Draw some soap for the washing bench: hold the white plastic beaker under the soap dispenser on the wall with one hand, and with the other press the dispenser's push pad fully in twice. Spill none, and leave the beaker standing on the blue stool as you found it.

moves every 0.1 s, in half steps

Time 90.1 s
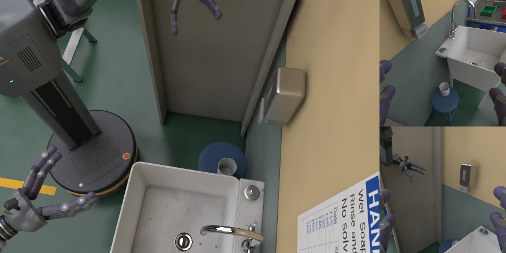C565 R418706308572507569570498428151t522413676i522587676m478587676r478413676e296760316 L503732466534550420406511467152t522588676i522412676m478412676r478588676e440644435

Rt500501500i500499500m500499500r500501500
R502500502498500498500t500509500i500491500m500491500r500509500 L505504482510496501500
R508498504492502496500t500512500i500488500m500488500r500512500 L512510455528488502500
R510498503488502495500t500511500i500489500m500489500r500511500 L516514433538482502500
R512498501486502493500t500508499i500490499m500490499r500510499 L528516427550486503500
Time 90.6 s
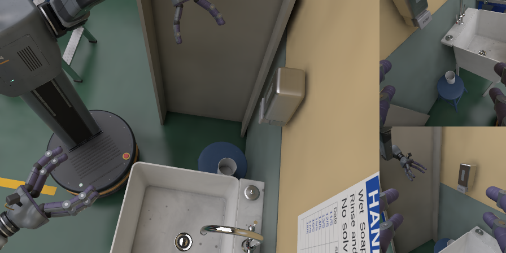C565 R420706309572509568569491428130t522425676i522575676m478575676r478425676e297759316 L506736457540566436409518462152t522588676i522412676m478412676r478588676e431646418

R518496507479504487500t500505500i500489500m500489500r500511500 L552518431570500502500
R529494518471504484500t500505500i500489500m500489500r500511500 L575520446582514500500
R537492522467504482500t500506500i500495500m500495500r500505500 L590518467584526503500
R541492524463506480500t500508500i500496500m500496500r500504500 L595512487584534505500
R543492524461506478500t500499500i500496500m500496500r500504500 L592504503584540507500
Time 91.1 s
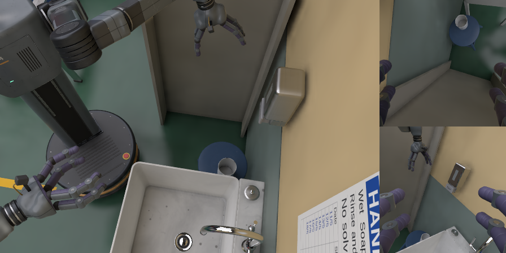C565 R429705313577516561562459433109t522435676i522563676m478563676r478437676e301759316 L527741448531595492405531502152t522588676i522412676m478412676r478588676e421670388

R541490524459504476500t500507501i500482500m500482500r500518500 L584496511584544509500
R541492524457504476500t500503500i500499500m500499500r500501500 L579490516585546513500e525582475
R541492524457504476500t500510500i500492500m500492500r500508500 L575488520589544515500e527586481
R545490526455504476500t500500499i500509500m500509500r500491500 L571486524591542519500
R547492527453502473500 L565484524591540521500
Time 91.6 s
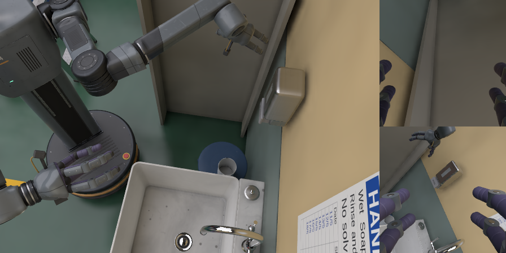C565 R441702319583521551546422457098t522440676i522557676m478557676r478443676e307758316 L548738455528579555416492554152t522588676i522412676m478412676r478588676e428693381

R545492528453502473500 L559480521593538523500
R545494528455502474500 L551478519593534525500
R543490528453502471500 L545478514595530527500e508614504
R543492528453500471500 L539478512597526527500e499618510
R545492528451500471500 L534480508597524527500e493620516
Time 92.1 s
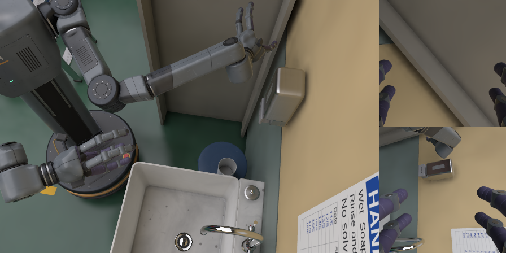C565 R453701326589519542522403497105t522438676i522562676m478562676r478438676e313758318 L561731459538520591443428539152t522588676i522412676m478412676r478588676e430723381

R545492528451500471500 L528480502597522527500
R542492530451500471500 L522482495599520527500
R540494530453500473500 L519484491599520527500
R538494530453498473500 L517486487599518527500
R539494528453498471500 L515488485597516525500
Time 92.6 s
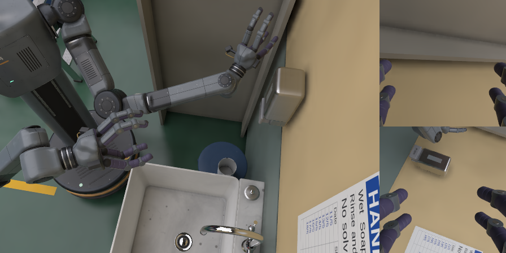C565 R465699334592513537496409541105t522438676i522562676m478562676r478438676e320758319 L568726454558457569468410470152t522588676i522412676m478412676r478588676e424757391

R539494528453498471500 L513494483595516525500e471618585
R537494528453498473500 L511498481593514527500
R535496528455498474500 L511502483589514529500
R533496528455498474500 L511508485582514533500
R533496528453498473500 L509516490576512538500
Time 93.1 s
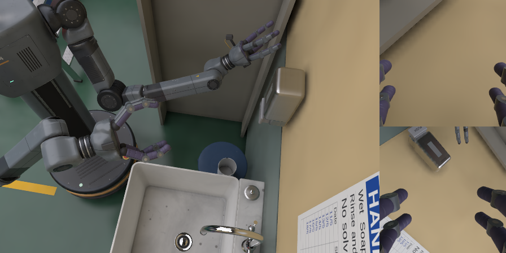C565 R475697342594505535475439575105t522438676i522562676m478562676r478438676e325757321 L573729447581444515482450415152t522588676i522412676m478412676r478588676e416785416

R533496528453498473500 L506524494570508542500
R533496526455498476500 L500534496562504547500
R533496526455498476500 L494546496551502551500
R531496526455498476500 L484556495541500552500e480524577
R527498525457498476500 L478566495535498552500
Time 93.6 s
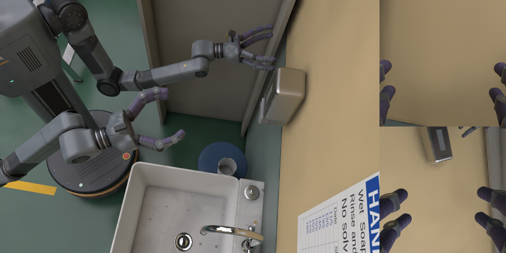C565 R484696349593498537463484592105t522438676i522562676m478562676r478438676e330753321 L572744445599486494493491401152t522588676i522412676m478412676r478588676e409796441

R525498525459498478500 L472574494529500552500
R525496523459498478500 L468578492525504549500
R525496521461498478500 L463582488522510545500e490508572
R523498521463498480500 L457584482520518543500
R519498519465498482500 L453582473516524541500
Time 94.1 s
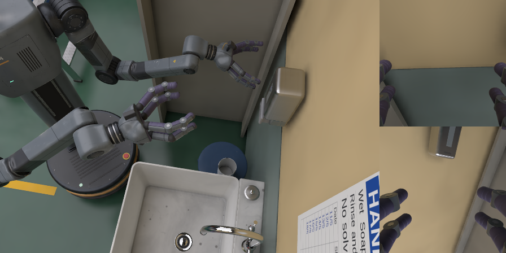C565 R491695356591494540462526589105t522438676i522562676m478562676r478438676e334748320 L562768441595530487484509402152t522588676i522412676m478412676r478588676e405799458

R517498517469500484500 L452576467514530537500
R513498515473500486500 L452572455510538533500
R509498511477498489500 L453570447506542528500
R506498506 L455566443505546522500e502486568
R502500502496500500500 L457560440501548518500e506484566
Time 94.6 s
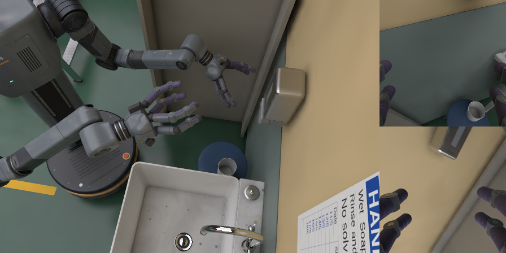C565 R494695359590493543465546582105t522438676i522562676m478562676r478438676e336744320 L548789427574554460447509415152t522588676i522412676m478412676r478588676e403797476

L459556438497550516500e511484553
L461554436495550512500e514486541
L467550436494546508500
L473548440492542504500
L481540447490538499500
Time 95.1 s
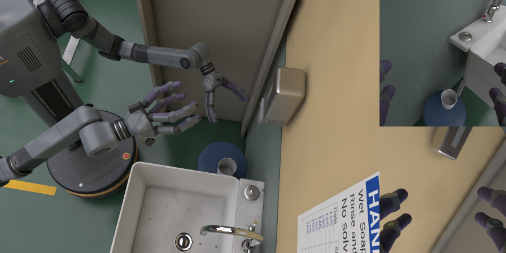C565 R494695359590493542465546582105t522438676i522562676m478562676r478438676e336744319 L537804409546557432417501444152t522588676i522412676m478412676r478588676e407794486

L486532457492530500500
L495514476494516500500
hold
hold
hold
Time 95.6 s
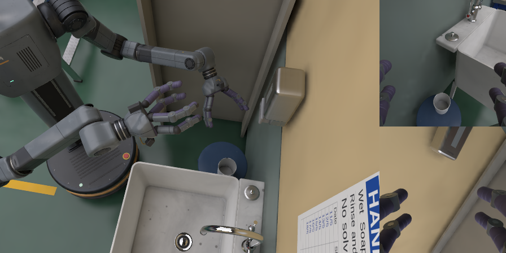C565 R494695359590493542465546582105t522438676i522562676m478562676r478438676e336744319 L536807405539554426412500453152t522588676i522412676m478412676r478588676e409793487

hold
L500500500
R500502500 L500502500
R500508500e500508500 L500506500e500508502
R498514500e500516500 L498514500e502514502
R500520500e500522500 L498520500e500522500
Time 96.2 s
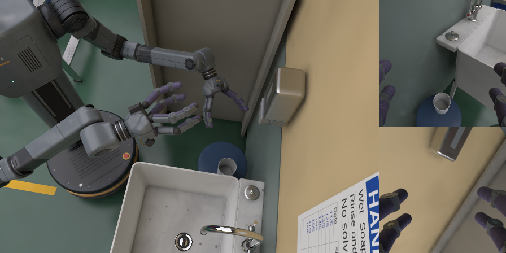C565 R494697359590493542465546582105t522438676i522562676m478562676r478438676e336746320 L536808405539554426412500453152t522588676i522412676m478412676r478588676e409794487

R500524500e500526500 L500526500e500528500
R500532500e500534500 L500532500e502534500
R500538500e500540500 L500538500e502538500
R500544500e498544500 L500542500e500542498
R498550500e496546500 L500548500e500542498
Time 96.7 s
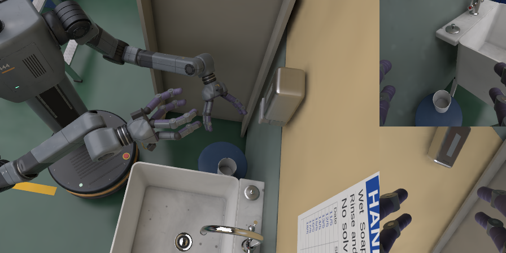C565 R494706359590493542465546582105t522438676i522562676m478562676r478438676e336755320 L536818405539554426412500453152t522588676i522412676m478412676r478588676e409804487

R498552500e496546500 L500552500e498542500
R500544500e498544500 L500546500e500542500
R500542500e500542500 L500542500e500542500
R500540500e500542500 L500538500e500542500
R500540500e500542500 L498540500e500542500
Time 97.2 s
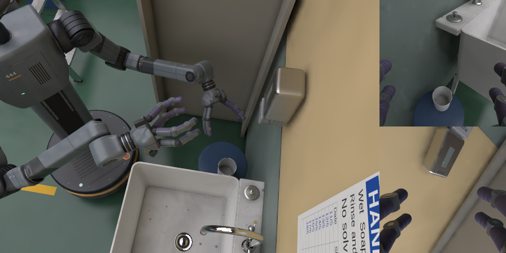C565 R494719359590493542465546582105t522438676i522562676m478562676r478438676e336767320 L536831405539554426412500453152t522588676i522412676m478412676r478588676e409815487

R498540500e500542500 L498540500e500542500
R498542500e498542500 L500542500e500542500
R500544500e498542500 L500542500e500542500
R500540500e500542500 L500540500e500542500
R500540500e500542500 L500540500e500542500
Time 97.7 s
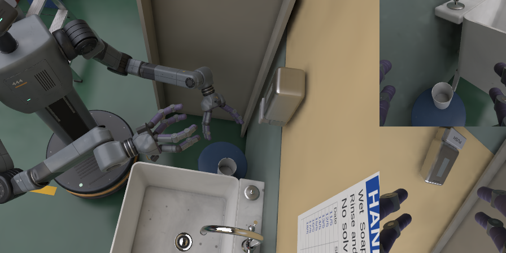C565 R494730359590493542465546582105t522438676i522562676m478562676r478438676e336779320 L536842405539554426412500453152t522588676i522412676m478412676r478588676e409827487

R500540500e500542500 L500540500e500542500
R500542500e500542500 L498542500e500542500
R498540500e500542500 L498542500e500542500
R498540500e500542500 L500540500e500542500
R500542500e498542500 L500542500e502542500
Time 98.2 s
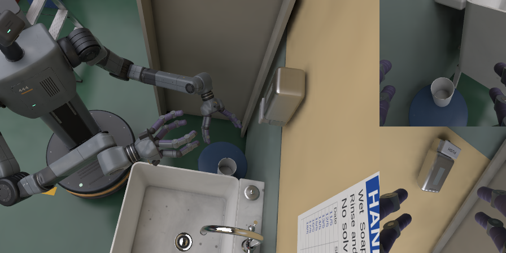C565 R494742359590493542465546582105t522438676i522562676m478562676r478438676e336790320 L536854405539554426412500453152t522588676i522412676m478412676r478588676e409838487

R500542500e500542500 L500540500e502542500
R500544500e498544500 L500544500e500542500
R500542500e500542500 L500542500e500542500
R500540500e500542500 L498540500e500542500
R498540500e500542500 L500540500e500542500
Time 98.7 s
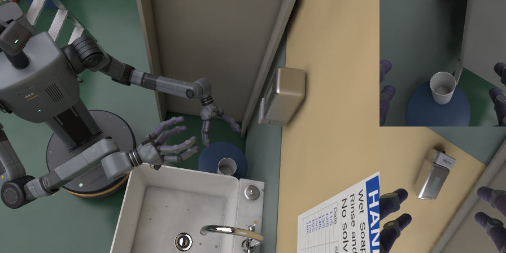C565 R494753359590493542465546582105t522438676i522562676m478562676r478438676e336802320 L536865405539554426412500453152t522588676i522412676m478412676r478588676e409850487

R498540500e498542500 L500540500e500542500
R500542500e500542500 L500542500e500542500
R500544500e500542500 L500542500e500542500
R500542500e500542500 L500540500e500542500
R500540500e500542500 L498540500e500542500
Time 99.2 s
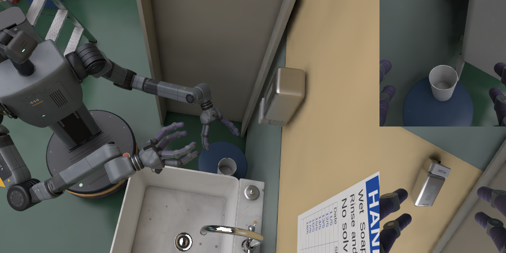C565 R494765359590493542465546582105t522438676i522562676m478562676r478438676e336813320 L536877405539554426412500453152t522588676i522412676m478412676r478588676e409861487

R500538500e500542500 L498540500e500542500
R498542500e498542500 L500544500e500542500
R498542500e498542500 L500542500e502540500
R500542500e500542500 L500540500e500540500
R500538500e500540500 L500538500e500540500
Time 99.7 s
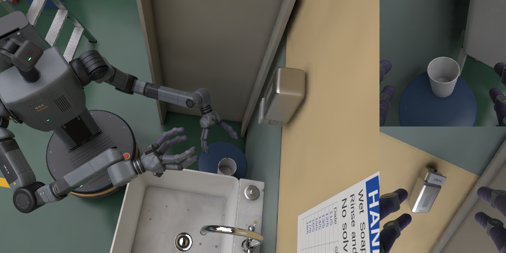C565 R494776359590493542465546582105t522438676i522562676m478562676r478438676e336825320 L536888405539554426412500453152t522588676i522412676m478412676r478588676e409873487

R500540500e500540500 L500540500e500540500
R500538500e500540500 L500538500e500540500
R500540500e500540500 L500540500e500540500
R500540500e500540500 L500538500e500540500
R500538500e500540500 L498538500e500540500
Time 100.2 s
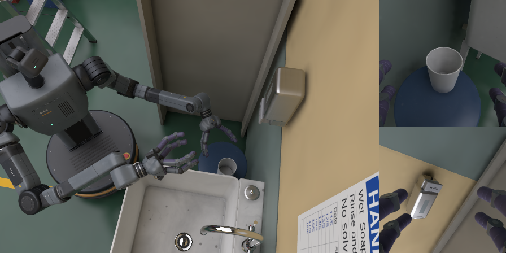C565 R494787359590493542465546582105t522438676i522562676m478562676r478438676e336836320 L536899405539554426412500453152t522588676i522412676m478412676r478588676e409884487

R498534500e500538498 L500534500e502540500
R498528500e502534498 L500528500e504540500
R500520500e502526500 L500520500e502530500
R500512500e500516500 L500514500e500516500
R498506500 L500508500e500506500
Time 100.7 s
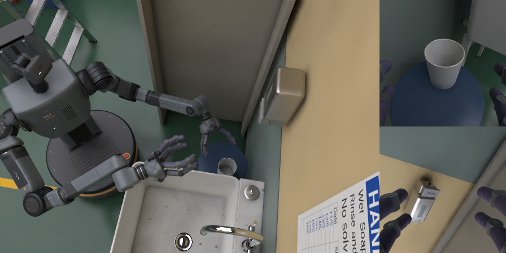C565 R494794359590493542465546582105t522438676i522562676m478562676r478438676e336843320 L536906405539554426412500453152t522588676i522412676m478412676r478588676e409892487

R498504500
hold
hold
Rt500493501i500507500m500507500r500493500
Ri500513498m500513498r500487498
Rt500484497i500515497m500515497r500485497
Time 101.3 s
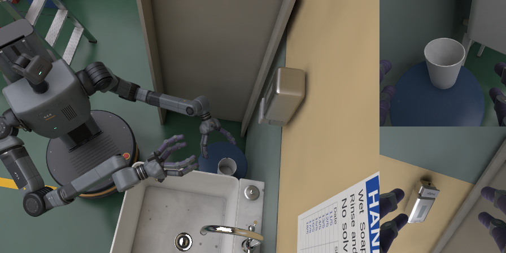C565 R494794359590493542465546582120t522431676i522570676m478570676r478430676e336844319 L536907405539554426412500453152t522588676i522412676m478412676r478588676e409893487

Rt500477494i500515497m500515497r500485497
Rt500478494i500515496m500511498r500489498
Rt500485495i500515495m500508498r500492498
Rt500490497i500515495m500507499r500493499
Rt500492497i500515494m500506499r500494499
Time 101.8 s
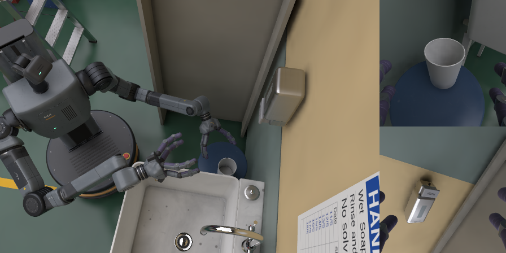C565 R494795359590493542465546582151t522404669i522593669m478586673r478414673e336844319 L536907405539554426412500453152t522588676i522412676m478412676r478588676e409893487

Rt500493497i500511495
Rt500492496i500509496m500505499r500495499
Rt500493496i500507497m500505499r500495499
Rt500491495m500505499r500495499
Rt500490495i500505498m500505499r500495499 L500502498t500496500i500504500m500504500r500496500
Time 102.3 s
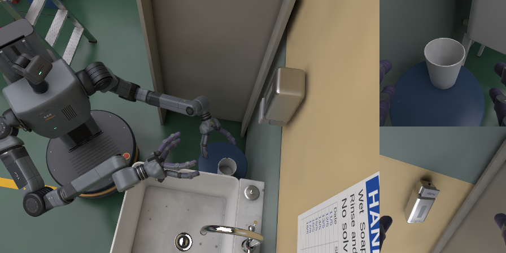C565 R494795359590493542465546582151t522392663i522605664m478593671r478407671e336844319 L536907405539554426412500453152t522588676i522412676m478412676r478588676e409893487

Rt500490494i500504498m500505499r500495499 L505520488t500488500i500512500m500512500r500488500
Rt500491494i500504498m500505499r500495499 L511540477t500488500i500512500m500512500r500488500
Rt500494496i500504498m500505498r500495498 L516556465t500490500i500511500m500511500r500489500
Rm500505498r500495498 L518560457t500494500i500504500m500504500r500496500
Ri500503499m500505498r500495498 L520554455t500495500i500504500m500504500r500496500
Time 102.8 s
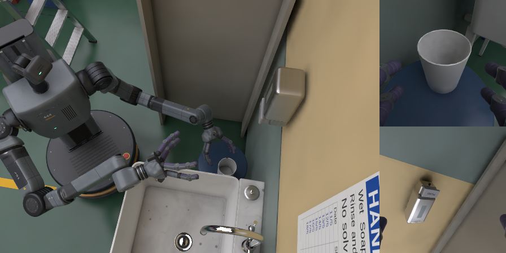C565 R494795358590493542465546582151t522381656i522611662m478601669r478399669e336844319 L540919396539554426411499453126t522572676i522427676m478427676r478573676e412894482

Ri500503499m500505498r500496498 L523540453502500498500t500496500i500504500m500504500r500496500
Ri500503499m500504498r500496498 L523526453t500501500i500504500m500504500r500496500
Ri500504498 L522518455500500500500t500499500
Ri500504497 L522514457t500501500i500503500m500503500r500497500
Ri500504497 L520510459t500492501i500513501m500513501r500487501
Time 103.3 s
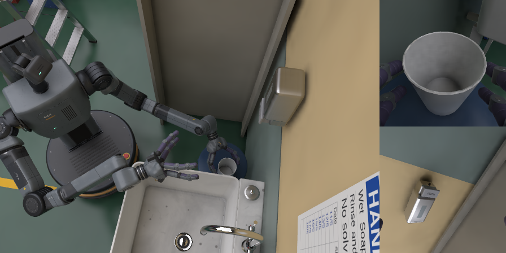C565 R494795359590493542465546582151t522380656i522616659m478606667r478394667e336844319 L546926384539554426411500454119t522570676i522432676m478432676r478568676e419893473

Ri500504498 L511504475t500499500i500503500m500503500r500497500
Li500498500m500498500r500502500
Ri500503498 Li500493499m500493499r500507499
Ri500503498
Rt500501501i500502498m500500501r500500501
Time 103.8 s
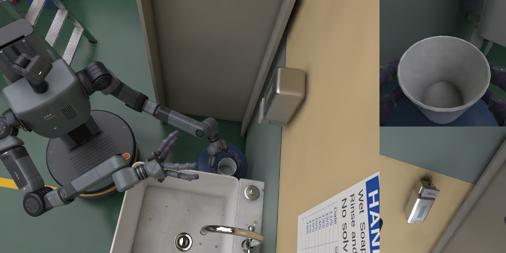C565 R494795359590493542465546582151t522381656i522622655m478606667r478394667e336844319 L547926382539555426411500454118t522569676i522432676m478432676r478568676e421893471

R500500500t500523517i500488510m500487508r500513508
Rt500563531i500451528m500459518r500541518
Rt500601527i500419532m500433521r500567521 L500500500
Rt500623500i500410522m500425513r500575513
Rt500607474
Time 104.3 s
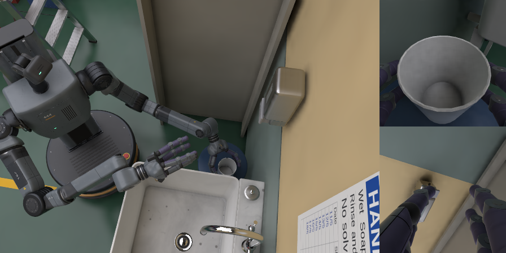C565 R494795359590493542465546582022t522500684i522541689m478538689r478462689e336844320 L547926382539555426411500454118t522569676i522431676m478431676r478569676e421893471

Rt500568470
Rt500531480m500489499r500511499
Rt500521486i500483499m500491499r500509499
Rt500499500i500477498m500506500r500494500
Rt500491504m500506500r500494500
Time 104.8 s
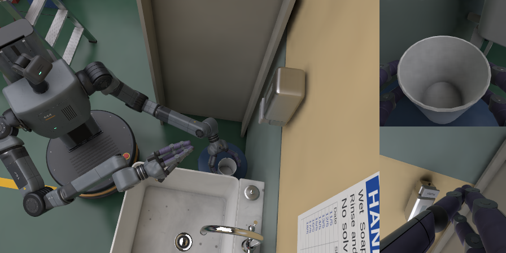C565 R494795359590493542465546582000t522523675i522536689m478519687r478481687e336844319 L547926382539555426411500454118t522569676i522431676m478431676r478569676e421893471

Rt500494503m500506500r500494500
Rt500491504m500506500r500494500
Rt500490504m500506500r500494500
Rt500490503m500506500r500494500
Rt500490503m500506499r500494499
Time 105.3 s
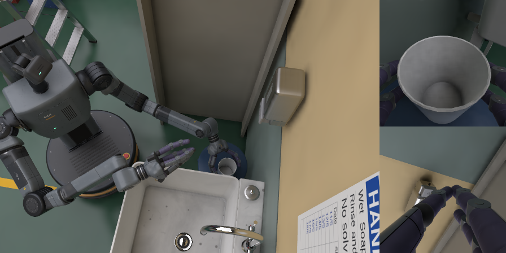C565 R494795359590493542465546582000t522507681i522522688m478529687r478472687e336844319 L547926382539555426411500454118t522569676i522431676m478431676r478569676e421893471

Rt500489503m500506499r500494499
Rt500488503m500506499r500494499
Rt500488503m500506499r500494499
Rt500488502m500506499r500494499
Rt500488502m500506499r500494499
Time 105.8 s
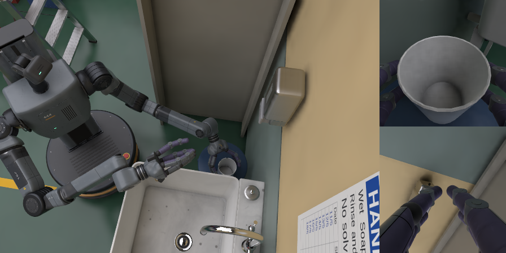C565 R494795359590493542465546582008t522489686i522516687m478537686r478464686e336844319 L547926382539555426411500454118t522569676i522431676m478431676r478569676e421893471

Rt500488501m500506499r500494499
Rt500488501m500506498r500494498 Lt500493499i500505500m500505500r500495500
Rt500488501m500506498r500494498
Rt500488500m500506498r500494498 Lt500494500i500506500m500506500r500494500
Rt500488500m500506498r500494498 Lt500499500i500506500m500506500r500494500
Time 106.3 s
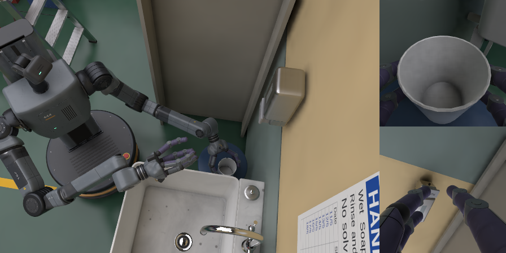C565 R494795359590493542465546582027t522470687i522516687m478545683r478455683e336844319 L547926382539555426411500454106t522562676i522437676m478437676r478564676e421893471

Rt500489499m500506498r500494498 Li500506500m500506500r500494500
Rt500492498m500506498r500494498 Li500506500m500506500r500494500
Rt500495497m500506498r500494498 Lt500498500i500506500m500506500r500494500
Rt500496496m500506497r500494497 Lt500497500i500506500m500506500r500494500
Rt500496496m500506497r500494497 Lt500496500i500506500m500506500r500494500
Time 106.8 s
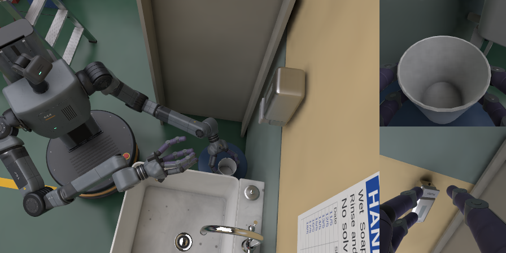C565 R494795359590493542465546582037t522459683i522516687m478553680r478447680e336844319 L547926382539555426411500454096t522560676i522445676m478445676r478555676e421893471

Rt500493496m500506497r500494497 Lt500496500i500505500m500505500r500495500
Rt500489497m500507497r500494497 Lt500496500i500501500m500501500r500499500
Rt500486497m500507498r500493498 Lt500496500
Rt500484497 Lt500495500
Rt500483497r500497499 Lt500498500i500504500m500504500r500496500
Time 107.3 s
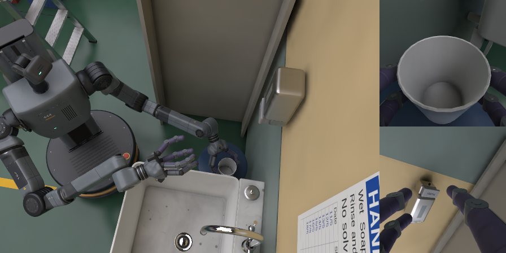C565 R494795359590493542465546582056t522441678i522516687m478562676r478439677e336844319 L547926382539555426411500454090t522555676i522446676m478446676r478555676e421893471

Rt500488497 Lt500494500i500513500m500513500r500488500
Rt500493498 Lt500489500i500521499m500521499r500481499
Lt500487499i500522498m500522498r500479498
Li500520498m500520498
L500494500i500519498
L500472500r500479498
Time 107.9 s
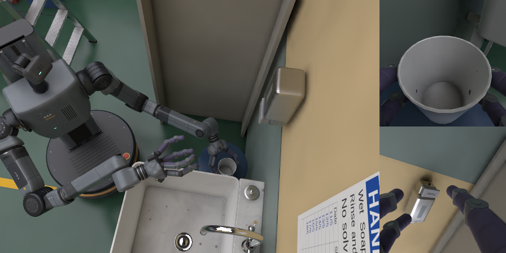C565 R494795359590493542465546582065t522432676i522516687m478562676r478438676e336844319 L547926382539555426411500454086t522554676i522449676m478448676r478553676e421893471

L500444500498500502500
L500416500496500502500
L500400502496500504500
L500392500496502504500
L500392498494502504500
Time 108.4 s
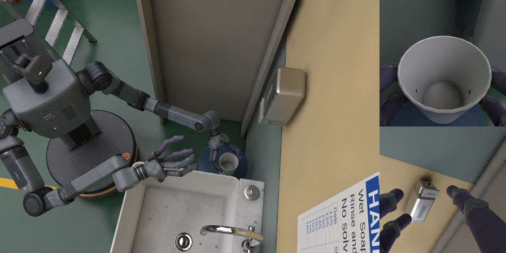C565 R494795359590493542465546582065t522431676i522516687m478562676r478438676e336844319 L547904382537553424411497454086t522554676i522449676m478448676r478553676e424891472

L498392500492500506500
L494392500492500506500
L490394497492502508500
L488394497489502509500
L486396497485502509500
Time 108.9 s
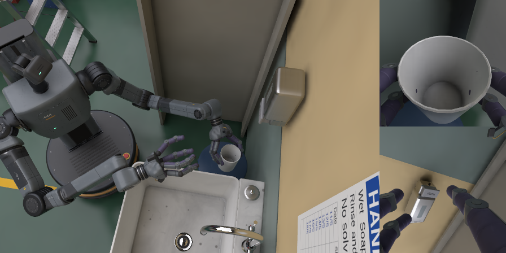C565 R494795359590493542465546582065t522431676i522516687m478562676r478438676e336844319 L545874381534549420412487455086t522554676i522449676m478448676r478553676e432888471

L482396497483502511500
L478396497483502513500
L476396497483502513500
L474398497481500513500
L472398494481502515500
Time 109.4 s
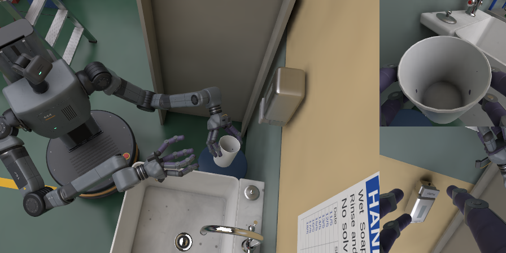C565 R494795359590493542465546582065t522431676i522516687m478562676r478438676e336844320 L539846380528539413414470459086t522554676i522449676m478448676r478553676e438885466

L472398494481502515500
L472398496481502513500
L472400494479502513500
L472400494481502515500
L474404497483500513500
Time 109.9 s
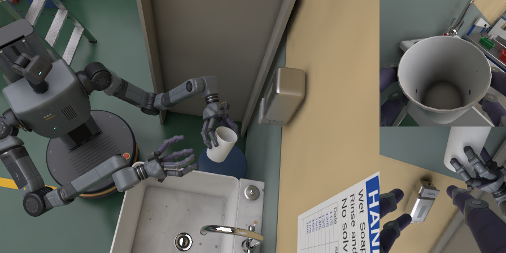C565 R494795359590493542465546582065t522431676i522516687m478562676r478438676e336844320 L531818379522527406419451467086t522554676i522449676m478448676r478553676e445880459

L476406499483500511500
L478412501483502511500
L480414501485502509500
L480416503488500507500
L480420503488500507500
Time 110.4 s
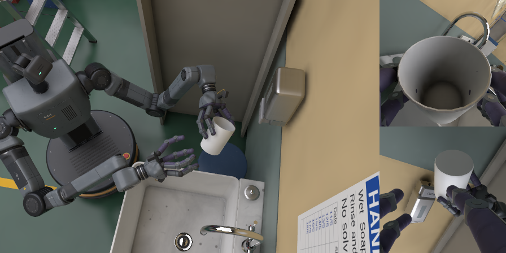C565 R494795359590493542465546582065t522431676i522516687m478562676r478438676e336844320 L525793379520516403424440474086t522554676i522449676m478448676r478553676e452873453

L482428503490502507500
L486438503492502508500
L492462502494500504500
hold
hold
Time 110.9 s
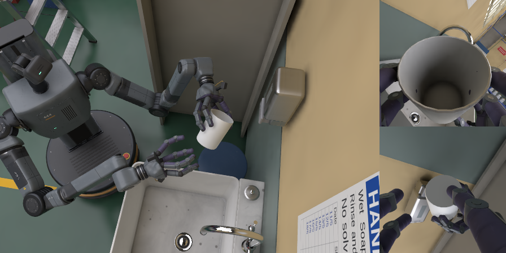C565 R494795359590493542465546582065t522431676i522516687m478562676r478438676e336844320 L522780379519511402427435479086t522554676i522449676m478448676r478553676e457868451

hold
R519500511t500498500
R541498520
R551498527500502500500
R549500525
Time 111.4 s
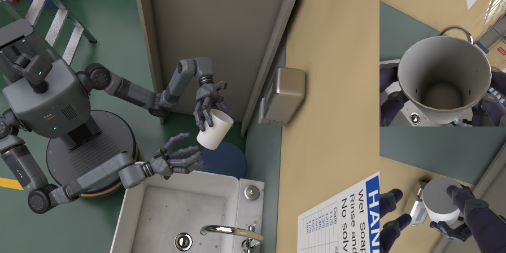C565 R501794362590493542465546582067t522430676i522516687m478562676r478438676e342842323 L522781379519511402427435479086t522554676i522449676m478448676r478553676e456868451

R541498520
R533496516
R525498511
R516500507500502500500
R506500502
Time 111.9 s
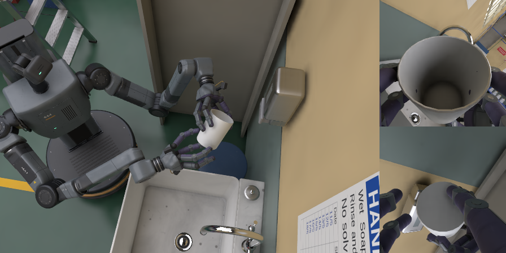C565 R510794366591493542466546582067t522430676i522516687m478562676r478438676e350839327 L522781379519510402427435479086t522554676i522449676m478448676r478553676e456868451

hold
R500498500
hold
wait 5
R498496500m500492500r500508500
hold
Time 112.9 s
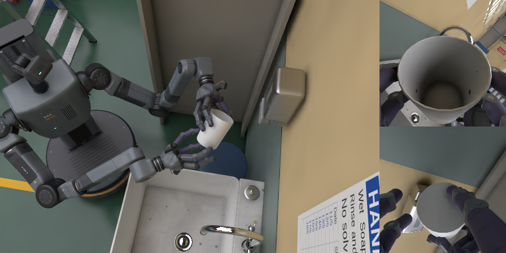C565 R510794366591493541466546582067t522430676i522516687m478559676r478441676e350839328 L522780379519510402427435479086t522554676i522449676m478448676r478553676e456868451

Rm500492500r500508500
Rm500492500r500508500 L500500500
Rm500492500r500508500
R500500502m500492500r500507500
Rm500492500r500506500
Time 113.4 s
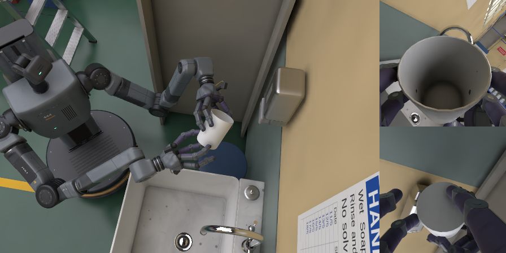C565 R510794366591493541466546582066t522430676i522515687m478549676r478452676e350839327 L522781379519511402427435479086t522554676i522449676m478448676r478553676e456868451

Rm500492499r500506500
hold
hold
Rm500494500
R500498500
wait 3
R498498500
R496496500
R496496500
hold
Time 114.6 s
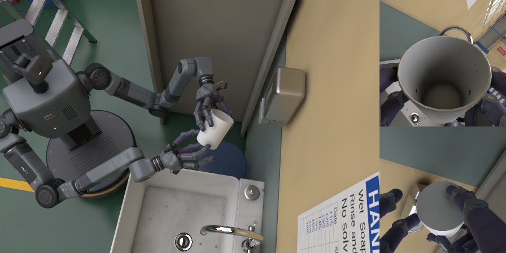C565 R509794366591493541466546582066t522430676i522515687m478548677r478454676e349839327 L522780379519510402427435479086t522554676i522449676m478448676r478553676e456868451

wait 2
Rm500508500r500492500
hold
Rm500508500r500492500
Rm500508500r500492500
Rm500504500
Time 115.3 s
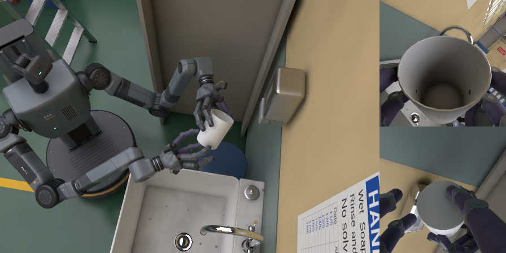C565 R509794366591493541466546582066t522430676i522515687m478556677r478445676e349839327 L522781379519511402427435479086t522554676i522449676m478448676r478553676e456868451

Rm500502500
Rr500499500
Rm500499500
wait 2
R502500500 L500500500496504496500
R504502500 L500500500492510492500
R506504502 L500500500492512492500
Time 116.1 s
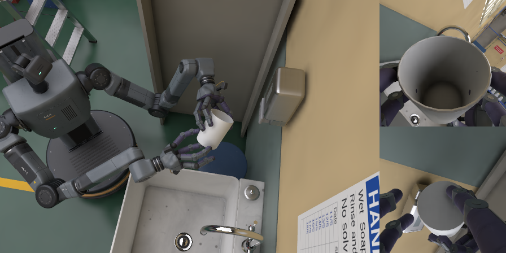C565 R510794366591493541466546582066t522430676i522515687m478558677r478442676e350839327 L522781379516508402424437483086t522554676i522449676m478448676r478553676e456868450

R508504502 L500500500492512492500
R506502500 L500500500492512492500
R504502500 L500500500492510492500
L500500500494506494500
L500500500
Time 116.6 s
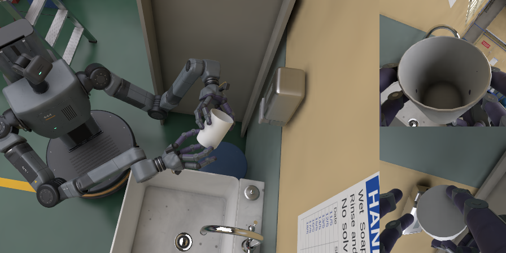C565 R511795366591493541466546582066t522430676i522515687m478558677r478442676e350839328 L522780379507500400419442494086t522554676i522449676m478448676r478553676e455869448

hold
hold
Rm500492500r500508500
hold
Rm500492500r500508500
Rm500492500r500508500
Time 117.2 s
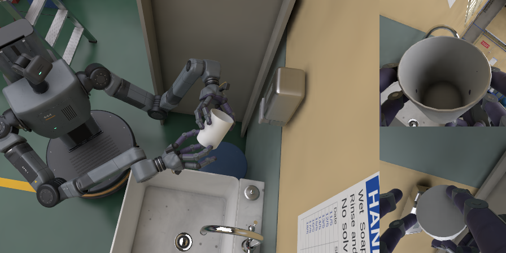C565 R511795366591493541466546582066t522430676i522515687m478552677r478448676e351839328 L522780379507500400418442495086t522554676i522449676m478448676r478553676e455869448

Rm500492500r500508500
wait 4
R498498500
R496496500
hold
hold
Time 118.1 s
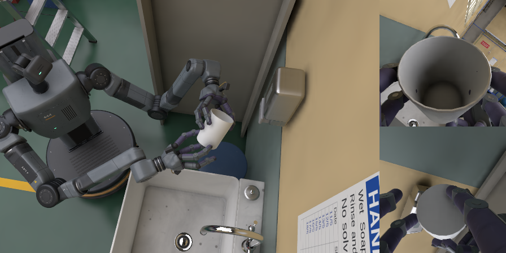C565 R511794366591493541466546582066t522430676i522515687m478551677r478450677e350839328 L522780379507500400419442495086t522554676i522449676m478448676r478553676e455869448

hold
Rt500501500
R500500500
hold
hold
hold
Rm500490499r500510499
Rm500487499r500512500
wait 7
Lt500494500i500510499m500510499r500489500
Lt500501500i500500501m500501500r500500501
Lt500502500i500499500m500499500r500502500
Lt500503500i500498500m500498500r500503500
Lt500503500i500497500m500497500r500504500
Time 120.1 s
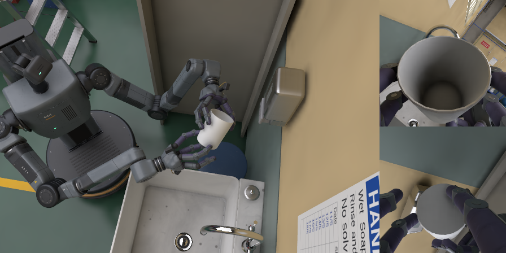C565 R511795366591493541466546582065t522431676i522515687m478549677r478451677e350839328 L522780379507500400418442494092t522557676i522446676m478446676r478556676e455869448

Lt500504500i500494500m500494500r500504500
Lt500502500m500494500
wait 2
Rm500494499
Lm500501500
hold
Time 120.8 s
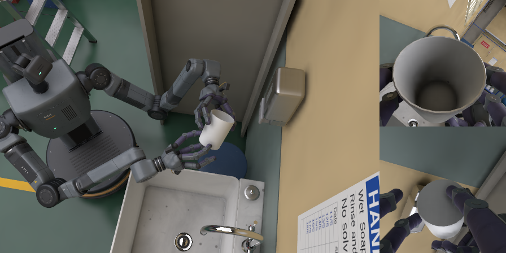C565 R511795366591493541466546582065t522431676i522515687m478544676r478456677e350839328 L522780379507500400419442494099t522559676i522441676m478439676r478559676e455869448

Rr501506499 Lm500502500
hold
Lm500502500
Lt500495500i500504500m500501500r500495500
hold
Li500504500m500500501r500495500
Li500499500r500495500
Lt500499500i500499500r500495500
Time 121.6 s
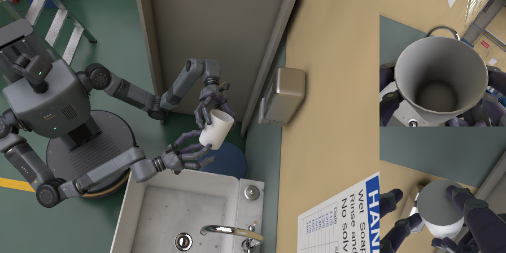C565 R511795366591493541466546582065t522431676i522515687m478544676r478457677e350839328 L522780379507500400419442494093t522554676i522443676m478438676r478553676e455869448

Lt500504500m500499500r500495500
Lr500495500
Lr500495500
Lm500499500r500495500
Lr500495500
Lt500499500r500499500
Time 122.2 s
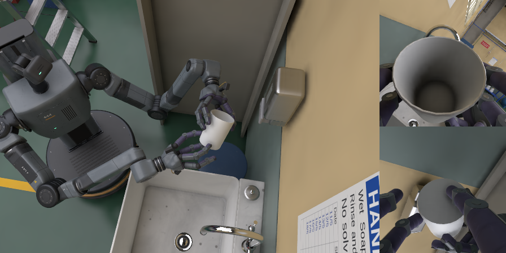C565 R511795366591493541466546582065t522431676i522515687m478543676r478458677e350839328 L522780379507500400419442495098t522558676i522441676m478437676r478546676e455869448

Lt500495500i500507500m500506500r500494499
Lt500490500i500514500m500514500r500488498
Lt500486500i500521499m500521500r500481497
Lr500481497
Li500518499m500519500r500480497
hold
Lt500493499
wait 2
Rm500514500r500485500
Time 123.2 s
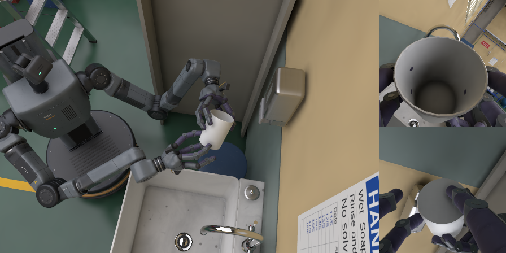C565 R511795366591493541466546582065t522431676i522515687m478543676r478458677e350839328 L522781379507500400418442494085t522550676i522446676m478440676r478546676e455869448

hold
Rm500514500r500485500
Rm500508499r500491499
Rm500502500r500498499
Rm500499500
Rr500502500
Rr500501500
hold
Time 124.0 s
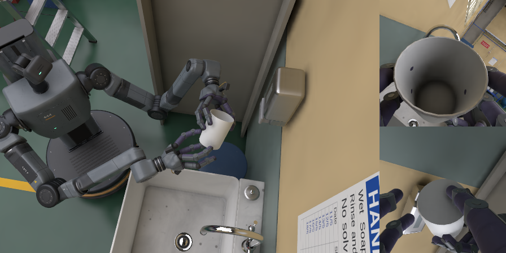C565 R511795366591493541466546582065t522431676i522515687m478557676r478443676e350839328 L522780379507500400419442495085t522550676i522446676m478440676r478546676e455869448

hold
R508508500
R514514501
R516514501
R512508501
R506504498
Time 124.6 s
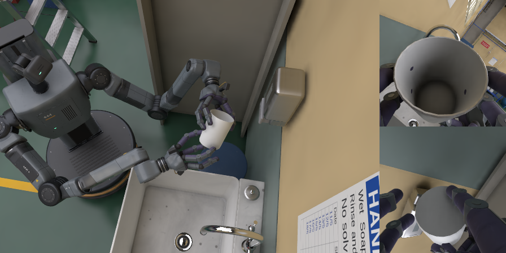C565 R514797367591493541466546582065t522431676i522515687m478557676r478443676e352839330 L522781379507500400419442494085t522550676i522446676m478440676r478546676e455869448

hold
hold
hold
R504502500504496494500
R508504498507492488500
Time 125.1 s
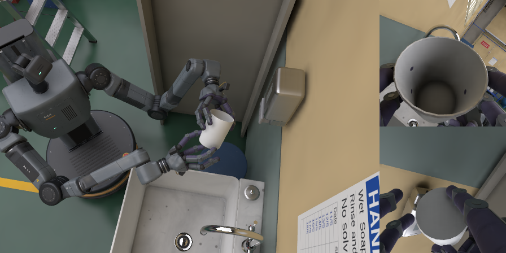C565 R515798366590490543466545582065t522431676i522515687m478557676r478443676e353839330 L522780379507500400418442495085t522550676i522446676m478440676r478546676e455869448

R506506498505494490500
R502502500
hold
hold
Rm500490500r500510500
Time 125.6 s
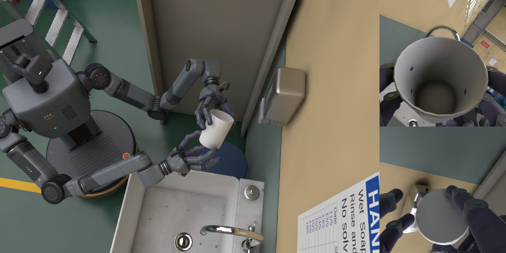C565 R515798366589486544466546582065t522431676i522515687m478556676r478443676e354841332 L522780379507500400418442495085t522550676i522446676m478440676r478546676e455869448

Rm500487500r500513500
Rm500487500r500513500
Rm500487500r500513500
Rm500486499r500514499
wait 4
Lt500497500i500509500m500509500r500490499
Lt499500500i500500501m500500501r500499500
Lt500502500i500499500m500498500r500501500
Lt500503500i500497500m500497500r500503500
Lt500504500i500497500m500497500r500504500
Lt500509500i500492500m500493500r500512500
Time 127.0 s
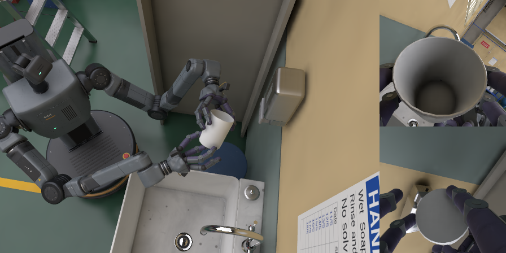C565 R515798366589487544466546582065t522431676i522515687m478551677r478449677e354841332 L522780379507500400419442495093t522554676i522442677m478436677r478550676e455869448

Lt500516500i500486500m500486500r500520500
Li500489499m500489499
Li500495499m500496499
Lm500503499
Lm500505500
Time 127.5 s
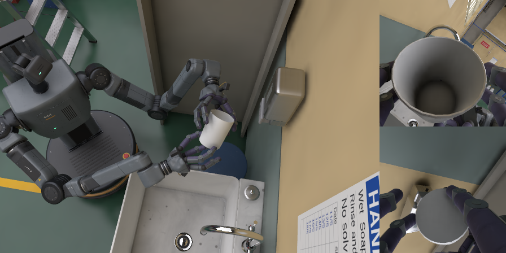C565 R515798366589487544466546582065t522431676i522515687m478551677r478449677e354841332 L522780379507500400419442495118t522569676i522431676m478428676r478568676e455869448

Lm500504500
hold
hold
L501502512
L505504526
L503500548
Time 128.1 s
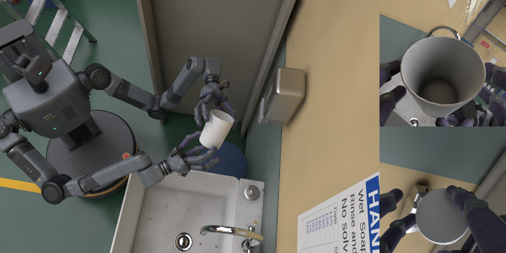C565 R515798366589487544466546582065t522431676i522515687m478551677r478449677e354841332 L523781383507500400419442495118t522569676i522431676m478431676r478568676e455869448

L501494564502500500500
L502488568504496500500
L505482562506490498500
L507474552510484499500
L506472542512480499500
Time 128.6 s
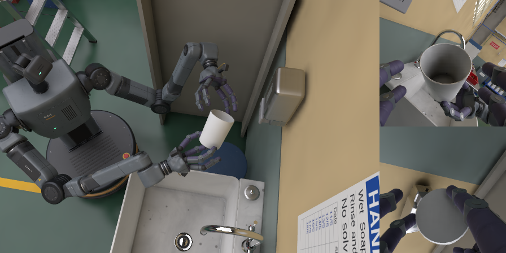C565 R516798366589487544466546582065t522431676i522515687m478551677r478449677e354841332 L525777400516506401419443484119t522569676i522431676m478431676r478568676e458866455

Re495482486 L503480524508486498500
Re491466475
Re487460473
Re489462477
Re493464482
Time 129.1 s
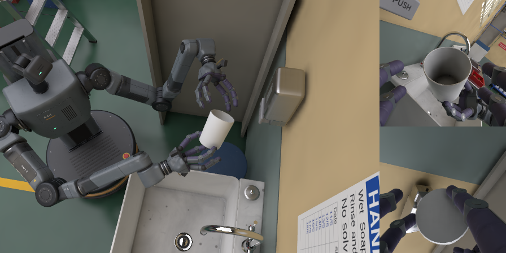C565 R516798366589486544466545582065t522431676i522515687m478551677r478449677e352833327 L525775402520508402420444479119t522569676i522431676m478431676r478568676e459865458

R504502504502500502500 L502488508506490498500
R511508511506500504500 L505474516514476497500
R519512521512498509500 L505464514518470497500
R527518527515498513500 L508464504518468497500
R534526534519500515500 L508466492518466495500
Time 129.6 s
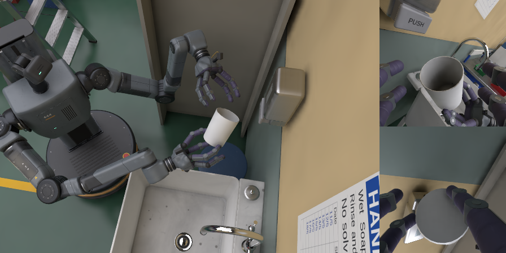C565 R521802371589489544462535586065t522431676i522515687m478551677r478449677e355829329 L528768404542521412426451453119t522569676i522431676m478431676r478568676e463858466

R542530536523502517500e531456522 L509470482518466495500
R546534539525502521500 L508474472518466495500
R546534535527504521500 L508476464518466495500
R547534529527506521500 L506482454518468495500
R543530520525506519500 L507486446516472497500e520420543
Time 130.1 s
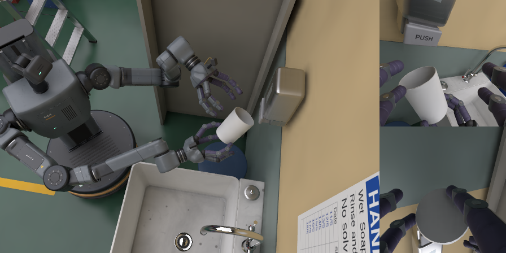C565 R533811381592496539461505592065t522431676i522515687m478551677r478449677e364818337 L531763395568533434444465425119t522569676i522431676m478431676r478568676e469843477

R537522514521506515500 L507490446514476497500
R534516508519508513500 L509492448510480497500
R530508502518508509500 L511496451508484496500
R524502497516508507500 L515498453506486496500e516474455
R520500497514506507500 L514498455506490498500e516498435
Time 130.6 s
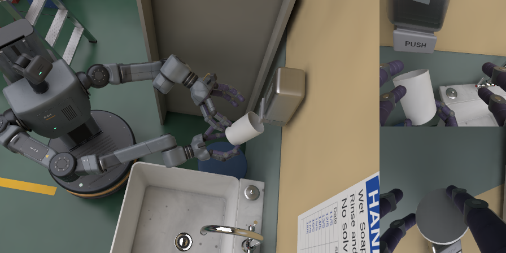C565 R541814382594498533467485593065t522431676i522515687m478551677r478449677e371812347 L535762383579537451458474413119t522569676i522431676m478431676r478568676e473825479

R516496495512506505500 L514500457504492498500
R512496497508504502500 L518498469502494498500
R508496498504502500500 L521498483
R504498498504502500500 L520498495
R502498498 L512500499
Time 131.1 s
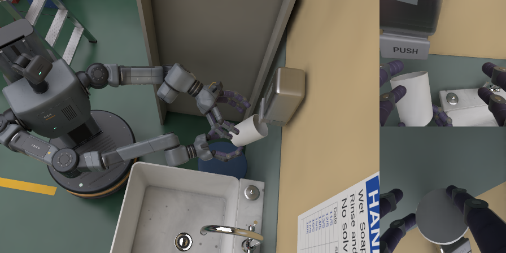C565 R544814381595498531470479593065t522431676i522515687m478551677r478449677e373810351 L541762377581538455461476411119t522569676i522431676m478431676r478568676e475825469

hold
R498498500
hold
hold
R500498500498498502500 L514502497
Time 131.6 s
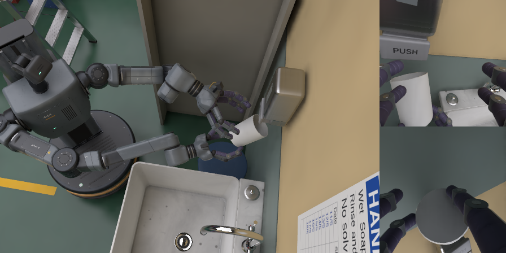C565 R544814381595499531470479593065t522431676i522515687m478551677r478449677e373810351 L541762377581537454461476411119t522569676i522431676m478431676r478568676e475825469

R500498500496498502500 L532502494
L540502492
L538500492
L534498494
L532498494
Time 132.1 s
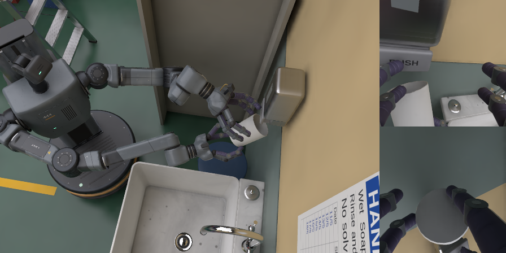C565 R544814381595500531469480593065t522431676i522515687m478551677r478449677e373810352 L551762375581538455462475411119t522569676i522431676m478431676r478568676e476824466

L530498494
L530500496
L524502495i500500501
L522502497502506498500
hold
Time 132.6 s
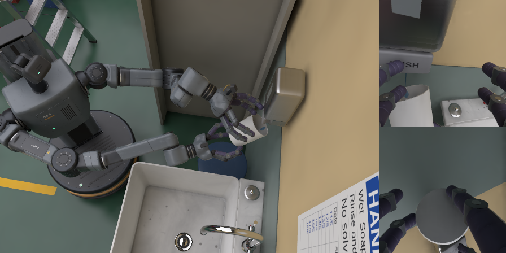C565 R543813381595499531469480593065t522431676i522515687m478551677r478449677e373810352 L553761375582538457465475410118t522569676i522432675m478431676r478568676e476824463

Li500499502
hold
hold
Li500498502
hold
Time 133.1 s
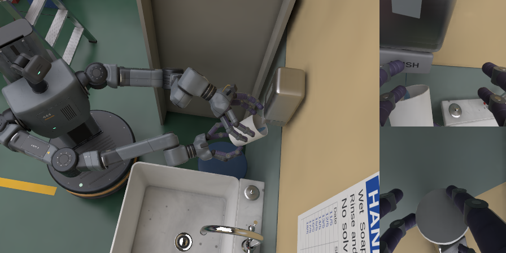C565 R543813381595499531469480593065t522431676i522515687m478551677r478449677e373810352 L553761375582538458465475410118t522569676i522432675m478431676r478568676e476824463

Li500498502
Li500498502
hold
L518506499
L504506502e499500522
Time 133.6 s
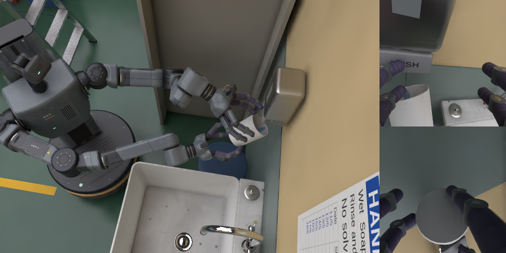C565 R543813381595499531469480593065t522431676i522515687m478551677r478449677e373810352 L553761375582538458465475410118t522569676i522432677m478431676r478568676e476824463

L488506503i500497501e498500528
L474506505
L472504504i500496500
L480502503i500498499
Li500501499
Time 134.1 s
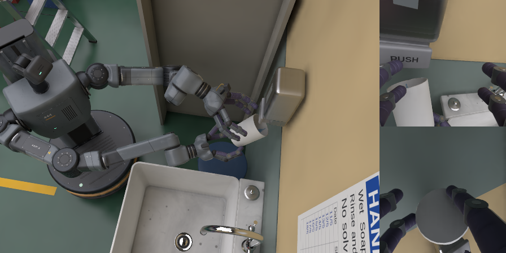C565 R544814381595500531469480593065t522431676i522515687m478551677r478449677e373810351 L547762376581538455461476411120t522569676i522429677m478431676r478568676e475824467

Li500502499
R500498500
hold
hold
hold
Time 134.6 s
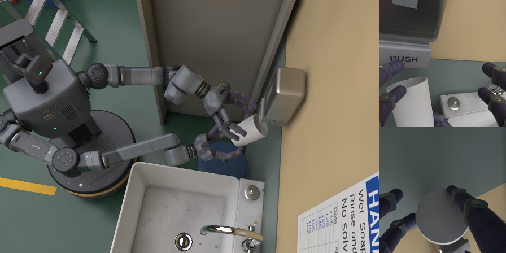C565 R544814381595500531469480593065t522431676i522515687m478551677r478449677e373810352 L547762376581538454461476411118t522569676i522431676m478431676r478568676e475824468

hold
hold
hold
L516498497
L532498496
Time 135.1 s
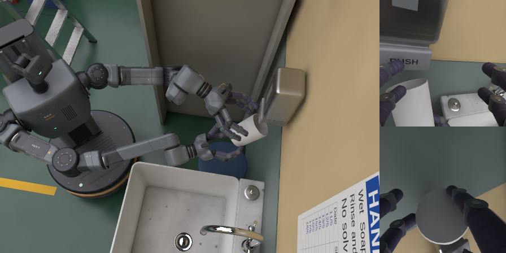C565 R544813381595500531469480593065t522431676i522515687m478551677r478449677e373810352 L549762376581538454461476411118t522569676i522431676m478431676r478568676e476824467

L536500494
L534500494
L532500494
L532500494
hold
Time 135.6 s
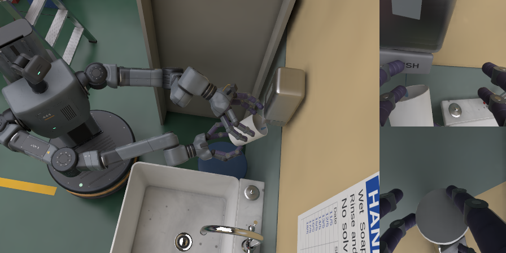C565 R543813381595499531469480593065t522431676i522515687m478551677r478449677e373810352 L553761375582538457465475410117t522569676i522433675m478431676r478568676e476823463

hold
Li500498501
Li500497502
hold
hold
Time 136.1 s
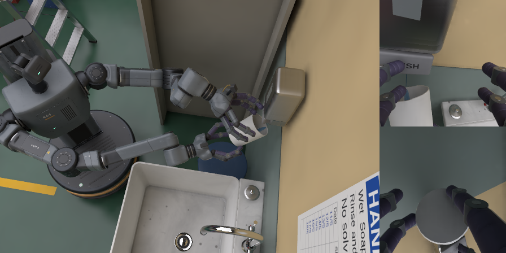C565 R543813381595499531469480593065t522431676i522515687m478551677r478449677e373810352 L553761375583537458466475409117t522569676i522433675m478431676r478568676e476823462

Li500496502
hold
hold
Li500495502
hold
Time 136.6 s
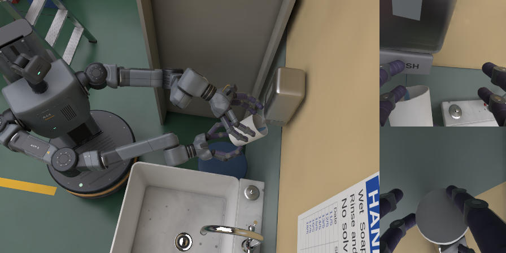C565 R543813381595499531469480593065t522431676i522515687m478551677r478449677e373810352 L553761375583537459466475409117t522569676i522433676m478431676r478568676e476823462

L522510499
L508510500
L490510503i500494501
L468510506e496506534
L454506507
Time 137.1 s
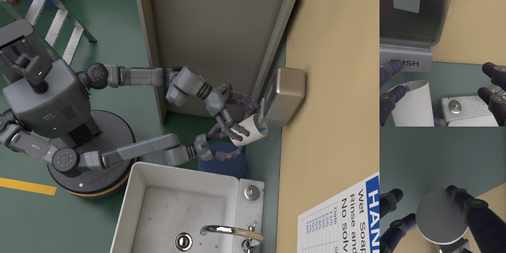C565 R544814381595500531469480593065t522431676i522515687m478551677r478449677e373810352 L548762376582537456463476410122t522569676i522428678m478431676r478568676e476824466

L449502509i500498499
L454498505i500503499
L474500503
Li500503499
hold
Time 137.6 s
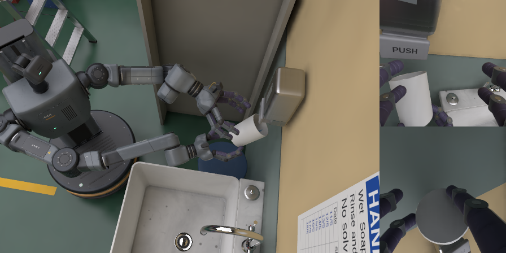C565 R544814381595500531469480593065t522431676i522515687m478551677r478449677e373810352 L541762377581538454461476411119t522569676i522431676m478431676r478568676e475825469

L500498500
hold
hold
hold
hold
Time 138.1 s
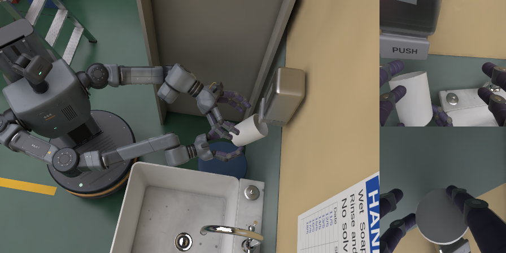C565 R544814381595500531469480593065t522431676i522515687m478551677r478449677e373810352 L541762377581538454461476411118t522569676i522431676m478431676r478568676e475825469

hold
hold
hold
hold
hold
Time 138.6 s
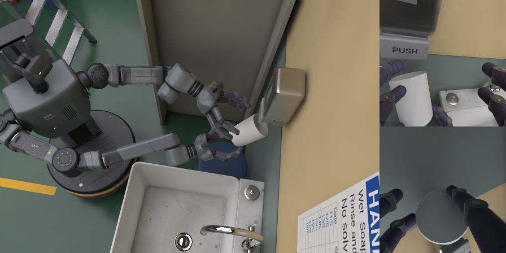C565 R544814381595500531469480593065t522431676i522515687m478551677r478449677e373810352 L541762377581538454461476411118t522569676i522431676m478431676r478568676e475825469

hold
hold
hold
hold
hold
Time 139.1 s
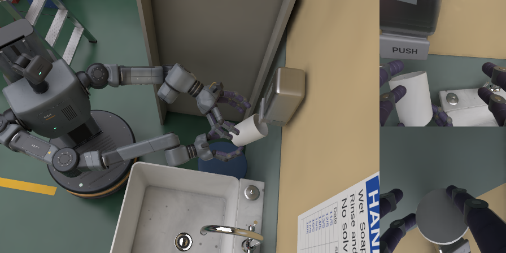C565 R544814381595500531469480593065t522431676i522515687m478551677r478449677e373810352 L541762377581538454461476411118t522569676i522431676m478431676r478568676e475825469

hold
hold
hold
hold
hold
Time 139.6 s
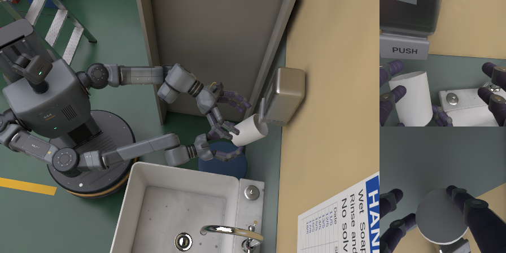C565 R544814381595500531469480593065t522431676i522515687m478551677r478449677e373810352 L541762377581538454461476411118t522569676i522431676m478431676r478568676e475825469

hold
hold
hold
hold
hold
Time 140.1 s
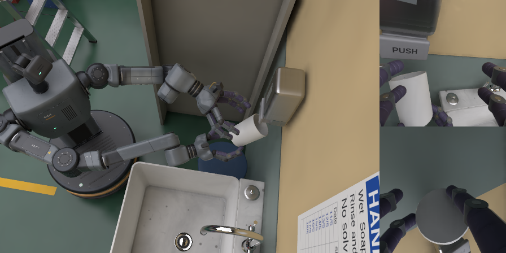C565 R544814381595500531469480593065t522431676i522515687m478551677r478449677e373810352 L541762377581538454461476411118t522569676i522431676m478431676r478568676e475825469

hold
hold
hold
hold
hold
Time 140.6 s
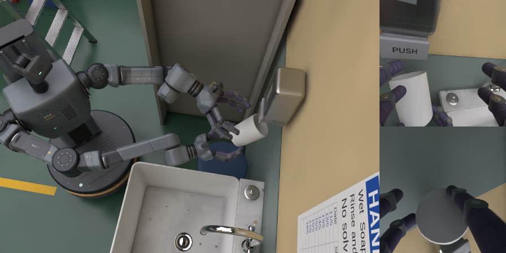C565 R544814381595500531469480593065t522431676i522515687m478551677r478449677e373810352 L541762377581538454461476411118t522569676i522431676m478431676r478568676e475825469

R496500502 L486500501
R492502502498500498500 L472500506
R488502503494498496500 L469496516498504500500
R484502503490496495500 L474494529496508500500e492506546
R480500503486494495500 L478494541492512502500e487512557
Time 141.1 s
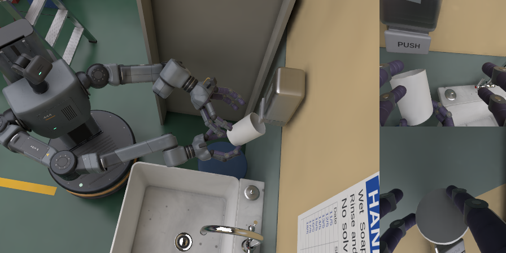C565 R541814382594499533467486593065t522431676i522515687m478551677r478449677e372810349 L534762382579536450457474413118t522569676i522431676m478431676r478568676e474826475

R474496505484492493500 L479494547490516501500e486530539
R468490498481492489500 L481492547488522501500
R464484490479492487500 L485496547488524501500
R461476484477494485500e468528456 L489498551486526501500
R455472482477494483500e466532456 L491502554482530503500
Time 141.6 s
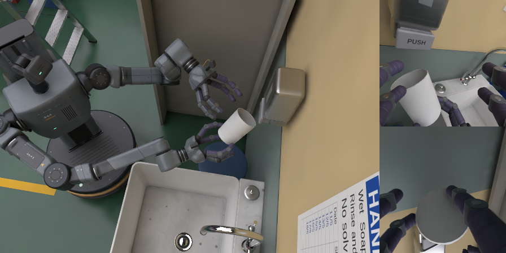C565 R532810380592496539461509592065t522431676i522515687m478551677r478449677e365815338 L530761394565529429440463429118t522569676i522431676m478431676r478568676e470840478

R451466473475494479500e466548460 L491508550482530503500
R452464465475496479500e464560466 L492514542482530501500
R454464463477498479500e465556472 L492520530482530501500
R456468466479498481500e469546476 L495526524482532501500
R462472468481498483500e473538483 L495530516484530501500
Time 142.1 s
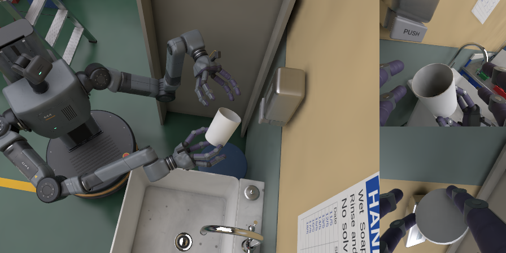C565 R520801371590489543463536586065t522431676i522515687m478551677r478449677e356826329 L527765403540514410423452458118t522569676i522431676m478431676r478568676e464857467

R467478472485500487500e479532487 L496532508484530503500
R477484479489500489500e484522491 L494534498484528503500
R485488485492500492500e490512493 L494536492486526501500
R492494494496500496500e494508498 L497536484488522501500
Re498504500 L495534476490518501500
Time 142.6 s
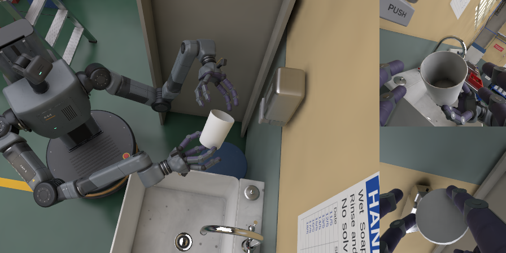C565 R515798366589486544466546582065t522431676i522515687m478551677r478449677e351831326 L525775401517501402417447484118t522569676i522431676m478431676r478568676e459866457

R498498500500500500500 L494532468494512502500
L494528462496508500500
L494522456498506500500
L495516450
L497510446500500500500
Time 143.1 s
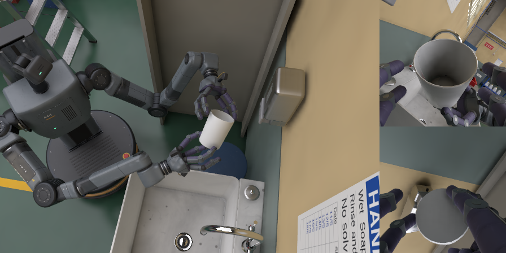C565 R515798366589486544466546582065t522431676i522515687m478551677r478449677e351830326 L524781389511499401416446491118t522569676i522431676m478431676r478568676e454871452

L501506446
L502502454
L502500468
L501498484
hold
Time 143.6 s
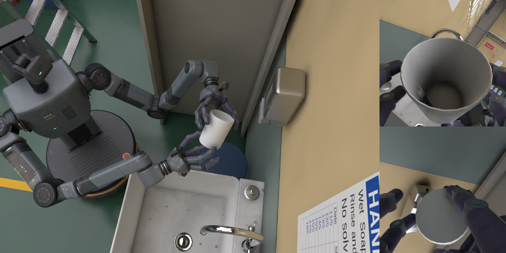C565 R515798366589486544466546582065t522431676i522515687m478551677r478449677e351830326 L524781380512499401416446491118t522569676i522431676m478431676r478568676e454871450

hold
hold
hold
hold
hold
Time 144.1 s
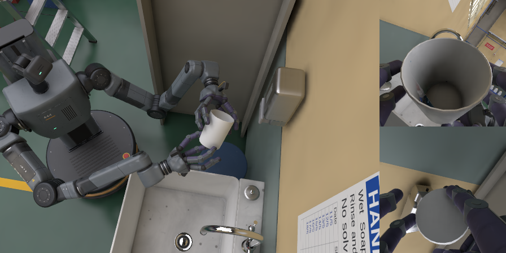C565 R515798366589486544466546582065t522431676i522515687m478551677r478449677e351830326 L524781380512499401416446491118t522569676i522431676m478431676r478568676e454871450

Lt500496500i500505500m500505500r500495500
hold
Lt500496500i500505500m500505500r500495500
Lt500497500i500505500m500505500r500495500
Li500505500m500505500r500495500
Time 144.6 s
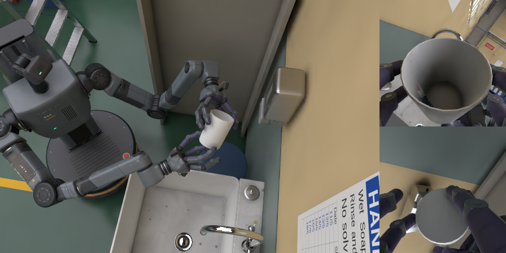C565 R515798366589486544466546582065t522431676i522515687m478551677r478449677e351831326 L524782380512499401416446491107t522564676i522438676m478437676r478562676e454871450

Lt500498500i500505500m500505500r500495500
Lt500497500i500505500m500505500r500495500
Lt500496500i500505500m500505500r500495500
Lt500496500i500505500m500505500r500495500
Lt500496500i500505500m500505500r500495500
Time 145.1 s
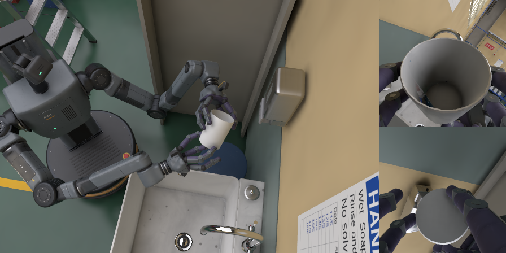C565 R515798366589486544466546582065t522431676i522515687m478551677r478449677e351830326 L524782380512499401416446491095t522559676i522445676m478444676r478556676e454871450

Lt500496500i500505500m500505500r500500501
Lt500496500i500505500m500505500r500501500
Lt500496500i500505500m500505500
Lt500499500i500502500m500502500r500498500
Lt500494501i500509500m500509500r500490500
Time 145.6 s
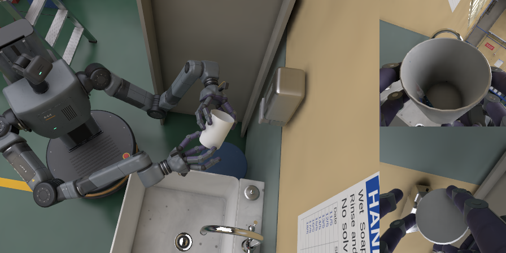C565 R515798366589487544466546582065t522431676i522515687m478551677r478449677e351830326 L524782380512499401416447491090t522557676i522448676m478448676r478557676e454871450

Lt500488500i500516499m500516499r500482499
Lt500485500i500520498m500520498r500480499
Lt500486499
Lt500487499
hold
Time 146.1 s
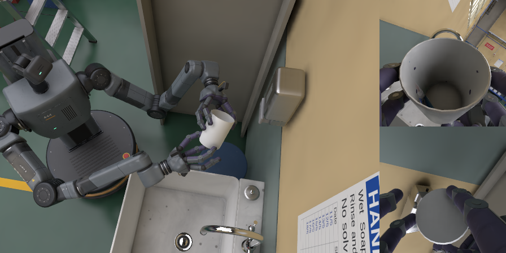C565 R515798366589487544466546582065t522431676i522515687m478551677r478449677e351830326 L524781380512499401416446491086t522555676i522450676m478449676r478554676e454871450

hold
hold
hold
Ri500504501m500489500r500511500
Rt500495501i500523501m500501502r500499502
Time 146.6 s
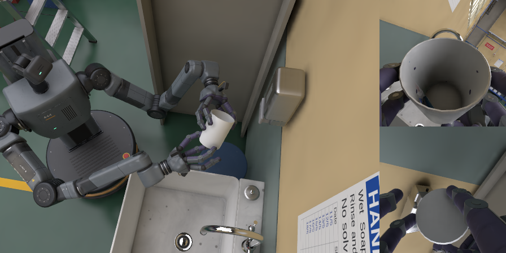C565 R515798366589487544466546582066t522431676i522516688m478552677r478449677e351830326 L524781380512499401416446491086t522555676i522450676m478449676r478554676e454871450

Rt500491502i500545499m500519503r500481503
Rt500486501i500557493m500531500r500467500
Rt500489500i500550489m500531497r500468497
Rt500491498i500536488m500520496r500479496
Rt500494499
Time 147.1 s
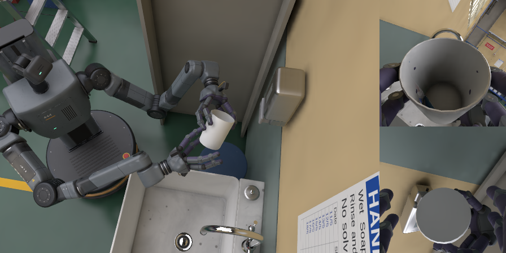C565 R515798366589486544466546582149t522414676i522582678m478586676r478414676e351830326 L524782380512499401416446491086t522555676i522450676m478449676r478554676e454871450

Ri500510496
Rr500499500
Rt500501500
R498500500
R486502495
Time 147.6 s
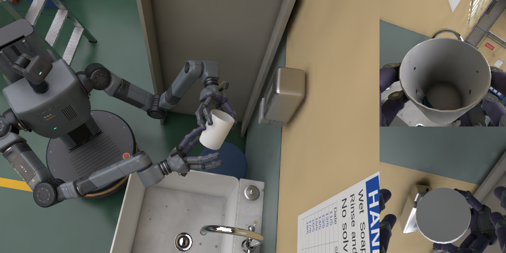C565 R515798366589486544466546582151t522412676i522588676m478587676r478412676e351831326 L524782380512499401416446491086t522555676i522450676m478449676r478554676e454871450

R473504486 L500502500
R457502478 L504522498504498498500
R447502475 L510550497508498496500
R443500473 L516574497510498495500
R445500473e448506469 L520592497512496493500
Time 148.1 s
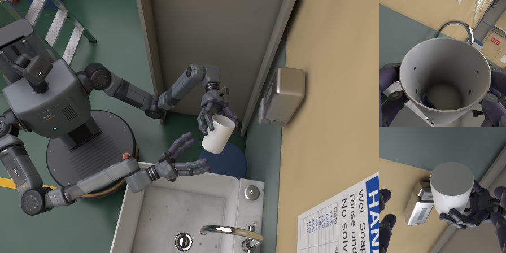C565 R502799360589486543467546583151t522412676i522588676m478587676r478412676e340831317 L527794380513504401415450486086t522555676i522450676m478449676r478554676e451874452

R451500477e453508475 L522600497516496493500
R459498482e463508482 L522600497519496491500
R473500488e475506489 L522600499519496491500
R484500493 L522600501519494491500
R492500498 L522600503521494491500
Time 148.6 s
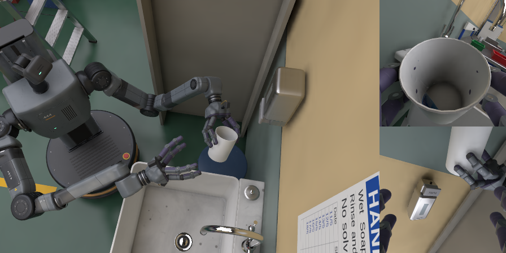C565 R494799356589486544466546582151t522412676i522588676m478587676r478412676e331832313 L534823379519519404412461475086t522555676i522450676m478449676r478554676e442882458

L520598503521496491500
L522598503521494491500
L522600503521494491500
L522600503521494489500
L522598503521494489500
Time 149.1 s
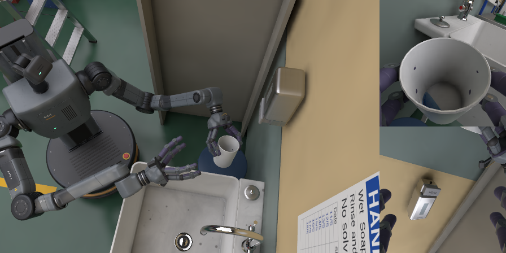C565 R494799356589486544466546582151t522412676i522588676m478587676r478412676e331833313 L540851380526535410410475464086t522555676i522450676m478449676r478554676e436886464

L522598503521494491500
L520600503521496491500
L520600503519496491500
L518598503517494491500
L514598501514494493500
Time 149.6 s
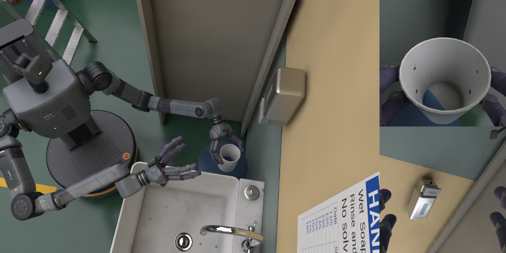C565 R494799356589486544466546582151t522412676i522588676m478587676r478412676e331833313 L546879382533547418410490457086t522555676i522450676m478449676r478554676e430889469

L510596501512496493500
L506596500512496495500
L504594502510496497500
L502592500506498496500
L500594500506498496500
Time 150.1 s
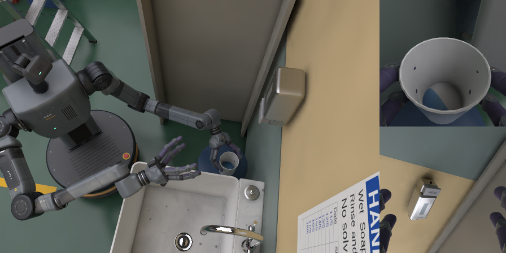C565 R494799356589486544466546582151t522412676i522588676m478587676r478412676e331833313 L548905382537553424411497455086t522555676i522450676m478449676r478554676e424892469

L500592500506498498500
L498588500504498498500
L498568500502498498500
L498542500
L500524502
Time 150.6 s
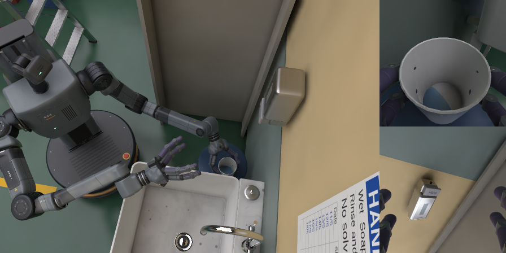C565 R494799356589486544466546582151t522412676i522588676m478587676r478412676e331832313 L547923382539554426411500454086t522555676i522450676m478449676r478554676e420893468

L500520502502500500500
L500512500
hold
hold
hold
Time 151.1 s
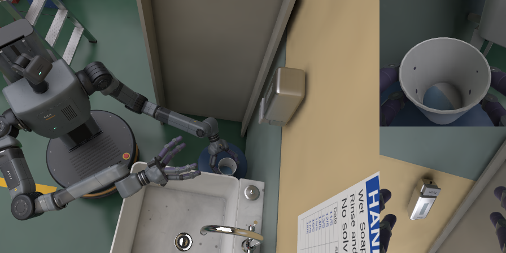C565 R494799356589486544466546582151t522412676i522588676m478587676r478412676e331833313 L548925382539555426411500454086t522555676i522450676m478449676r478554676e420893468

hold
R500502498
hold
hold
hold
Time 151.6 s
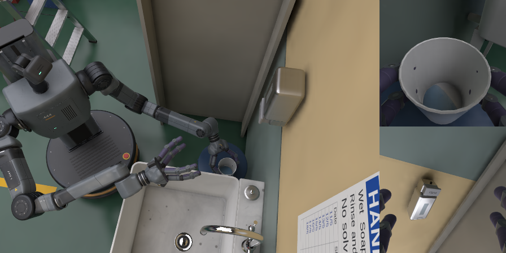C565 R494799356589486544466546582151t522412676i522588676m478587676r478412676e331833313 L548925382539555426411500454086t522555676i522450676m478449676r478554676e420893468

Lt500493500i500511499m500511499r500490499
Lt500499500i500501500m500501500r500499500
Lt500501500i500499500m500499500r500501500
Lt500503500i500498500m500498500r500503500
Lt500504500i500497500m500497500r500504500
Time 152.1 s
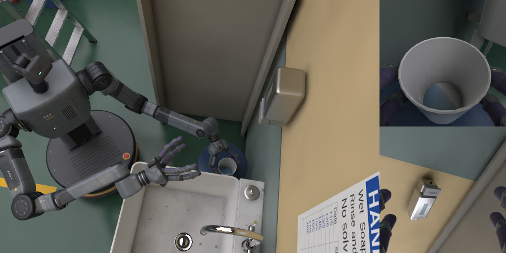C565 R494799356589486544466546582151t522412676i522588676m478587676r478412676e331833313 L547926382539555426411500454091t522557676i522448676m478447676r478556676e420893468

L500502500t500507500i500490500m500491500r500507500
Lt500514500i500482500m500483500r500514500
Lt500518500i500476500m500477500r500521500
Lt500524500i500477500m500477500r500525500
Lt500514500i500481499m500481499
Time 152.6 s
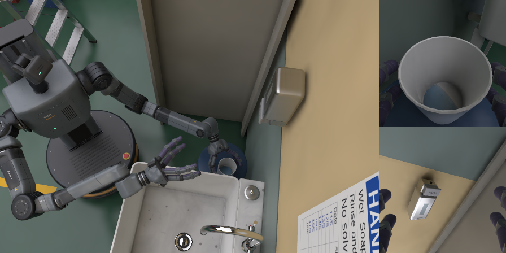C565 R494799356589486544466546582151t522412676i522588676m478587676r478412676e331833313 L547926382539555426411500454144t522583676i522420676m478420676r478583676e420894468

Lt500508500
Lt500504500
Li500499500m500499500
Lt500501500
hold
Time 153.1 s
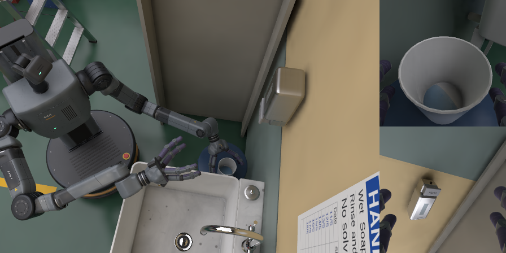C565 R494799356589486544466546582151t522412676i522588676m478587676r478412676e331833313 L548926382539555426411500454152t522589676i522412676m478412675r478588676e420894468

hold
L493496510
L484492529
L475488547
L471484557
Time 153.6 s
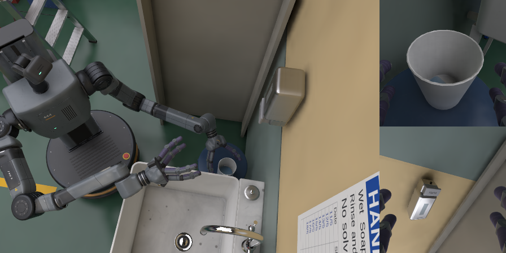C565 R494799356589486544466546582151t522412676i522588676m478587676r478412676e331833313 L544924389539555426411500454152t522588676i522412676m478412675r478588676e417894472

L469482560
L467476562
L466468564
L466460568
L464452568
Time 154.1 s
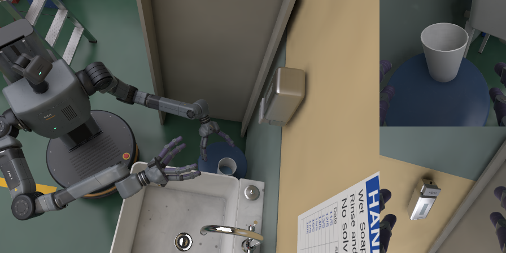C565 R494799356589486544466546582151t522412676i522588676m478587676r478412676e331833313 L534916407539555426412500453152t522588676i522412676m478412675r478588676e406895483

L464444566
L469442560
L475450551
R500500500 L482466535
L491484516
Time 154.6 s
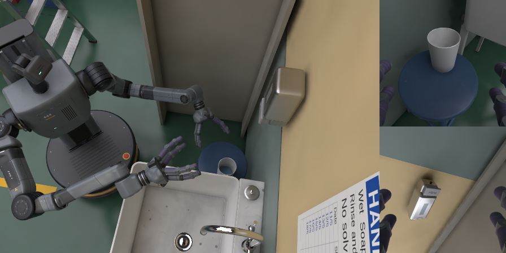C565 R494799356589486544466546582151t522412676i522588676m478587676r478412676e331833313 L527903420539555426411500453152t522588676i522412676m478412675r478588676e399893492

hold
hold
hold
L500500500
hold
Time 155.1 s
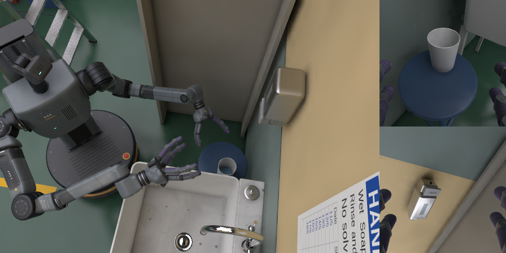C565 R494799356589486544466546582151t522412676i522588676m478587676r478412676e331833313 L527903420539555426411500454152t522588676i522412676m478412675r478588676e399893492

hold
hold
hold
hold
hold
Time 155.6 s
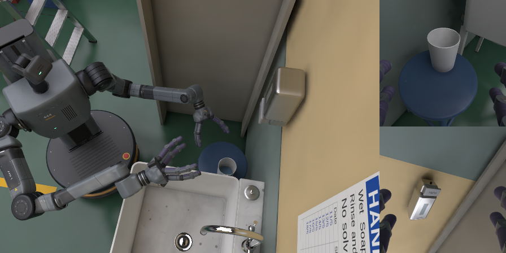C565 R494799356589486544466546582151t522412676i522588676m478587676r478412676e331833313 L527903420539555426411500454152t522588676i522412676m478412675r478588676e399893492

hold
hold
hold
hold
hold
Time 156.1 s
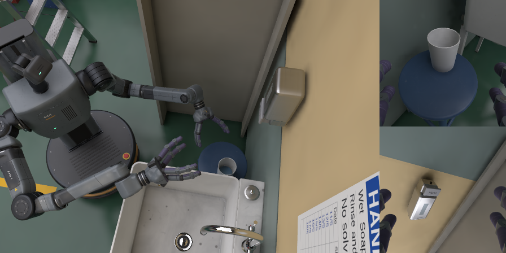C565 R494799356589486544466546582151t522412676i522588676m478587676r478412676e331833313 L527903420539555426411500454152t522588676i522412676m478412675r478588676e399893492

done
